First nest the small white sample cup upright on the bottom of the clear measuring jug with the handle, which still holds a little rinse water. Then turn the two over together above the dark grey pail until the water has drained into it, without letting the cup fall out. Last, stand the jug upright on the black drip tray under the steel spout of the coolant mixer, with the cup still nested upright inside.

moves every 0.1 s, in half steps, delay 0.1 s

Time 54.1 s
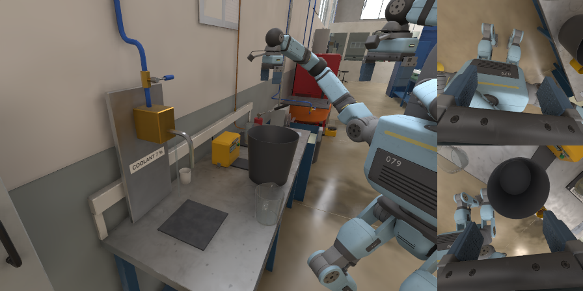C524 R559533512500600500469500595094e634520569 L616520413500600500469500595094e667492328

hold
R500496500 L500496500
R500484500e500484500 L500484500e500484500
R500468500e500468500 L500468500e500466500
R500456500e500456500 L500456500e500458500
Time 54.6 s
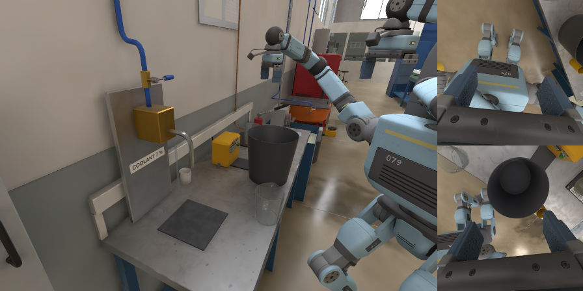C524 R559530512500600500469500595094e634519569 L616517413500600500469500595094e667491329

R502448501e501454496 L500448500e499458502
R500452500e501456498 L500452500e499458502
R500458500e500458500 L500458500e500458500
R500460500e500458500 L500460500e500458500
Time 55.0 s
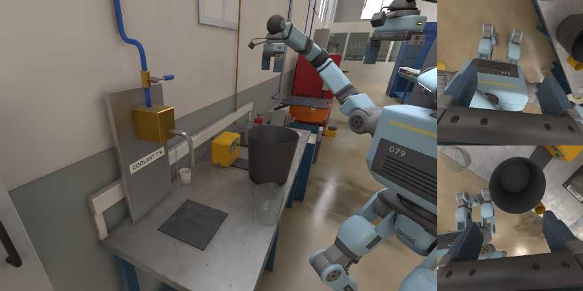C524 R559520512500600500469500595094e635509568 L616506413500600500469500595094e667481329

R500458500e500458500 L500458500e500458500
R500460500e500460500 L500460500e500458500
R500460500e500460500 L500462500e500460500
R500464500e499462502 L500464500e501460498
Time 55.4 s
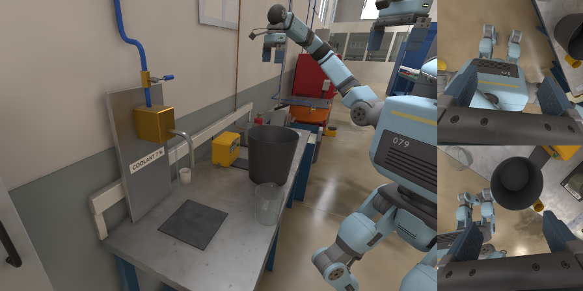C524 R559511512500600500469500595094e635500569 L616497413500600500469500595094e667472329

R500474500e499466504 L500474500e499462496
R500488500 L500488500e499478496
hold
hold
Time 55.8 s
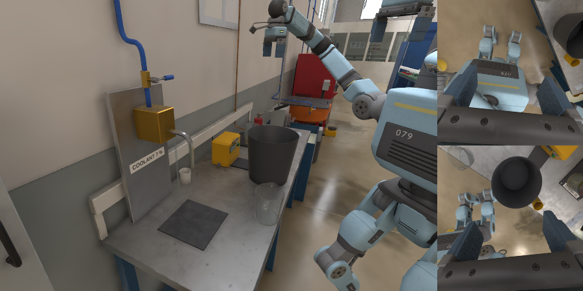C524 R559506512500600500469500595094e635493569 L616493413500600500469500595094e667465328

hold
hold
R498520514497502503488
R492544531494506504500
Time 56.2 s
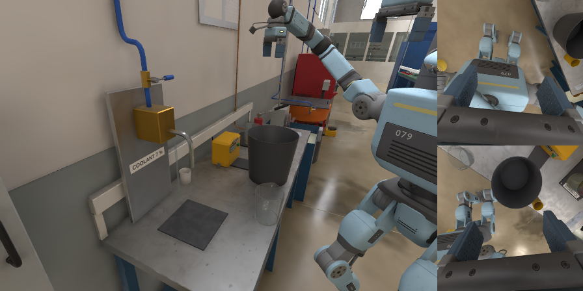C524 R559507512500600500469500595094e635493569 L616493413500600500469500595094e667465328

R485568546492508506500
R480582554491510510500
R479588556488510511500
R478590554489510509500
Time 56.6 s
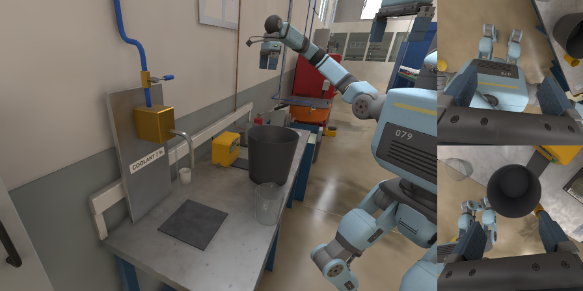C524 R556522523493600494475505597082e636507579 L616493413500600500469500595094e667465328

R477590551491512510500
R473590550491514510500
R470592547491512510500
R467594542491512510500
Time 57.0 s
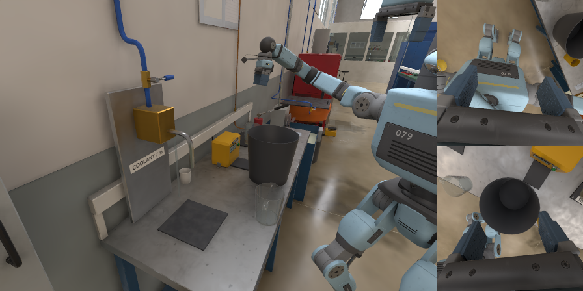C524 R551542534485598486484511598082e635534588 L616493413500600500469500595094e667465328

R463594536490514511500e468680489
R458596532491514510500e486636485
R453596527492514510500e504592489
R450590517492514510500e506566489
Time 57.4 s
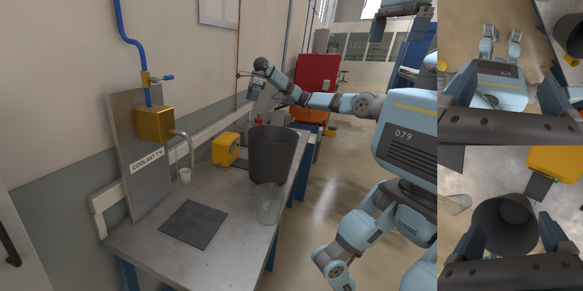C524 R542563542476595481492518598082e630569588 L616493413500600500469500595094e667465329

R444588505492516510500e499544489
R435584491495516509500e496516494
R428576476498516508500e476498490
R424564462498514508500e458504480
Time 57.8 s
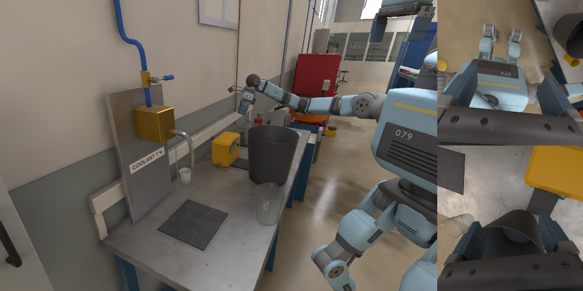C524 R529583542467592479502522597082e630579586 L616493413500600500469500595094e667465329

R428548451498512506500e443530462
R432536444501512504500e435548449
R444524448501510503500e441544449
R459514457
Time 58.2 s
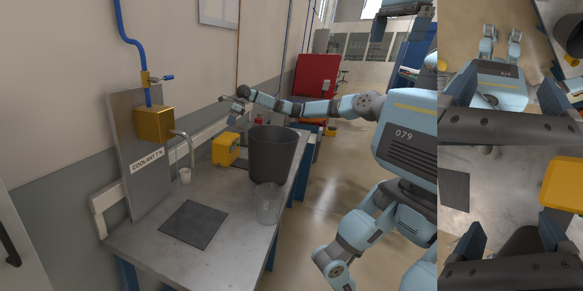C524 R513593531462591482510523597082e618585578 L616493413500600500469500595094e667465329

R478504476501502503500
hold
R500498500500502500500
hold
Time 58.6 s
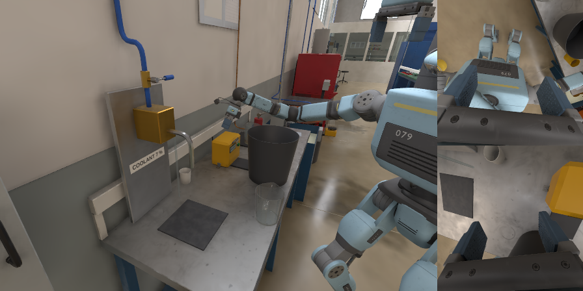C524 R509594527461591484512522597082e612589572 L616493413500600500469500595094e667465329

hold
hold
hold
hold
R503500503
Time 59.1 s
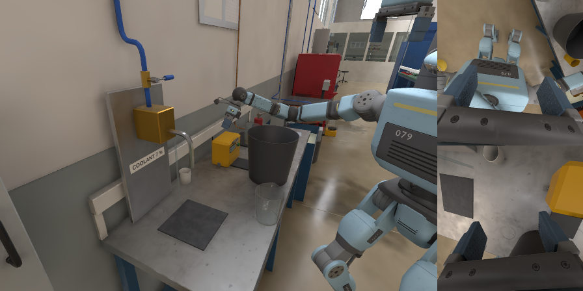C524 R509594527462591484512522597082e612589572 L616493413500600500469500595094e667465328

R501500503
hold
hold
hold
Re503482509
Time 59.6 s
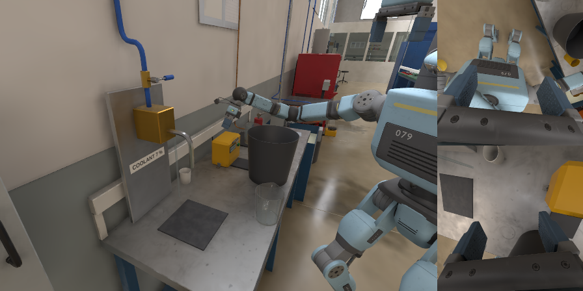C524 R509594527462591484512522597082e612589573 L616493413500600500469500595094e667465329

Re508456521
Re510444527
Re509444524
Re506450519
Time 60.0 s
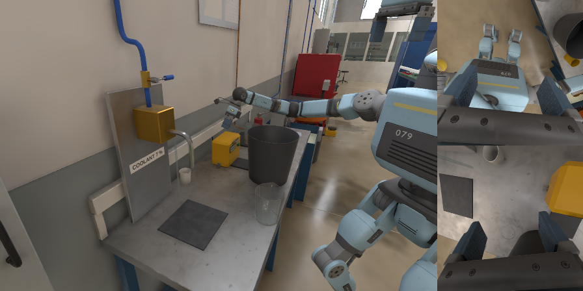C524 R509594527462591484512522597082e613581576 L616493413500600500469500595094e667465328

Re506456515
Re506458513
Re505462510
Re502466507
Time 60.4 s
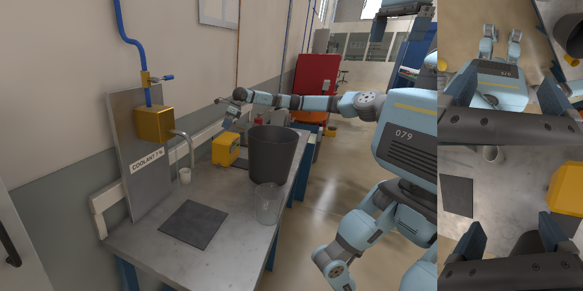C524 R509594527462591484513522597082e614571579 L616493413500600500469500595094e667465329

Re501472504
Re503472505
R500500500e503472505
Re504476506
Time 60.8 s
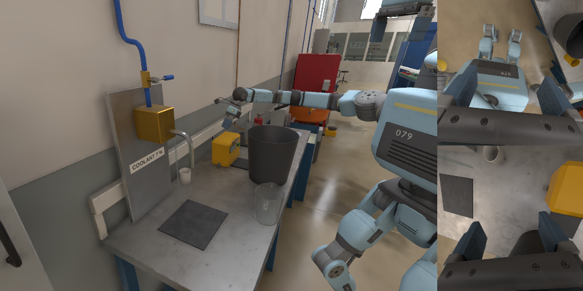C524 R509594527462591484512522597082e615565581 L616493413500600500469500595094e667465328

Re499478502
Re501480503
Re499480502
Re499482502
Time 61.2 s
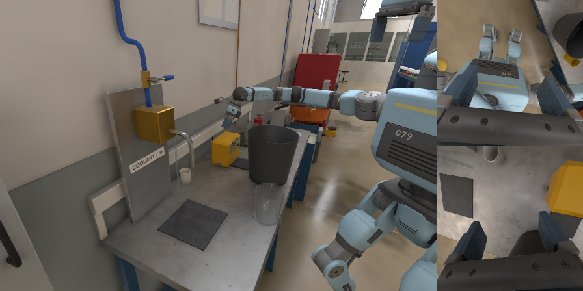C524 R509594527462591484512523597082e615560581 L616493413500600500469500595094e667465329

Re499482502
Re502480501 Le500500500
Re502480501 Le499502502
Re502480501 Le499502502
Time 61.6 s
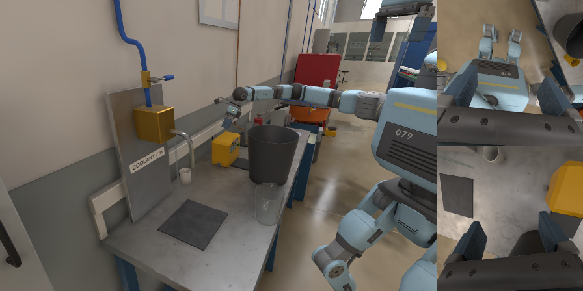C524 R509594527462591484512523597082e615555582 L616493413500600500469500595094e667465328

hold
Re500480500 Le500500500
hold
Re503478499
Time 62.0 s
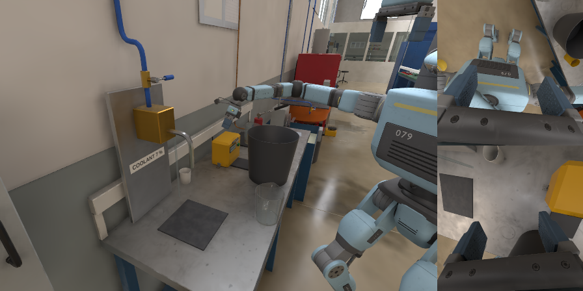C524 R509594527462591484512522597082e615551582 L616493413500600500469500595094e667465329

Re501474498
Re501474498
Re501478498
Re501478498
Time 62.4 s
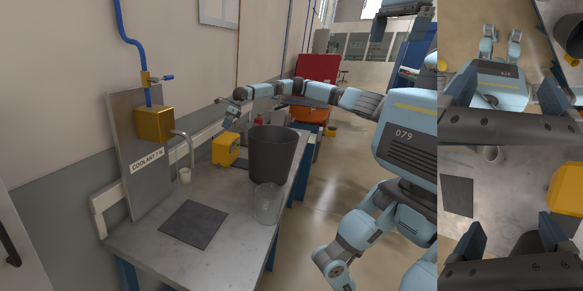C524 R509594527462591484512523597082e615546581 L616493413500600500469500595094e667465328

Re497474495
Re501470496
R500498500e498466493
Re498468493
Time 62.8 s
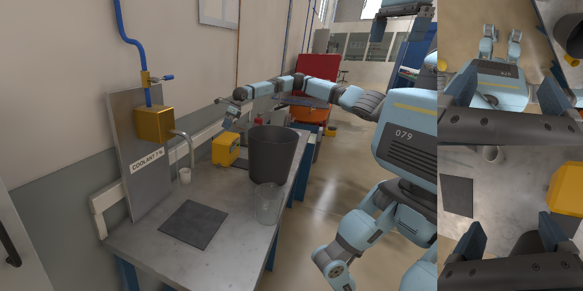C524 R509594527462591484512523597082e615541580 L616493413500600500469500595094e667465328

hold
hold
hold
R480512496502500501500
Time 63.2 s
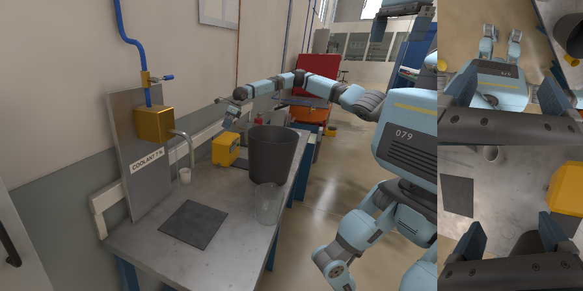C524 R509594527462591484512523597082e615537580 L616493413500600500469500595094e667465329

R457524490505504504500e461494472
R437538481509506505500e444504460
R423548477509506505500e432516450
R418554475511508506500e425526441
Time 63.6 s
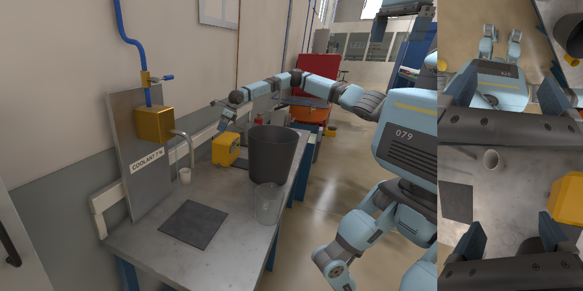C524 R501599525459591488514519597082e607536574 L616492413500600500469500595094e667465329

R418556473510510508500e426534438
R420556469510510508500e428528430
R422558468512510508500
R425558465512510508500
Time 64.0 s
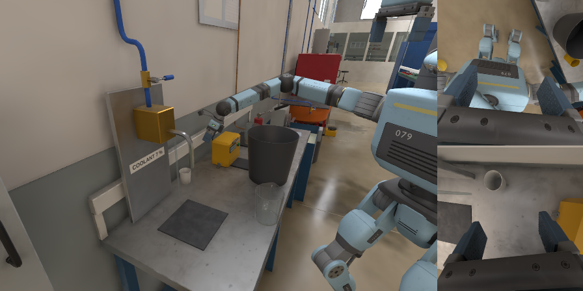C524 R483611520456590498520513597082e591542561 L616493413500600500469500595094e667465329

R428560462512510508500
R433560459514510509500e445542412
R444558460514510509500e452550417
R459548465510508508500
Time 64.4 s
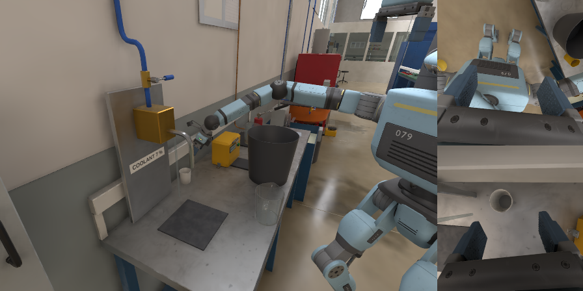C524 R467624511451587510527505596082e577549542 L616493413500600500469500595094e667465329

R473534474507506504500
R487514487505504504500
R497504497
hold
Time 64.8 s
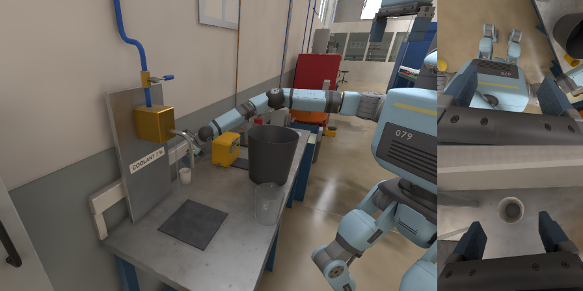C524 R461632506449584517531500595082e572555530 L616493413500600500469500595094e667465329

hold
hold
hold
hold
R498500499
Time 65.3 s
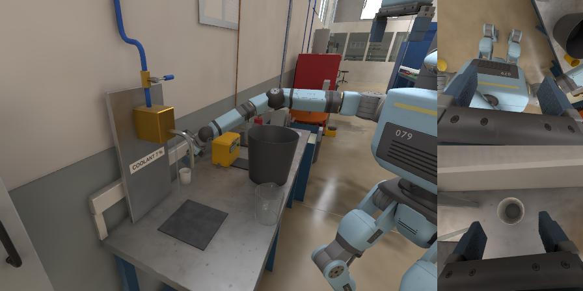C524 R461632506449584517532500595082e572555530 L616493413500600500469500595094e667465328

L500500500
R500500500
hold
hold
Re497492495
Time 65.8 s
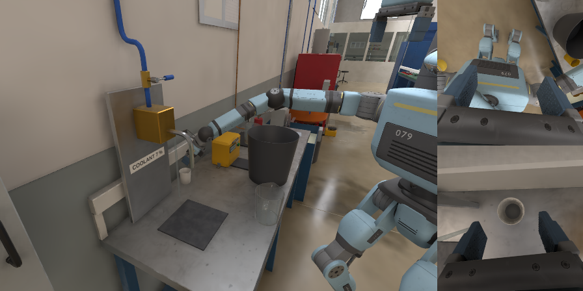C524 R461632506449584517532500595082e571555530 L616493413500600500469500595094e667465328

Re496480486 Le499496497
Re492470479
Re493470477
Re495470477
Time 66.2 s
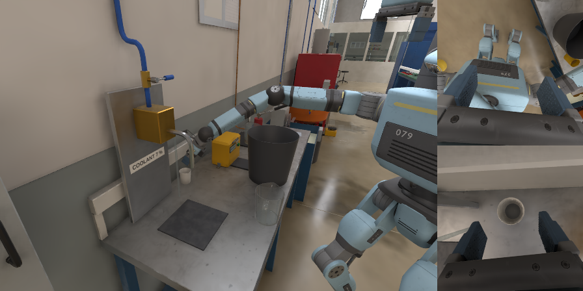C524 R461632506448584517532500595082e570552527 L616493413500600500469500595094e667465328

Re494472475
Re494476475
hold
hold
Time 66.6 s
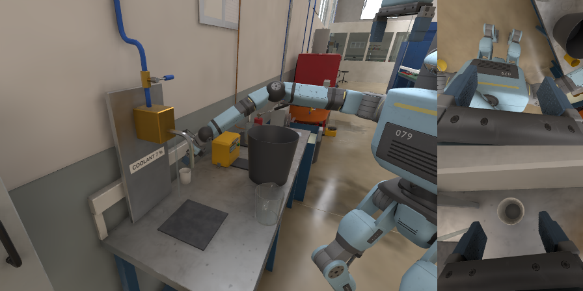C524 R461632506448584517532500595082e569546522 L616493413500600500469500595094e667465328

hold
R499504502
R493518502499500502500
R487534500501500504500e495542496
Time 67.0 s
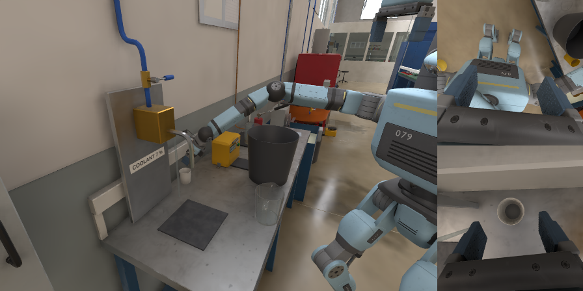C524 R460633506448584517532500595082e569546522 L616493413500600500469500595094e667465328

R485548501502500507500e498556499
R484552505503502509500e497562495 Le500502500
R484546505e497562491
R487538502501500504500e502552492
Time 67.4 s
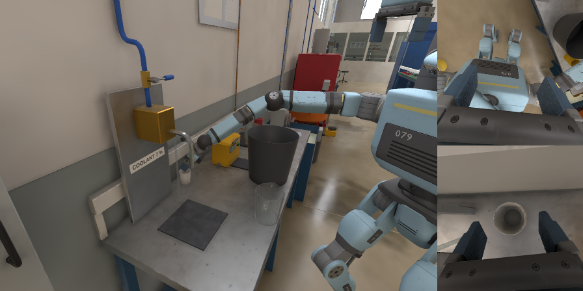C524 R457643507444581519532500595082e568557521 L616493413500600500469500595094e667465328

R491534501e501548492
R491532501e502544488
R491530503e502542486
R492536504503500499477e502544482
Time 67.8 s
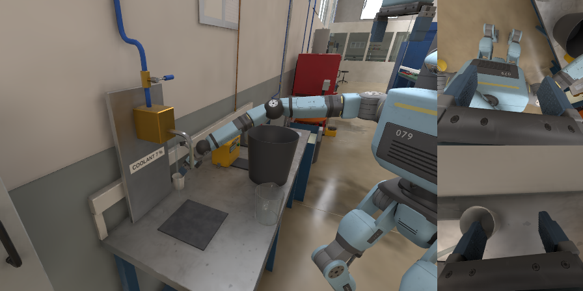C524 R455648507443580518532501595082e568567519 L617492413500600500469500595094e667465328

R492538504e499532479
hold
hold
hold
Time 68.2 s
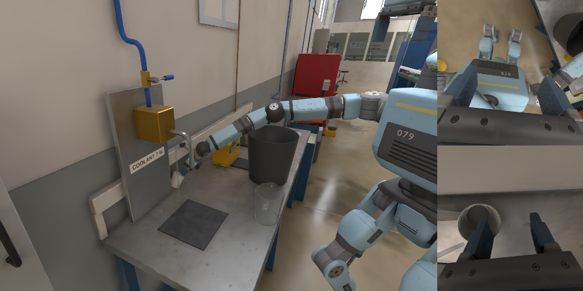C524 R454653507443580518532501595059e569571518 L617493412500600500469500595094e667465328

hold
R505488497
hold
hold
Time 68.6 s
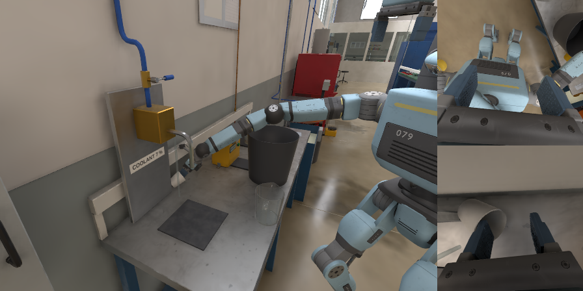C524 R454652507443580519532500595059e569573516 L617492413500600500469500595094e667465328

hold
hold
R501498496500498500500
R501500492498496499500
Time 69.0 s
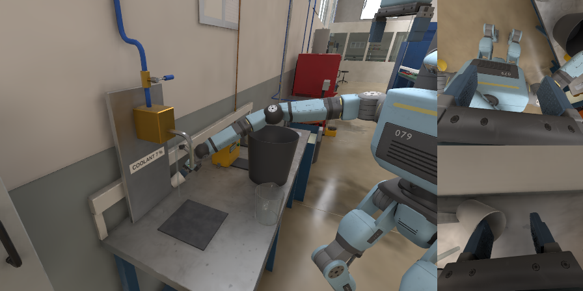C524 R454653508443580519532500595059e569573516 L616493413500600500469500595094e667465328

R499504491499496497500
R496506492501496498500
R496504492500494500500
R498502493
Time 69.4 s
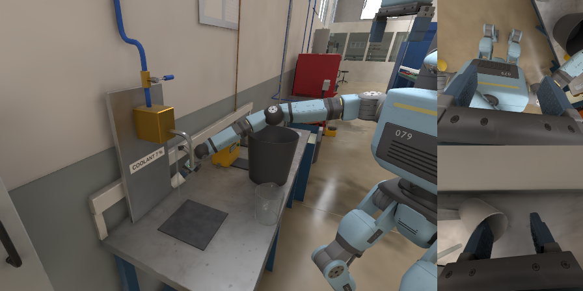C524 R453654506444581517529500596059e569574515 L616493413500600500469500595094e667465328

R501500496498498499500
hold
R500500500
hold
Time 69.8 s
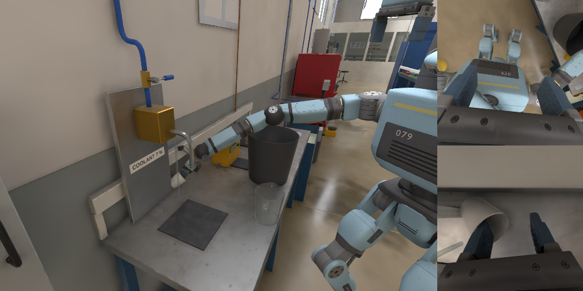C524 R453654505443581515527501596059e569574515 L616493413500600500469500595094e667465328

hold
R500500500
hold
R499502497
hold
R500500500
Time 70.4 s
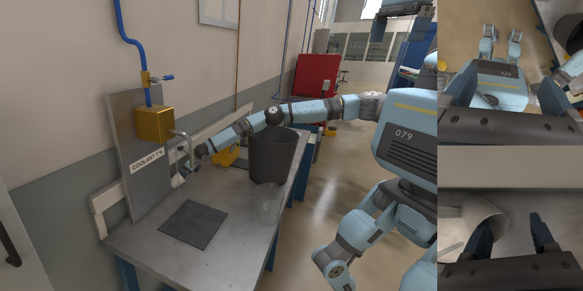C524 R453654504443581515527501596059e569574514 L616493413500600500469500595094e667465328

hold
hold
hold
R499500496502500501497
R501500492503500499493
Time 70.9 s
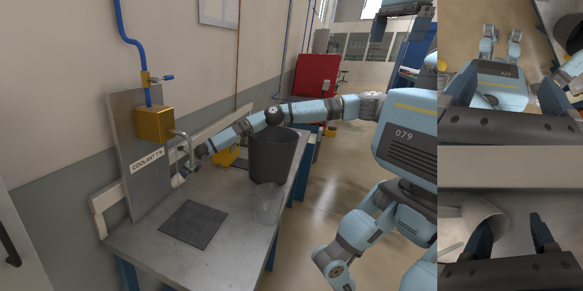C524 R453654505443581516527501596059e569574514 L616493413500600500469500595094e667465328

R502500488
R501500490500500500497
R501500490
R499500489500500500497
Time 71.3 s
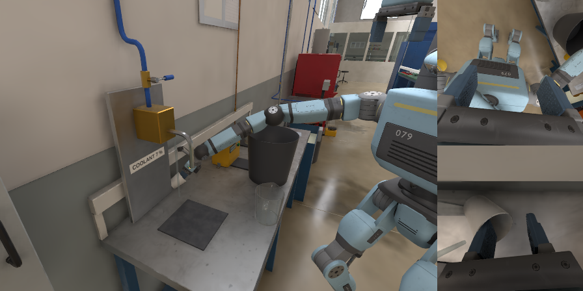C524 R453654502444581516527500596049e568574513 L616493413500600500469500595094e667465328

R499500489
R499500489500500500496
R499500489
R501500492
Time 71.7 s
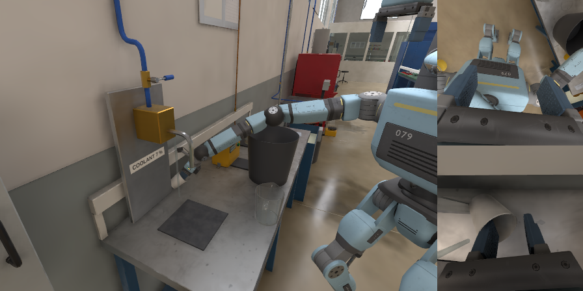C524 R453654500444581516527500596042e568574512 L616493413500600500469500595094e667465328

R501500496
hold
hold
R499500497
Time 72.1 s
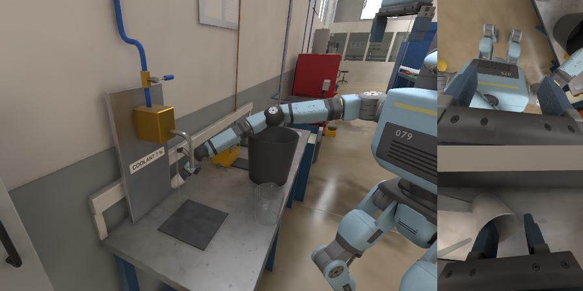C524 R453654499444581516527500596042e568574511 L616493413500600500469500595094e667465328

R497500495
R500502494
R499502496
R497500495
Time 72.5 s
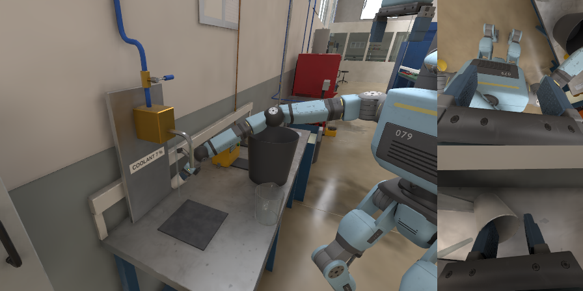C524 R453654498444581516527500596042e568574511 L616493413500600500469500595094e667465328

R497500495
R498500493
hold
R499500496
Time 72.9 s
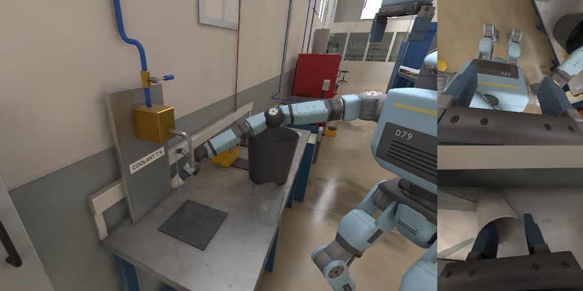C524 R453654497444581516527500596042e568575509 L616493413500600500469500595094e667465328

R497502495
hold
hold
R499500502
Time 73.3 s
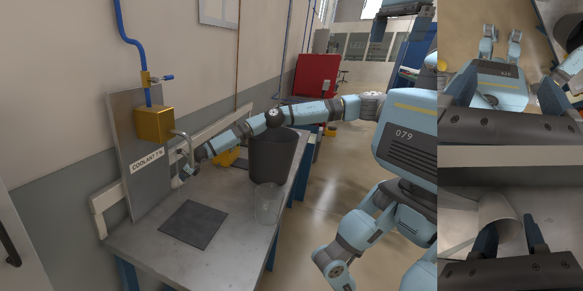C524 R452654496444581516527500596042e568576508 L616493413500600500469500595094e667465328

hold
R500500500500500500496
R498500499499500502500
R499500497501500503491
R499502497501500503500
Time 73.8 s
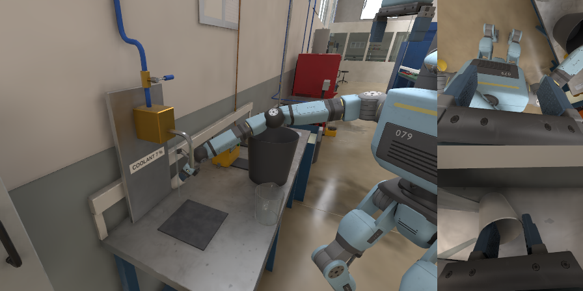C524 R452654496443580516527500596032e568575508 L616493413500600500469500595094e667465328

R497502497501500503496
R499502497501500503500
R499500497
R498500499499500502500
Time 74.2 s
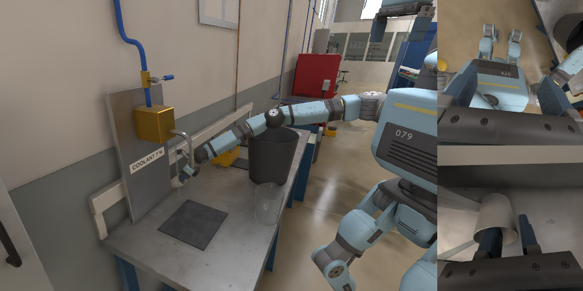C524 R452655495441579517527500596029e567576508 L616493413500600500469500595094e667465328

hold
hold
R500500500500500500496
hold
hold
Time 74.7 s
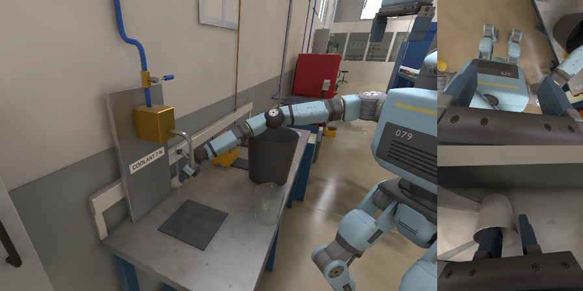C524 R452655495441579517527500596029e567576508 L616493413500600500469500595094e667465328

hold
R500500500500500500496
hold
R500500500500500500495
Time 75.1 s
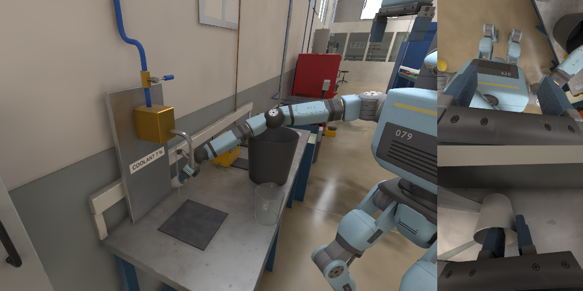C524 R452655495441579517527500596021e567576508 L616493413500600500469500595094e667465328

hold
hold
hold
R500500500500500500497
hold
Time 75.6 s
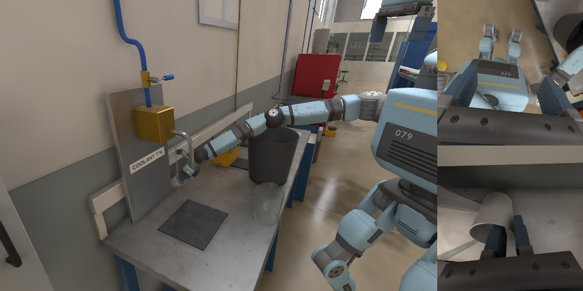C524 R452655495441579517527500596016e567576508 L616493413500600500469500595094e667465328

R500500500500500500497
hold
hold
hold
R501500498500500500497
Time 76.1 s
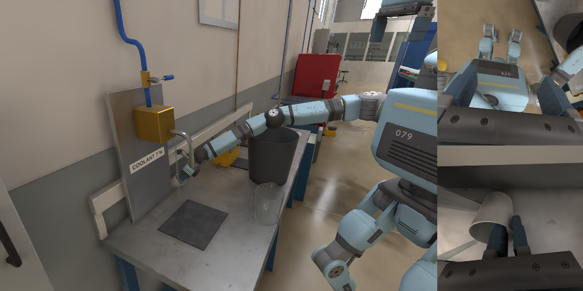C524 R452655495441579517527500596011e567576508 L616493413500600500469500595094e667465328

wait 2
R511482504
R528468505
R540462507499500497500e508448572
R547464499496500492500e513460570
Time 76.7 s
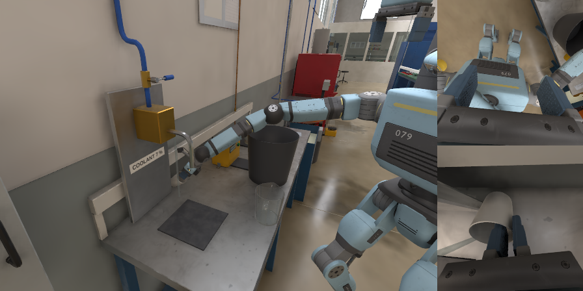C524 R454651496441579517527500596011e568569514 L616493413500600500469500595094e667465328

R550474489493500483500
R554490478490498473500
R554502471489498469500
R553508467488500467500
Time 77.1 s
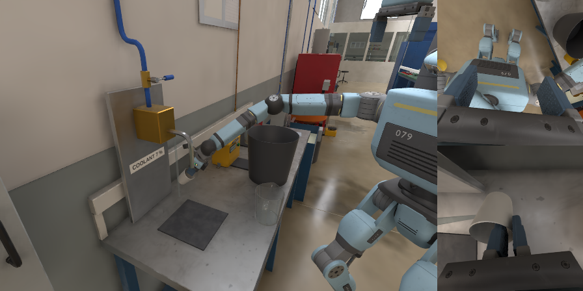C524 R465646493450586512527502596011e570562525 L616493413500600500469500595094e667465328

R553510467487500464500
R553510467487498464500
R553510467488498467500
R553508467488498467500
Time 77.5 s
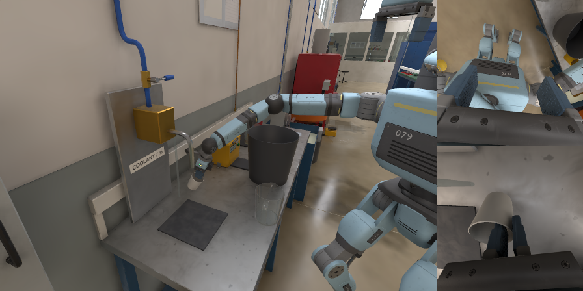C524 R477648486473596503527504596011e571563527 L616493413500600500469500595094e667465328

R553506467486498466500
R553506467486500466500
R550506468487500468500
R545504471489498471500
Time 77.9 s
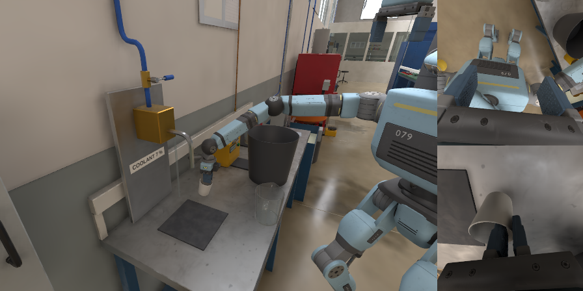C524 R489649479498600493527507596011e571566527 L616493413500600500469500595094e667465328

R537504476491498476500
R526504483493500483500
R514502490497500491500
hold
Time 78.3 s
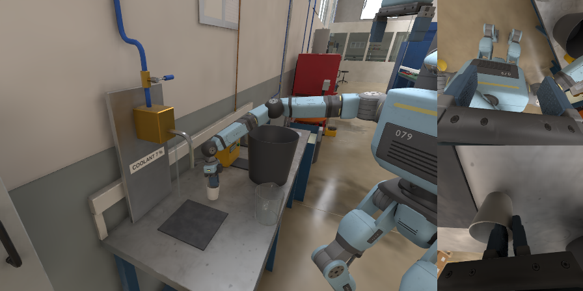C524 R497650473516598486528509596011e571568525 L616493413500600500469500595094e667465328

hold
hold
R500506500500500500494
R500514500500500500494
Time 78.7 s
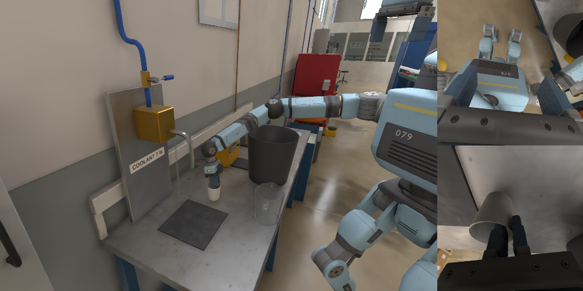C524 R497650473517597486528509596011e571568525 L616493413500600500469500595094e667465328

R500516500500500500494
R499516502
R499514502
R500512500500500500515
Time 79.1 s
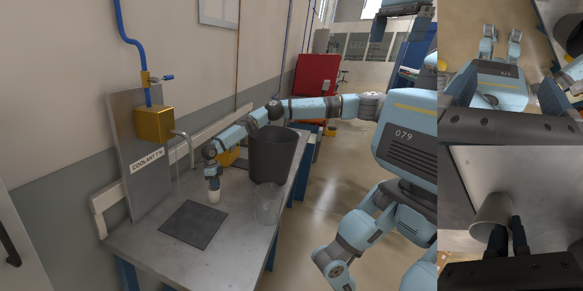C524 R497654473518597486528509596011e570570524 L616493413500600500469500595094e667465328

R500508500
hold
hold
hold
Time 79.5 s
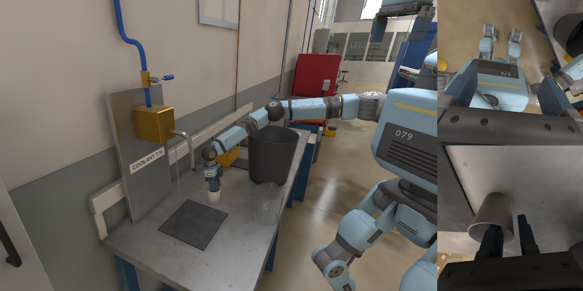C524 R497655473518597486528509596026e570571523 L616493413500600500469500595094e667465328

hold
hold
R502482501e497482503
R500466500500500500540
R495464496503500505540
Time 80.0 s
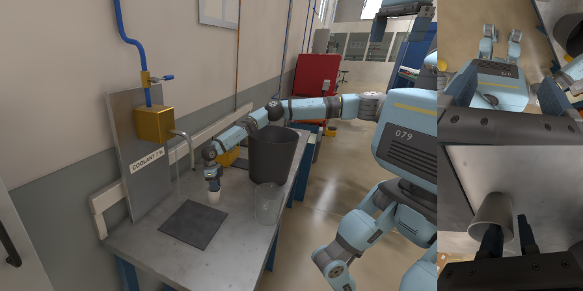C524 R497654473518597486528509596026e570570524 L616493413500600500469500595094e667465328

R492476491508500509540
R483488482514500515540
R476502477517500520533
R477506480515500520500
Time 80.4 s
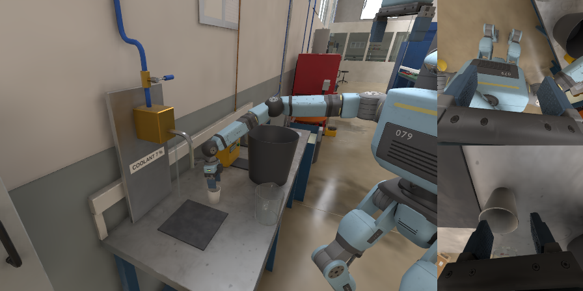C524 R495648471511599491527505596066e570565523 L616493413500600500469500595094e667465328

R484504486511500516500
R494502494
R499500497
hold
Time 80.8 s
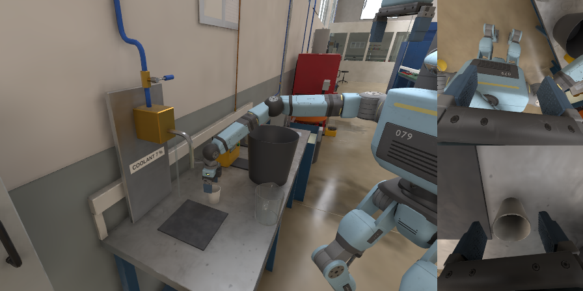C524 R492649468500600500527500596081e568564519 L616493413500600500469500595094e667465328

hold
hold
hold
R500514500
R498526499500500500477
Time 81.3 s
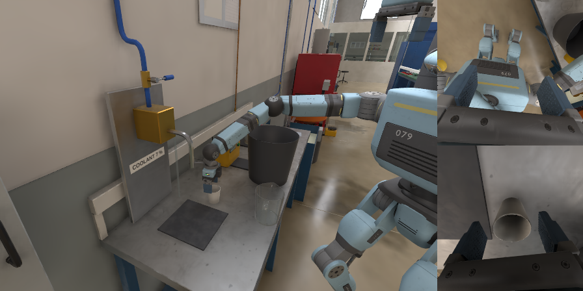C524 R492649468500600500527500596081e568564519 L616493413500600500469500595094e667465328

R498520499
hold
hold
hold
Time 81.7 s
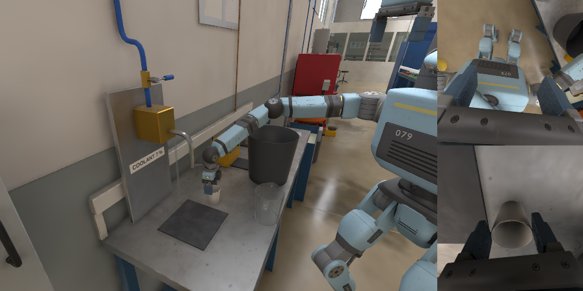C524 R491653468500600500527500596063e568566518 L616493413500600500469500595094e667465328

R500500500
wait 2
R516484495500504500500
R533466490500508500500
R547448486500514500500
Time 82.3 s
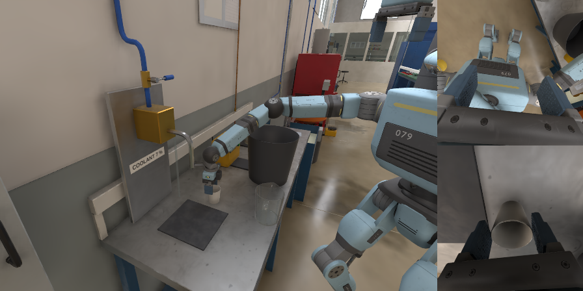C524 R493652467500600500528500596063e568565519 L616493413500600500469500595094e667465328

R558438483501518498500
R564434479501518498500
R566432478501518498500
R567432476501520498500e515448532
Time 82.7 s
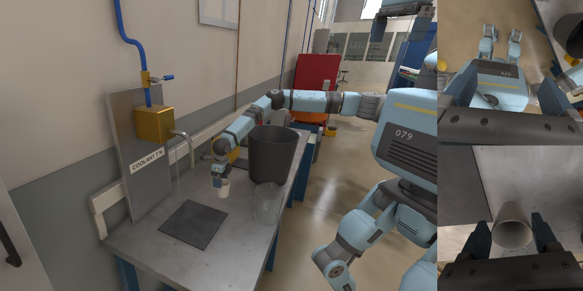C524 R505639463500600500540500592063e571555528 L616493413500600500469500595094e667465328

R568432474501522498500
R569436470500524500500
R569440468500528500500
R573448465499530497500
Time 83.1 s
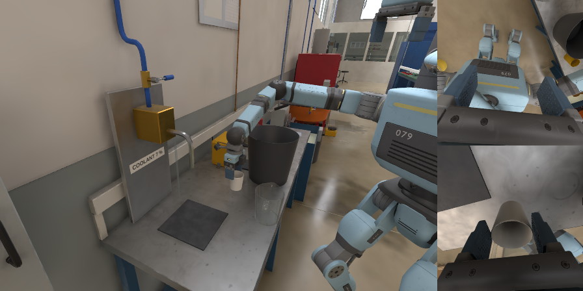C524 R519624458499600500554500584063e574545535 L616493413500600500469500595094e667465328

R574454459499532497500
R578462456501532498500
R580470455500532500500e500470487
R580480455500530500500
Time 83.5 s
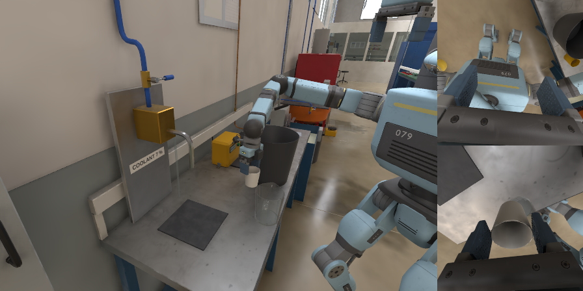C524 R535614449500600500572500569063e575539536 L616493413500600500469500595094e667465328

R575486457501526498500
R559494467501520498500
R541500478500514500500
R521502488
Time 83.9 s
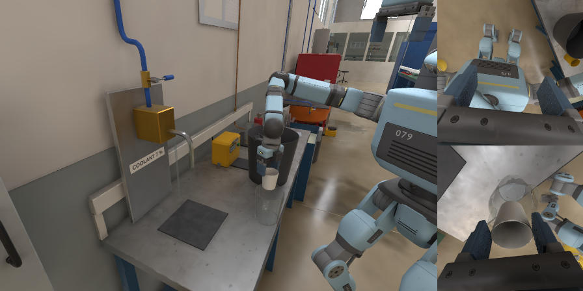C524 R551611440500600501585500553063e574535532 L616493413500600500469500595094e667465328

R506500496498502499500
R500500500
hold
R500504500
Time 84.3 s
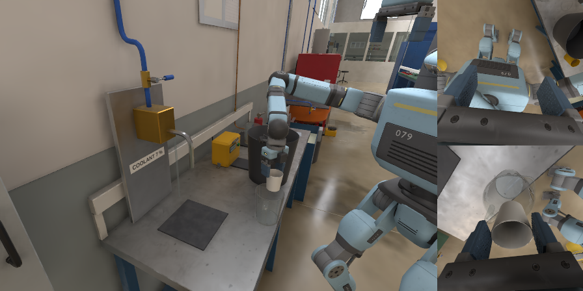C524 R554611438500600500586500550063e574535532 L616493413500600500469500595094e667465328

R498520493
R497542489
R499564491
R501580496e489532484
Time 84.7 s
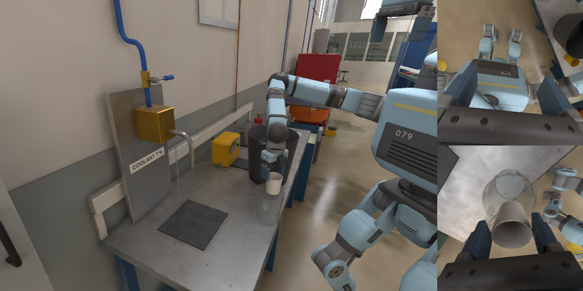C524 R554615437500600500586500550063e573537530 L616493413500600500469500595094e667465328

R500586500e488534479
R499584502
R502572501501500498500
R504560501503500497500
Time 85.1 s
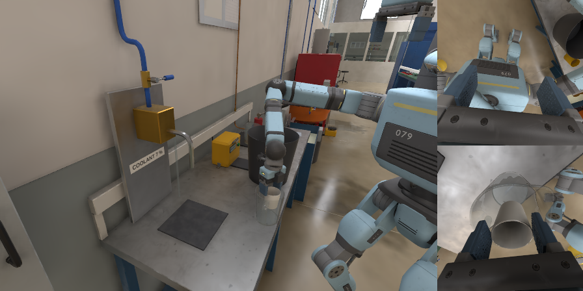C524 R554634437500600500586500551063e570545526 L616493413500600500469500595094e667465328

R505546504504498493500
R505536504504500493500
R504520501
R502506501501500498500
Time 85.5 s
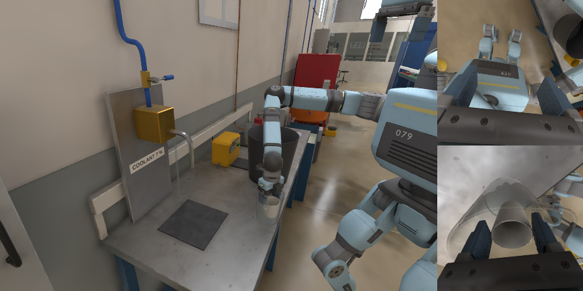C524 R555645437505600503586495551063e569551523 L616493413500600500469500595094e667465328

hold
hold
R500500500
R502504501
R502508501
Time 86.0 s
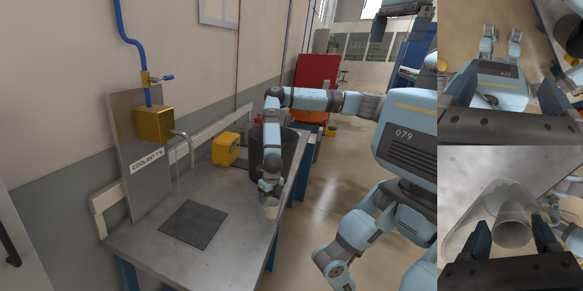C524 R555645437505600503586494551063e569552522 L616493413500600500469500595094e667465328

R500508500
R498508499
R496506499
R495502496
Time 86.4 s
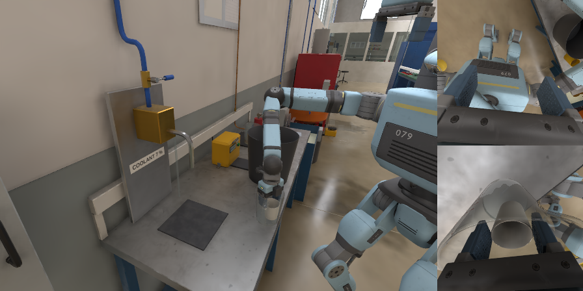C524 R555647437505600503586494551063e569553522 L616493413500600500469500595094e667465328

R497500497
R499502497499500502500
R498506499499500504500
R498510499497500503500
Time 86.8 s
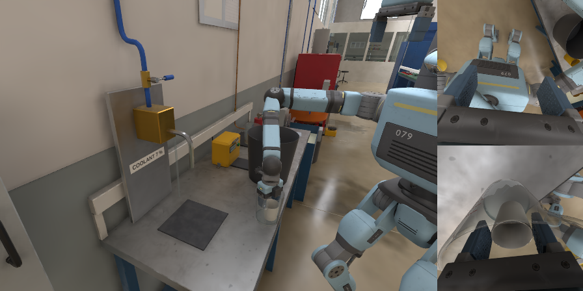C524 R554648437505600503586494551063e569553521 L616493413500600500469500595094e667465328

R498512499497500503500
R498512499498500506500e500498500
R500510500e498498493
R500508500499500502500
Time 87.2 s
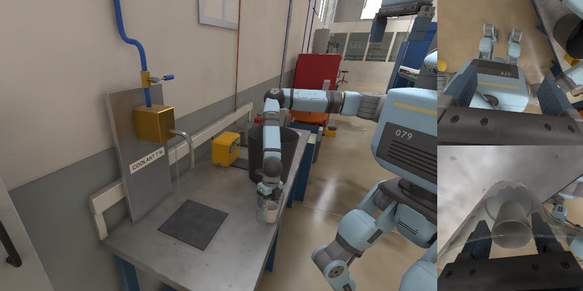C524 R554650437501600501586498551063e569554522 L616493413500600500469500595094e667465328

R500506500
hold
hold
hold
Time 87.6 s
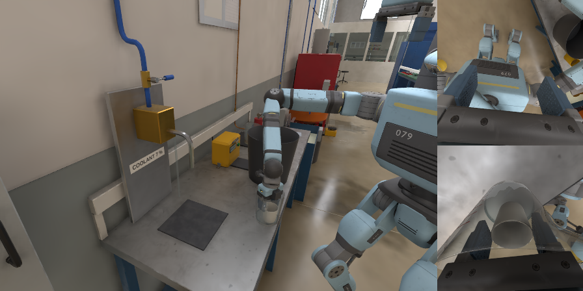C524 R554651437500600501586499551063e568554521 L616493413500600500469500595094e667465328

R500500500500500500510
R500500500500500500503
R500498500
R500492500
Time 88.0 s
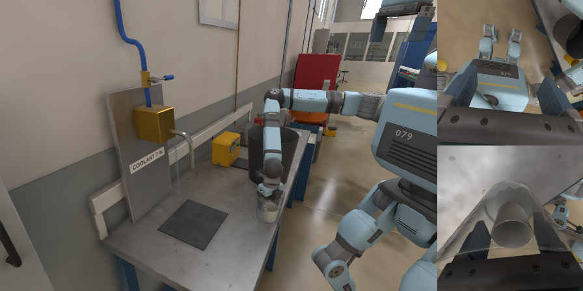C524 R554651437500600501586499551071e568554521 L616493413500600500469500595094e667465328

R498488499
R498486499
R500488500500506500479
R500492500499544502500
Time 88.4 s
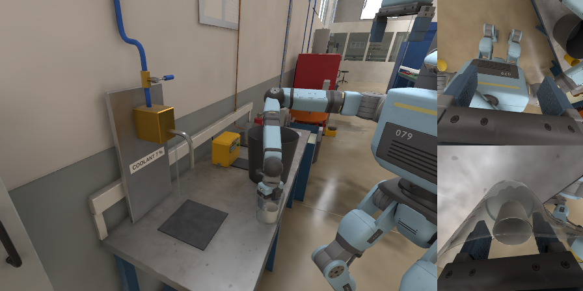C524 R554649437500600501586499551066e569553522 L616493413500600500469500595094e667465328

R500498500499584502500
R500500500498600499500e501504503
R500500500498602499500
R500500500500602500500
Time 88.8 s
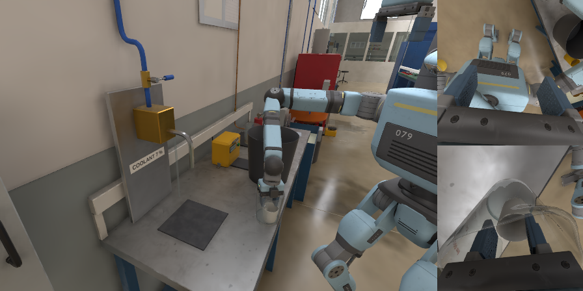C524 R554648437500600500600500501045e569554523 L616493413500600500469500595094e667465328

R500500500500602500500e500504500
R500500500500604500500
R500500500500596500500
R500502500500560500500
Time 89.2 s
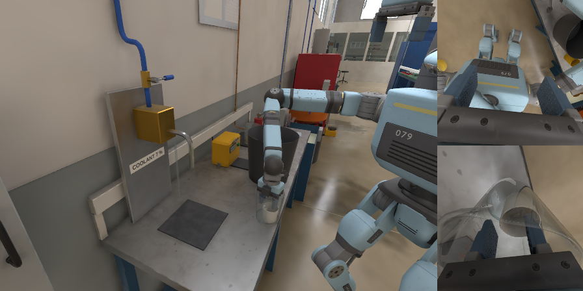C524 R554648436500600500572500431045e569555524 L616493413500600500469500595094e667465328

R500500500500522500500
hold
hold
R500500500
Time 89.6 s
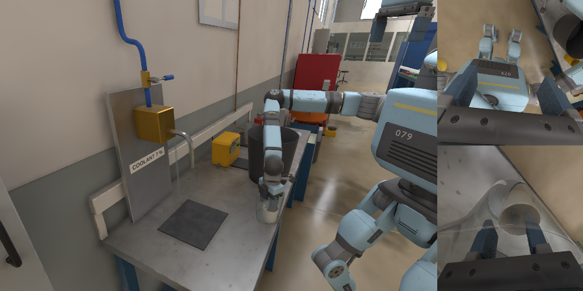C524 R554648436500600500550500414045e569556524 L616493413500600500469500595094e667465328

R500504500
R500508500
R500510500
R500510500
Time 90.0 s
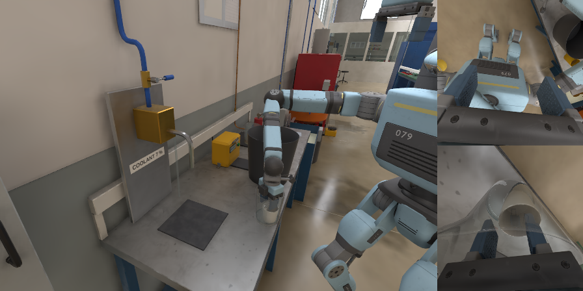C524 R554649436500600500551500414045e569556524 L616493413500600500469500595094e667465328

R500510500
R500510500500500500527
hold
hold
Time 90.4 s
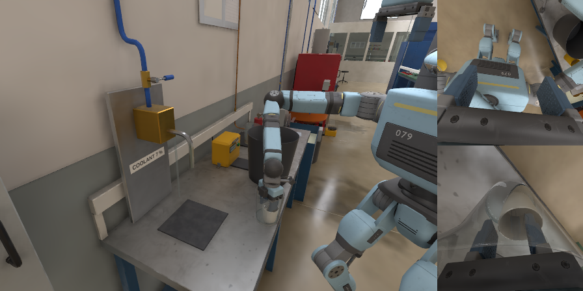C524 R554651436500600500551500414045e569557523 L616493413500600500469500595094e667465328

hold
hold
hold
hold
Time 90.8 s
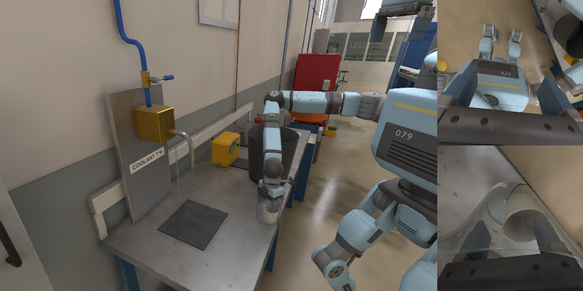C524 R554651436500600500551500414068e569557523 L616493413500600500469500595094e667465328

hold
hold
hold
hold
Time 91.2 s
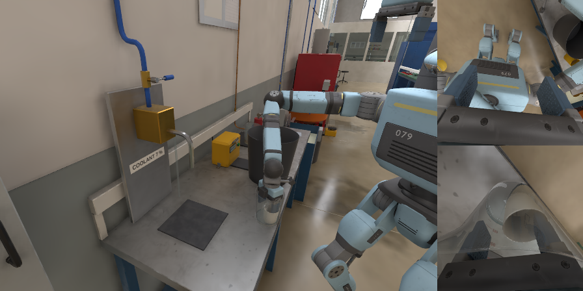C524 R554651436500600500551500414068e569557523 L616493413500600500469500595094e667465328

hold
hold
hold
hold
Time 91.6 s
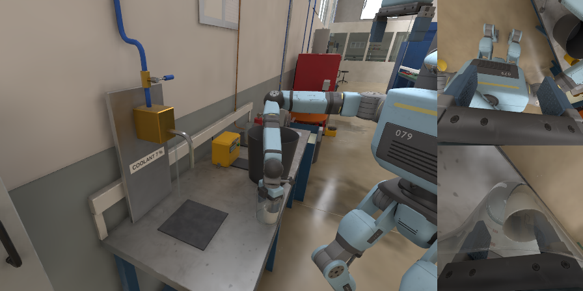C524 R554651436500600500551500414068e569557523 L616493413500600500469500595094e667465328

hold
hold
hold
hold
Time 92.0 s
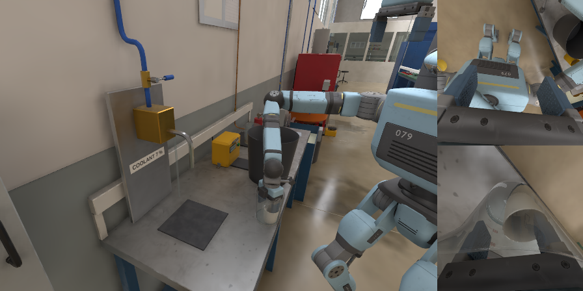C524 R554651436500600500551500414068e569557523 L616493413500600500469500595094e667465328

hold
hold
hold
R499476502e501482504
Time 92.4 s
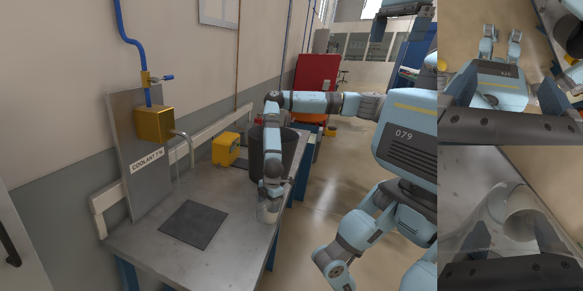C524 R554651436500600500551500414068e569557523 L616493413500600500469500595094e667465328

R501448504498498499500e505466516
R501422511494498500500
R502406520487496500500
R500402532479494501500
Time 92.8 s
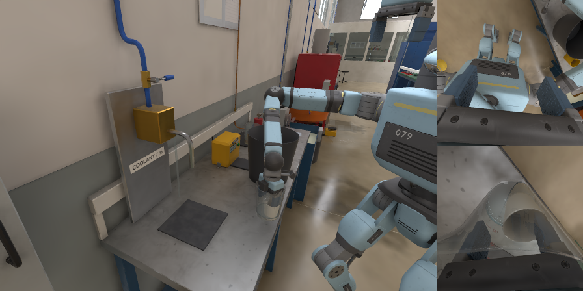C524 R554642438500600498551498414068e570552527 L616493413500600500469500595094e667465328

R501406542473490504500
R503410547470490503500e559482603
R506408546466490501500e566486600
R509408543466490501500
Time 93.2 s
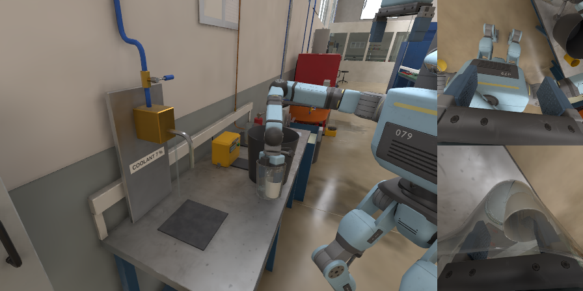C524 R554621446498598479557484419068e581546548 L616493413500600500469500595094e667465328

R512406542466492501500
R515408539464492501500
R517408537464492501500
R518408535464494501500e572508564
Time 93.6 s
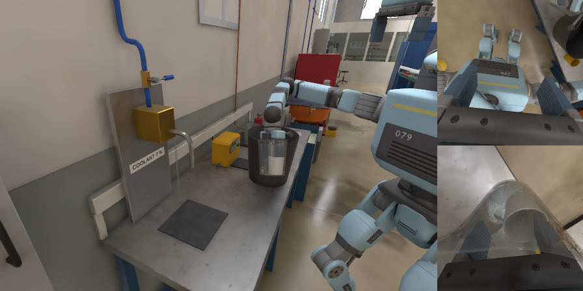C524 R557600455499589454563464431068e597547567 L616493413500600500469500595094e667466329

R518408533464494501500e569508554
R520412534465494499500e568512550
R521420538465494499500e568514543
R517438545466496500500
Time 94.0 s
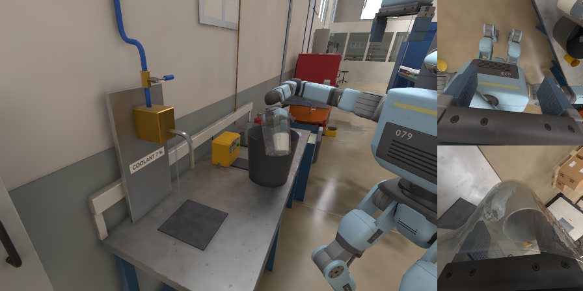C524 R561581463501573432566448446068e613549580 L616493413500600500469500595094e667465328

R515458551466498500500
R513480557469498498500
R512494561471498499500
R509504562469500498500
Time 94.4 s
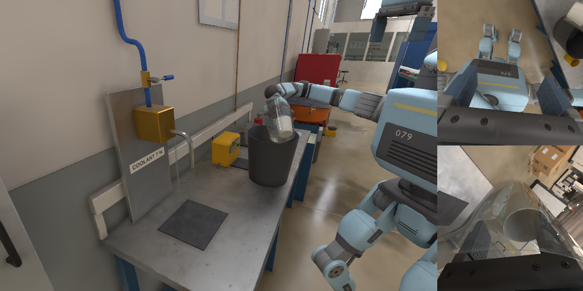C524 R565571474503554416567436462068e629554588 L616493413500600500469500595094e667465328

R507508561471500499500
R507508551473500498500
R505504537477500499500
R504502527482500498500
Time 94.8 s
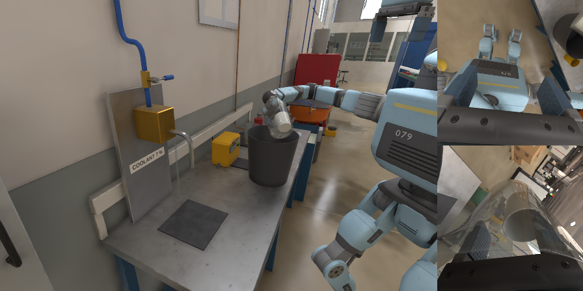C524 R567572487504534406567429477068e643557593 L616493413500600500469500595094e667465328

R502500520484498499500
R501498515484500499500
R500496513484500499500
R501494511484500499500
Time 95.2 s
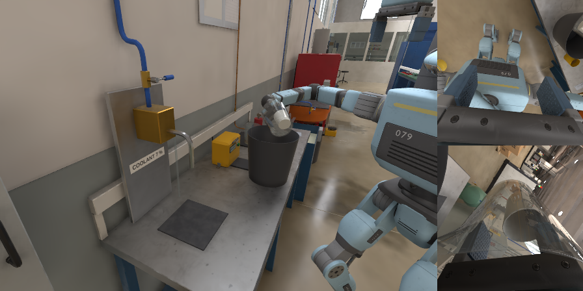C524 R567572492504521402566426487068e648558594 L616493413500600500469500595094e667465328

R501494509484500499500
R499494508484500499500
R499494508484500499500
R499494508482500498500
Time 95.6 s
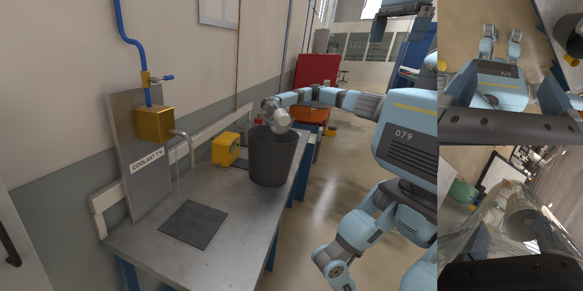C524 R567571494504508400566425497068e649559594 L616493413500600500469500595094e667465328

R499492508481500500500
R499492508483500501500
R499492508484500499500
R501492509484500499500
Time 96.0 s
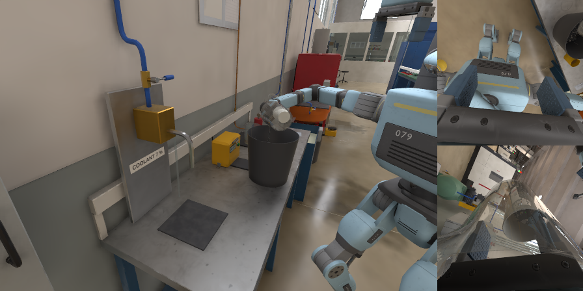C524 R567569496504495400565425507068e650559594 L616493413500600500469500595094e667465328

R501490511484500499500
R498486512481500500500
R500482513477500499500
R501476517473500498500e503510499
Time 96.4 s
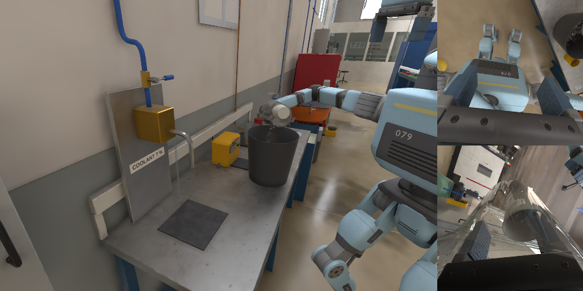C524 R567567498504482402565426517068e650560595 L616493413500600500469500595094e667465328

R499470523471500499500e501514498
R498468525469500498500
R498468525469500498500
R499466523469500498500
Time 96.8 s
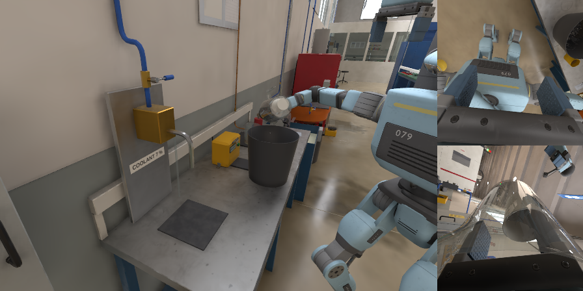C524 R567561503504461408564430532068e651562595 L616493413500600500469500595094e667465328

R499466523467500498500
R500466525467500498500
R500468525471500499500
R500474519475500498500
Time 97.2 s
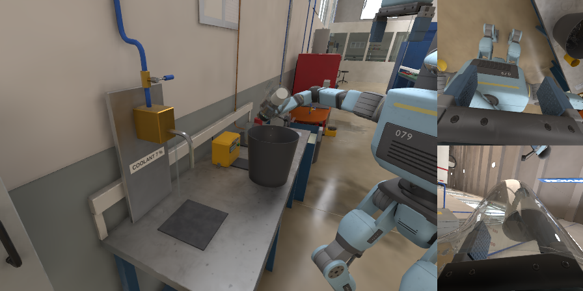C524 R567554509503440420563440548068e650562594 L616493413500600500469500595094e667465328

R498482512481500500500
R500490506
R499496502498500499500
hold
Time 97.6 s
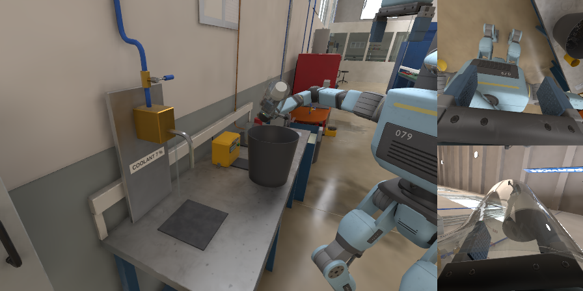C524 R567550512503429429563447556068e650562594 L616493413500600500469500595094e667465328

hold
hold
hold
hold
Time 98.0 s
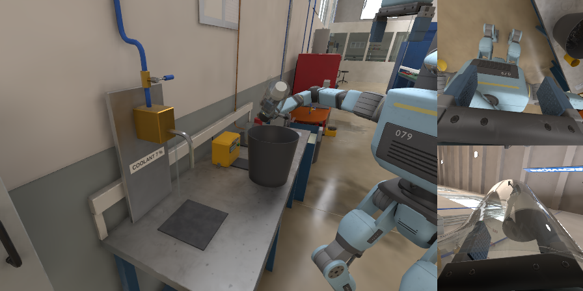C524 R567550512503429429563446556068e650562594 L616493413500600500469500595094e667465328

hold
hold
hold
hold
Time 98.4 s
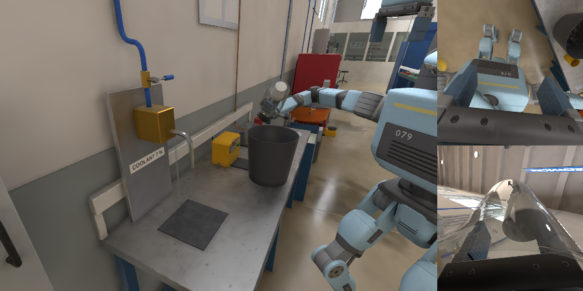C524 R567550512503429429563446556068e650562594 L616493413500600500469500595094e667465328

hold
hold
hold
hold
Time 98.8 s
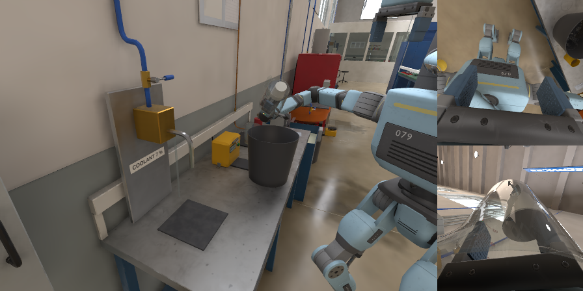C524 R567550512503429429563446556068e650562594 L616493413500600500469500595094e667465328

hold
hold
hold
hold
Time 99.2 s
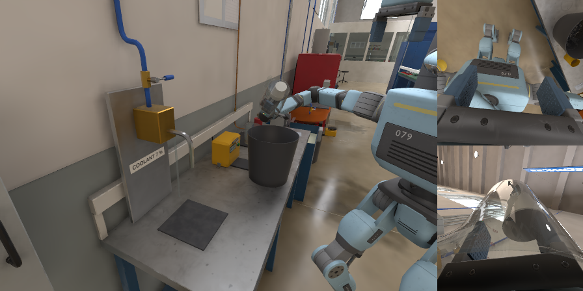C524 R567550512503429429563446556068e650562594 L616493413500600500469500595094e667465328

hold
hold
hold
hold
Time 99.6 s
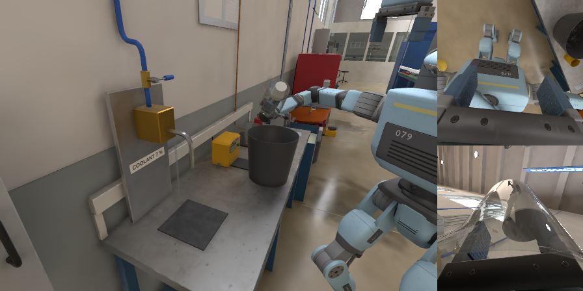C524 R567550512503429429563446556068e650562594 L616493413500600500469500595094e667465328

R502504492508500501500
R502510486516500501500
R502514480525500502500
R502518473533500502500
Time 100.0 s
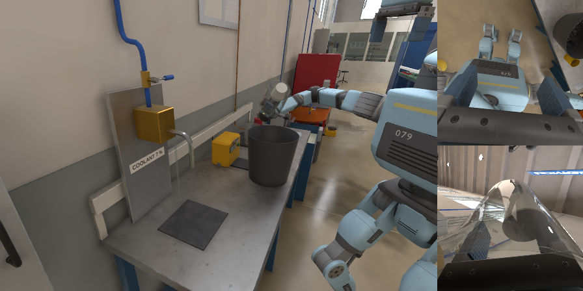C524 R567551510503434425563443553068e650562594 L616493413500600500469500595094e667465328

R503520472537498502500
R502520473537498502500
R502522473535500503500
R502522473535500503500
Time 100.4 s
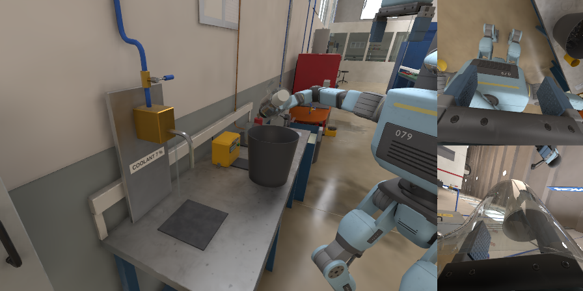C524 R567556504505456410564432536068e651561595 L616493413500600500469500595094e667465328

R502522473535500503500e502502501
R501522473535500503500
R497526472535498503500
R494530468537498504500
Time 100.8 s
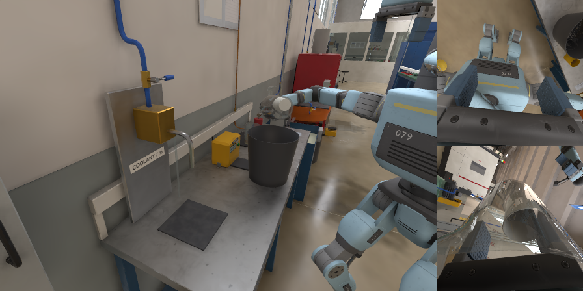C524 R567561499505482402565426517068e651561595 L616493413500600500469500595094e667465328

R490532465537498504500
R487534462534496505500
R482540458534494505500
R476546456534492505500
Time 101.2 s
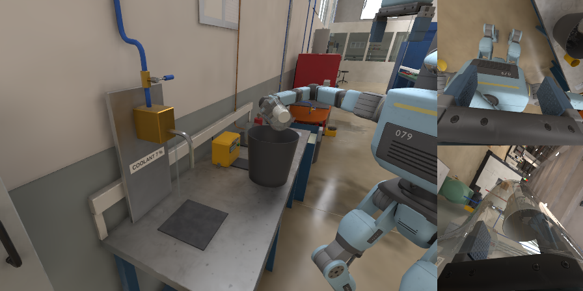C524 R565568491507509401567426498068e644558593 L616493413500600500469500595094e667465328

R471548453534492507500
R466554449534490507500
R460558443534488507500
R455562439533486509500
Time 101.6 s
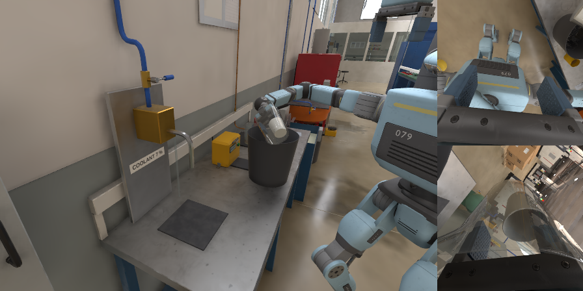C524 R559579481513535407571431484068e629555588 L616493413500600500469500595094e667465328

R452564436532486511500e402474440
R450564435530486510500
R450562433530486510500
R453562432530486510500
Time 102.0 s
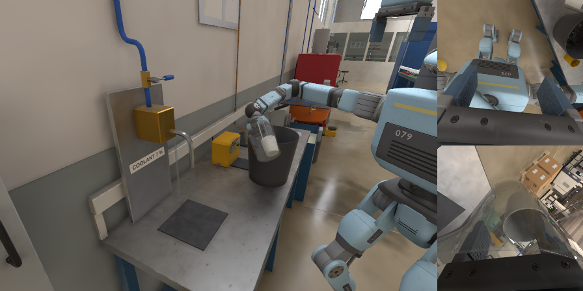C524 R548593467519558421577441476068e607550576 L616493413500600500469500595094e667465328

R453560432530486512500
R452558429530486512500
R454556428529486514500
R455554426529486514500e431480391
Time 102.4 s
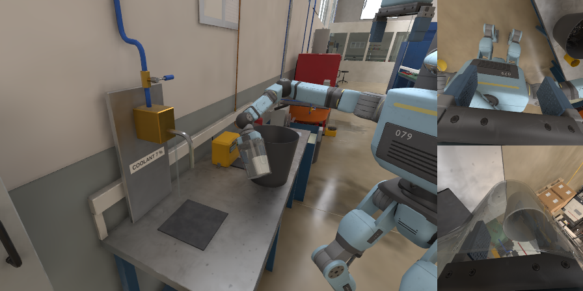C524 R537607452522576439584454473068e587547556 L616493413500600500469500595094e667465328

R455552424529486514500
R455550424529484516500
R456550422528484518500
R456548422526484517500
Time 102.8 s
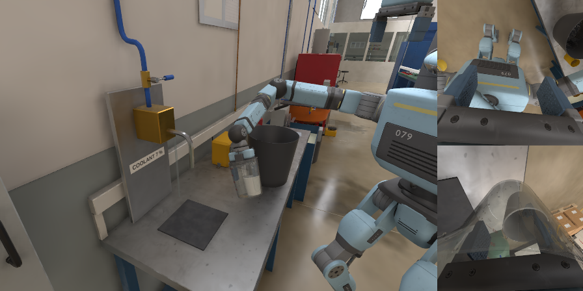C524 R527619435519589460592469475068e573544531 L616493413500600500469500595094e667465328

R457546420526484517500
R457544419526484517500
R460544417526484517500
R461548420523484518500e496524364
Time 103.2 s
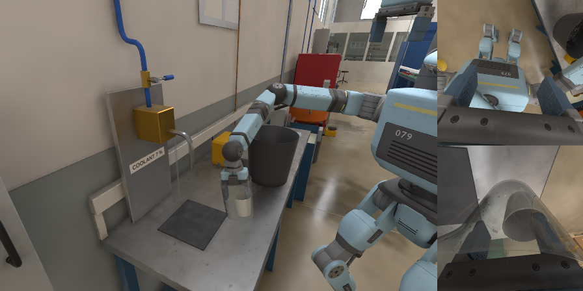C524 R517629418512598481597485482069e565546503 L616493413500600500469500595094e667465328

R466554430520486517500e505532377
R472560444516490514500
R483556467510494508500
R492550485
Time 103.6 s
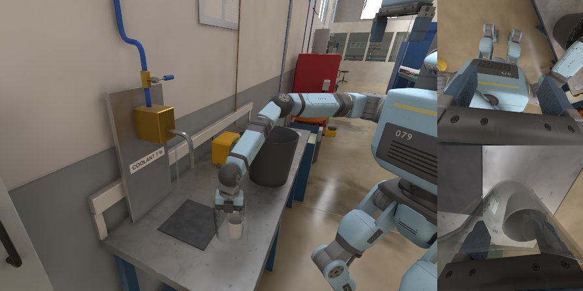C524 R510641402501600498600499491069e565554476 L616493413500600500469500595094e667465328

R497538497
R499526502
R499512502
hold
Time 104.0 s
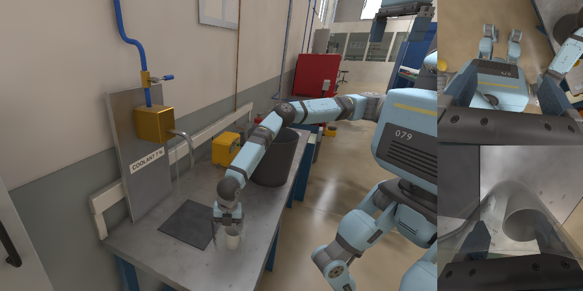C524 R509650400500600500600500492069e566561470 L616493413500600500469500595094e667465328

hold
R500498500500500500468
hold
R502498501
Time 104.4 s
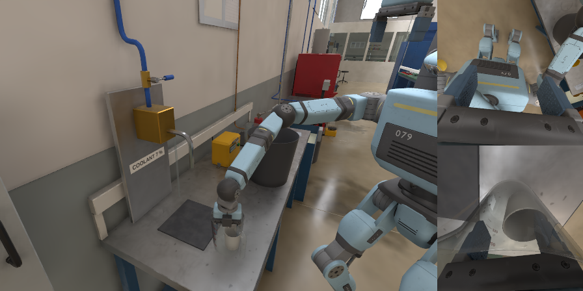C524 R509651400500600499600500492069e566562470 L616493413500600500469500595094e667465328

hold
hold
hold
hold
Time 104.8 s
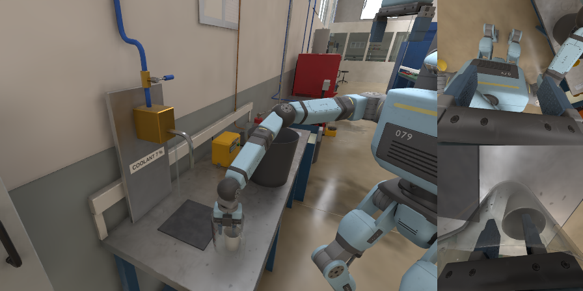C524 R509650401500600499600500492037e566561470 L616493413500600500469500595094e667465328

hold
hold
hold
hold
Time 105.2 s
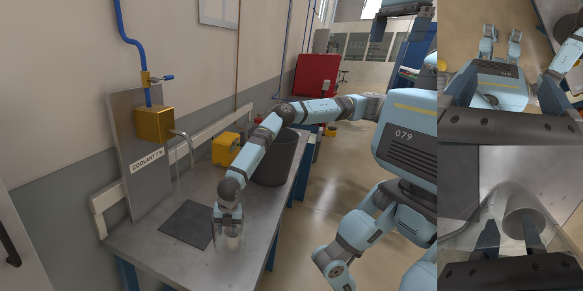C524 R509651401500600499600500492037e566561470 L616493413500600500469500595094e667465328

hold
hold
hold
hold
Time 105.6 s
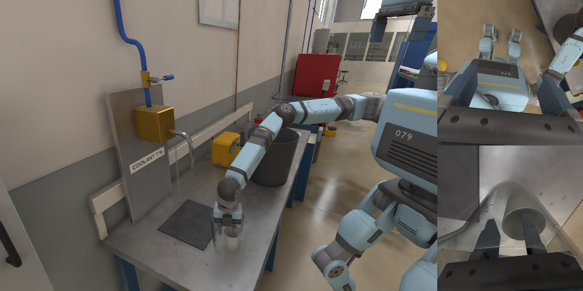C524 R509651401500600499600500492037e566561470 L616493413500600500469500595094e667465328

hold
R500484500500500500505
R500466500
R498450499
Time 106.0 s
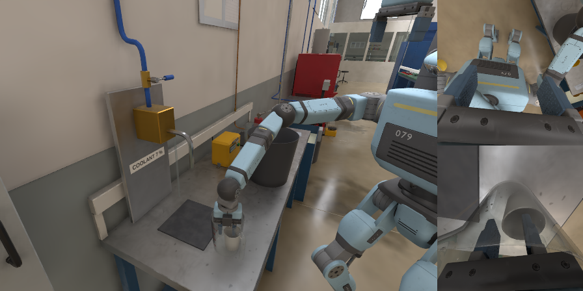C524 R509650401500600500600500492037e566561471 L616493413500600500469500595094e667465328

R500440500502498501523
R503424497502496501500
R505416491500494500500
R513442479500482500500
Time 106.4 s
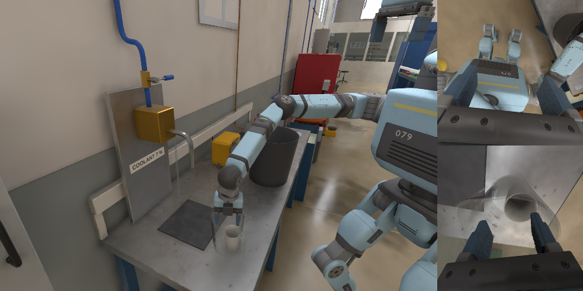C524 R509636400500600500600500494060e566552473 L616493413500600500469500595094e667465328

R523480468500468500500e502486480
R526502460501462498500
R526504458501462498500
R528502461500464500500
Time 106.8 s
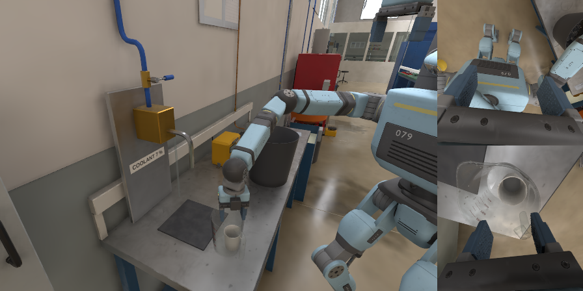C524 R513629394500600500599500514060e566547471 L616493413500600500469500595094e667465328

R528500461499464502500
R525500462500464500500
R525500462500464500500
R520500471500472500500
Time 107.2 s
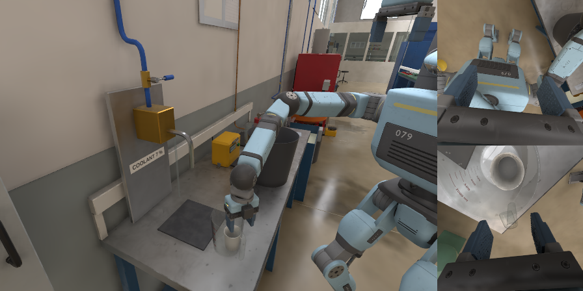C524 R519629385500600500591500541060e567549466 L616493413500600500469500595094e667465328

R513502479500482500500
R506500489500490500500
hold
R500500500
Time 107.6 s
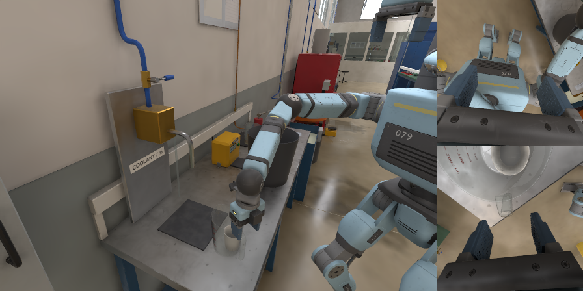C524 R522629380500600500584500555060e568550462 L616493413500600500469500595094e667465328

hold
hold
hold
hold
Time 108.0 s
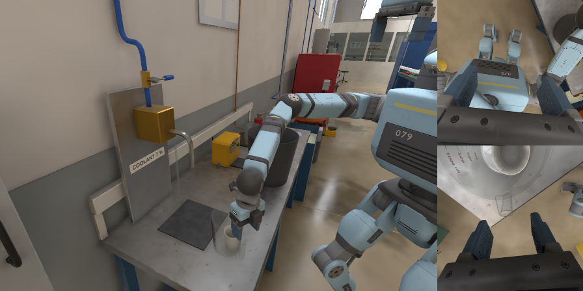C524 R522629380500600500584500555060e568550462 L616493413500600500469500595094e667465328

hold
hold
hold
hold
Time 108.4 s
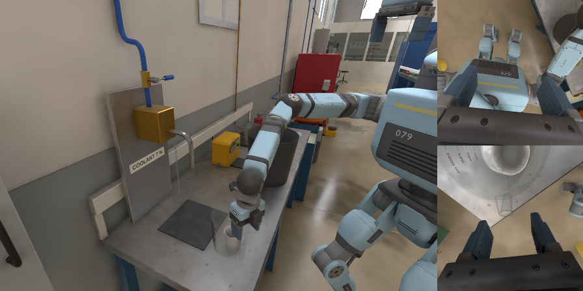C524 R522629380500600500584500555060e568550462 L616493413500600500469500595094e667465328

hold
hold
hold
hold
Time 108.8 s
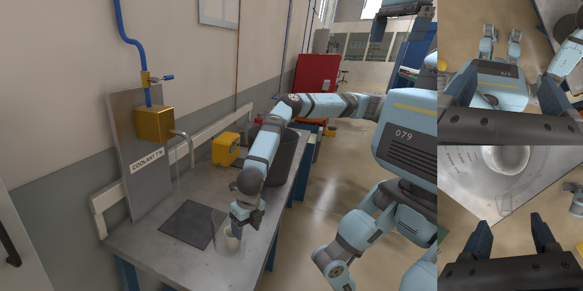C524 R522629380500600500584500555060e568550462 L616493413500600500469500595094e667465328

hold
hold
hold
hold
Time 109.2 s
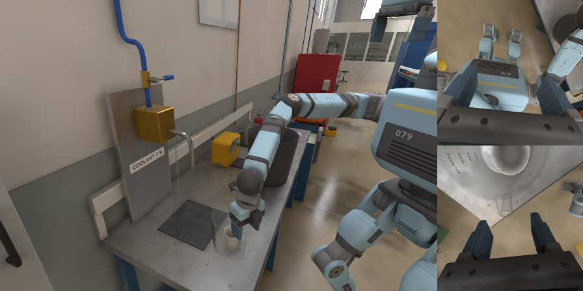C524 R522629380500600500584500555060e568550462 L616493413500600500469500595094e667465328

R500522500
R500544500
R501556498
R501552498
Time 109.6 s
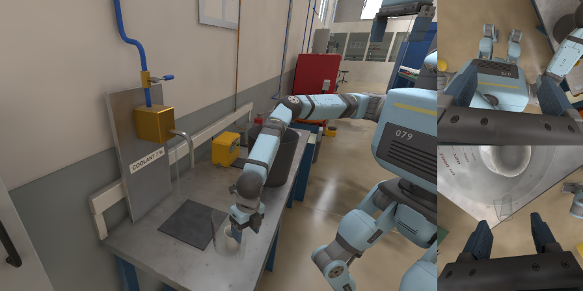C524 R522634380500600500584500555060e568553461 L616493413500600500469500595094e667465328

R500548500
R500538500
R500522500
R500506500
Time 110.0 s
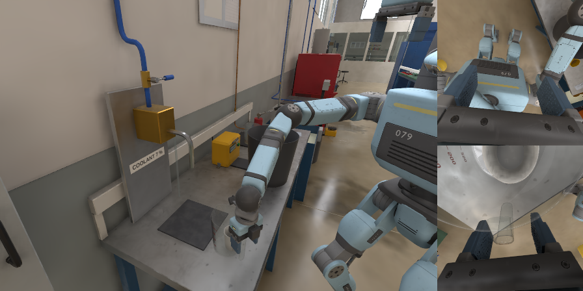C524 R522644380500600500584500555060e569560459 L616493413500600500469500595094e667465328

hold
R502500501500500500460
R500500500500500500460
R500500500500500500460
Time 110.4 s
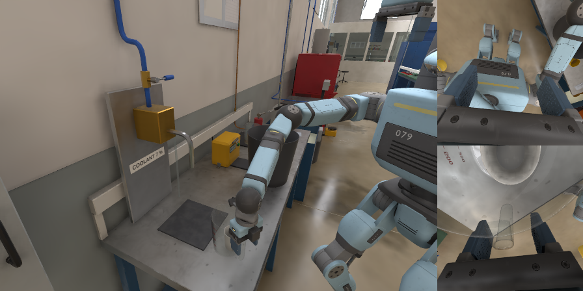C524 R522645380500600500584500555060e569560459 L616493413500600500469500595094e667465328

R500500500500500500460
R500500500500500500480
hold
hold
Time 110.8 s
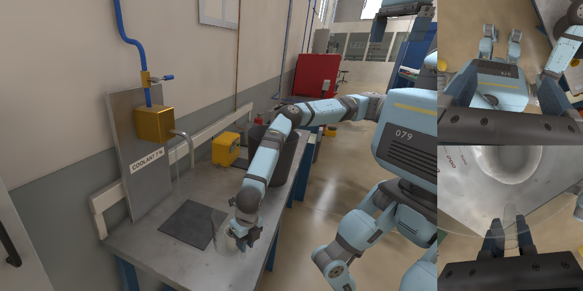C524 R522645380500600500584500555022e569560459 L616493413500600500469500595094e667465328

hold
hold
hold
hold
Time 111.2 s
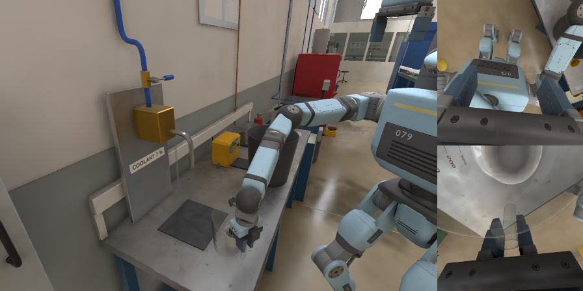C524 R522645380500600500584500555022e569560459 L616493413500600500469500595094e667465328

hold
hold
hold
R497476501e499480504
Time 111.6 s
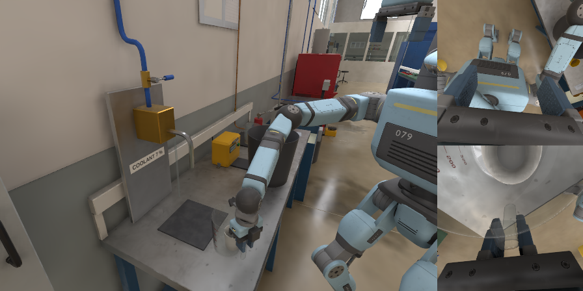C524 R522645380500600500584500555022e569560459 L616493413500600500469500595094e667465328

R491454510e494466511
R467458536502494501500e492474525
R444476562502488501500e489494539
R429488576500486500500e489500541
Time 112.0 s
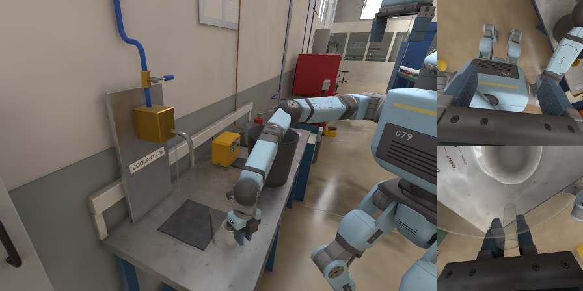C524 R519639383500600500583500556022e568556462 L616493413500600500469500595094e667465328

R428496577500486500500
R430498578502486501500
R433500577502486501500
R439502570502488501500
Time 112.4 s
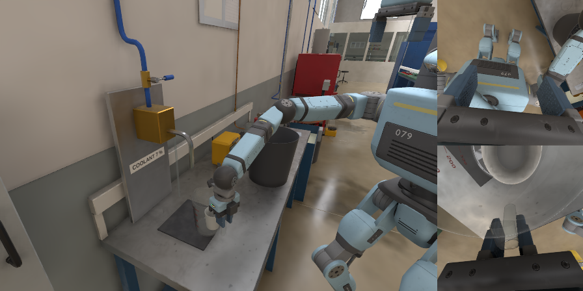C524 R504637400500600500576500565022e566557471 L616493413500600500469500595094e666465328

R446504562502490501500
R466512539
R484520518501498503500
R494522504
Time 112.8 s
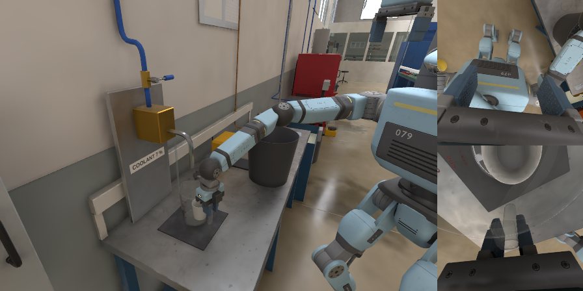C524 R493639413501600500571499571022e566562474 L616493413500600500469500595094e667465328

R499522502
R500514500
hold
hold
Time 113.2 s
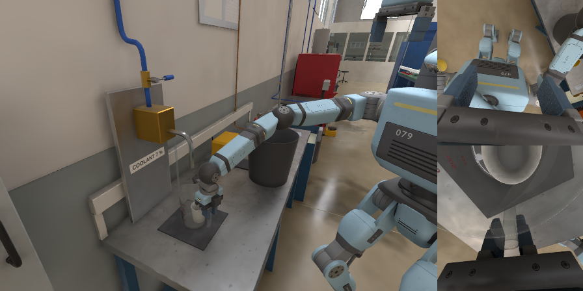C524 R492644414500600500571500571022e566565473 L616493413500600500469500595094e666465328

hold
hold
hold
hold
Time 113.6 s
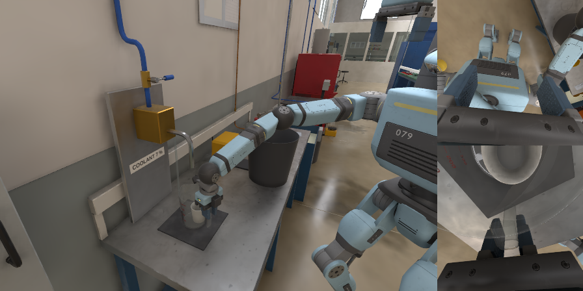C524 R492643414500600500571500571022e566565473 L616493413500600500469500595094e667465328

hold
R500500500500500500533
hold
hold
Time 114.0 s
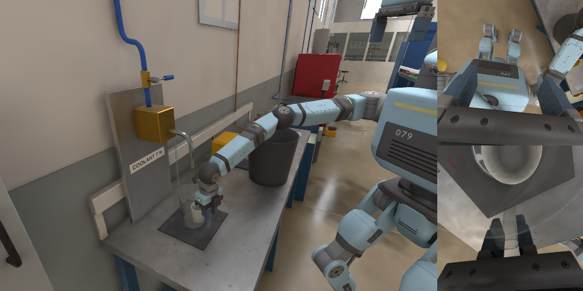C524 R492643414500600500571500571022e566565473 L616493413500600500469500595094e667465328

hold
hold
R509496492
R521490482
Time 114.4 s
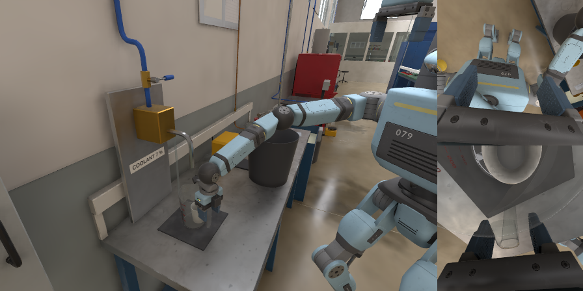C524 R492643414500600500571500571055e566565473 L616493413500600500469500595094e667465328

R533484469
R545480458
R550478451
R547478452
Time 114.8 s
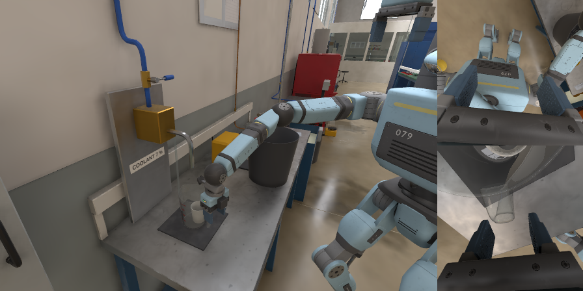C524 R499640408500600501571500571055e566560474 L616493413500600500469500595094e666465328

R540482463
R528486473e501480492
R516494484
R506498494
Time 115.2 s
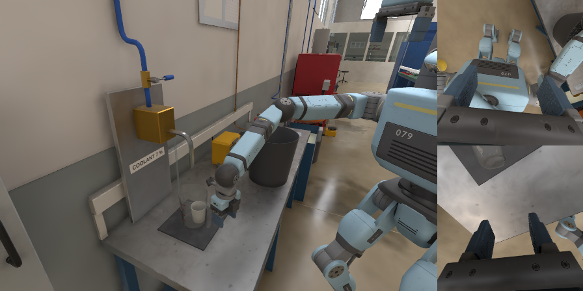C524 R507636399500600501571500571055e566555472 L616493413500600500469500595094e666465328

hold
hold
hold
hold
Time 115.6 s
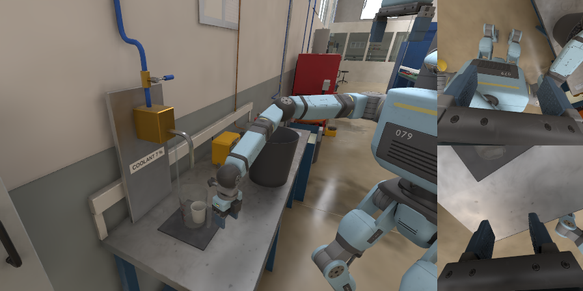C524 R508636398500600500571500571055e566555472 L616493413500600500469500595094e667465328

hold
hold
hold
hold
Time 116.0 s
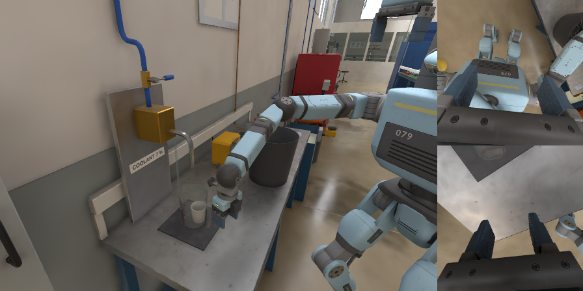C524 R508636398500600500571500571055e566555472 L616493413500600500469500595094e667465328

hold
hold
hold
hold
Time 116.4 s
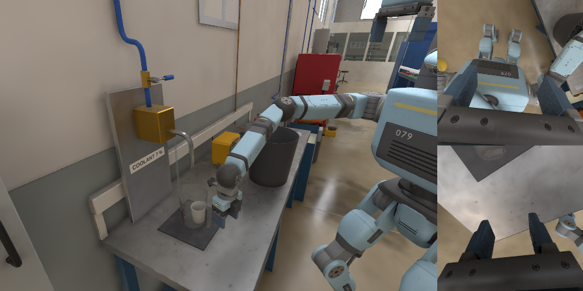C524 R508636398500600500571500571055e566555472 L616493413500600500469500595094e667465328

hold
hold
hold
hold
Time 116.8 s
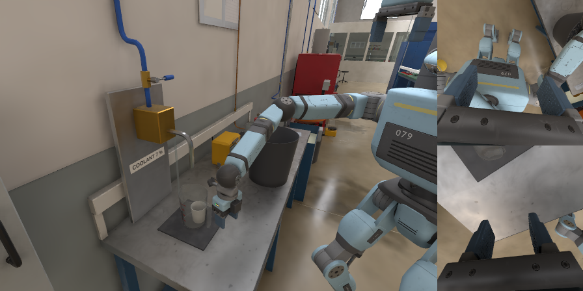C524 R508636398500600500571500571055e566555472 L616493413500600500469500595094e667465328

hold
hold
hold
hold
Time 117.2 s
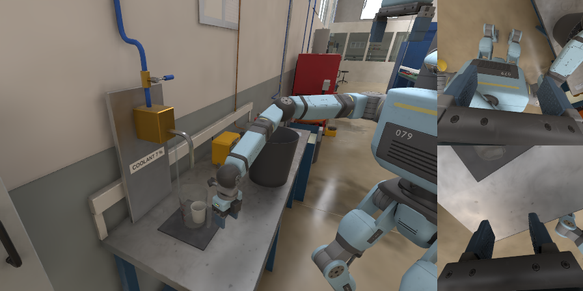C524 R508636398500600500571500571055e566555472 L616493413500600500469500595094e667465328

hold
hold
hold
hold
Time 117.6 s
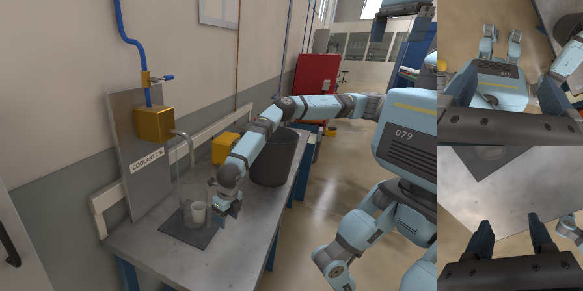C524 R508636398500600500571500571055e566555472 L616493413500600500469500595094e667465328

hold
hold
hold
hold
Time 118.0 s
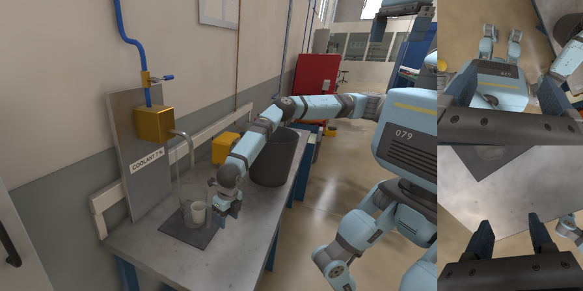C524 R508636398500600500571500571055e566555472 L616493413500600500469500595094e667465328

hold
hold
hold
hold
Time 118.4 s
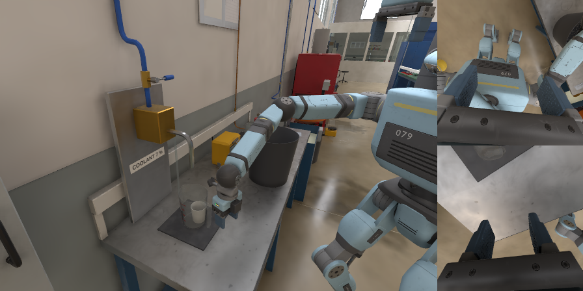C524 R508636398500600500571500571055e566555472 L616493413500600500469500595094e667465328

hold
hold
hold
hold
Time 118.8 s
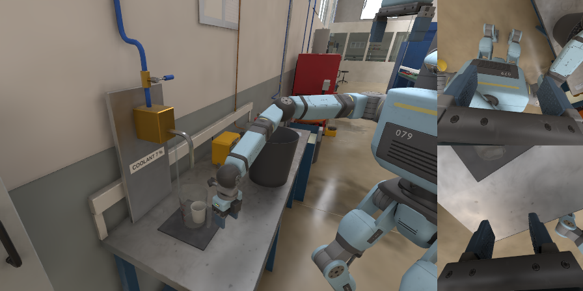C524 R508636398500600500571500571055e566555472 L616493413500600500469500595094e667465328

hold
hold
hold
hold
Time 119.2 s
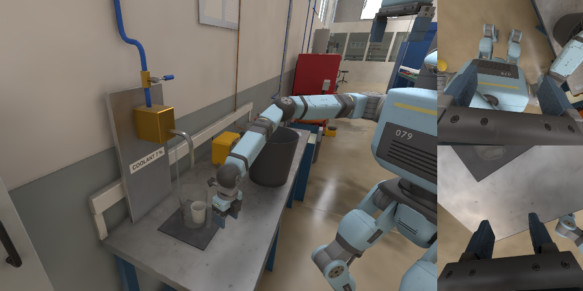C524 R508636398500600500571500571055e566555472 L616493413500600500469500595094e667465328

hold
hold
hold
hold
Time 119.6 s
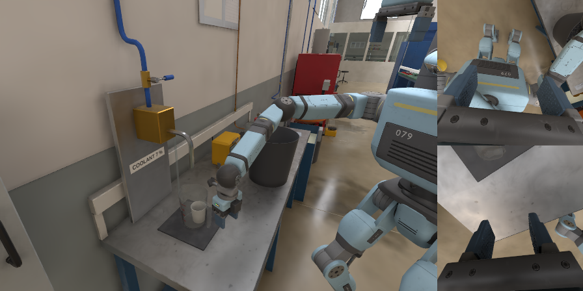C524 R508636398500600500571500571055e566555472 L616493413500600500469500595094e667465328

hold
hold
hold
hold
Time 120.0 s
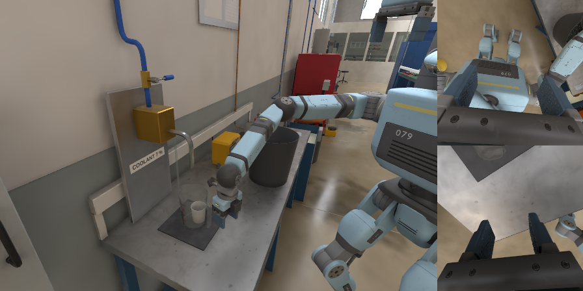C524 R508636398500600500571500571055e566555472 L616493413500600500469500595094e667465328

hold
hold
hold
hold
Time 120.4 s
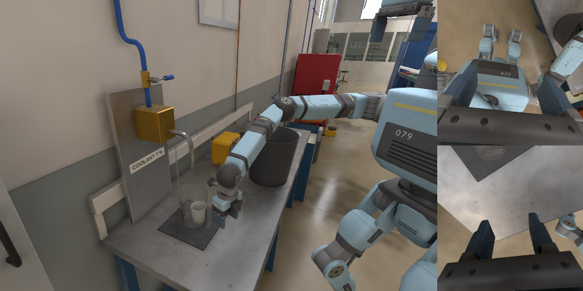C524 R508636398500600500571500571055e566555472 L616493413500600500469500595094e667465328

hold
hold
hold
hold
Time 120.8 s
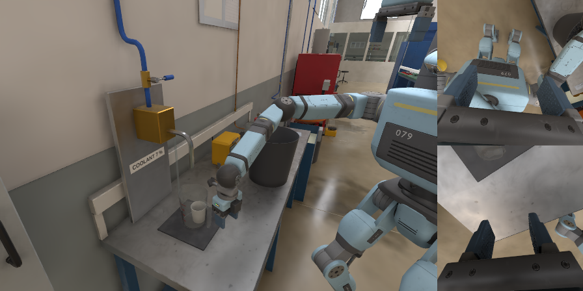C524 R508636398500600500571500571055e566555472 L616493413500600500469500595094e667465328

hold
hold
hold
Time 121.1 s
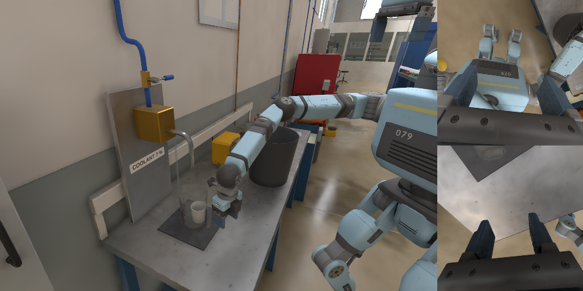C524 R508636398500600500571500571055e566555472 L616493413500600500469500595094e667465328

hold
hold
hold
hold
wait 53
done
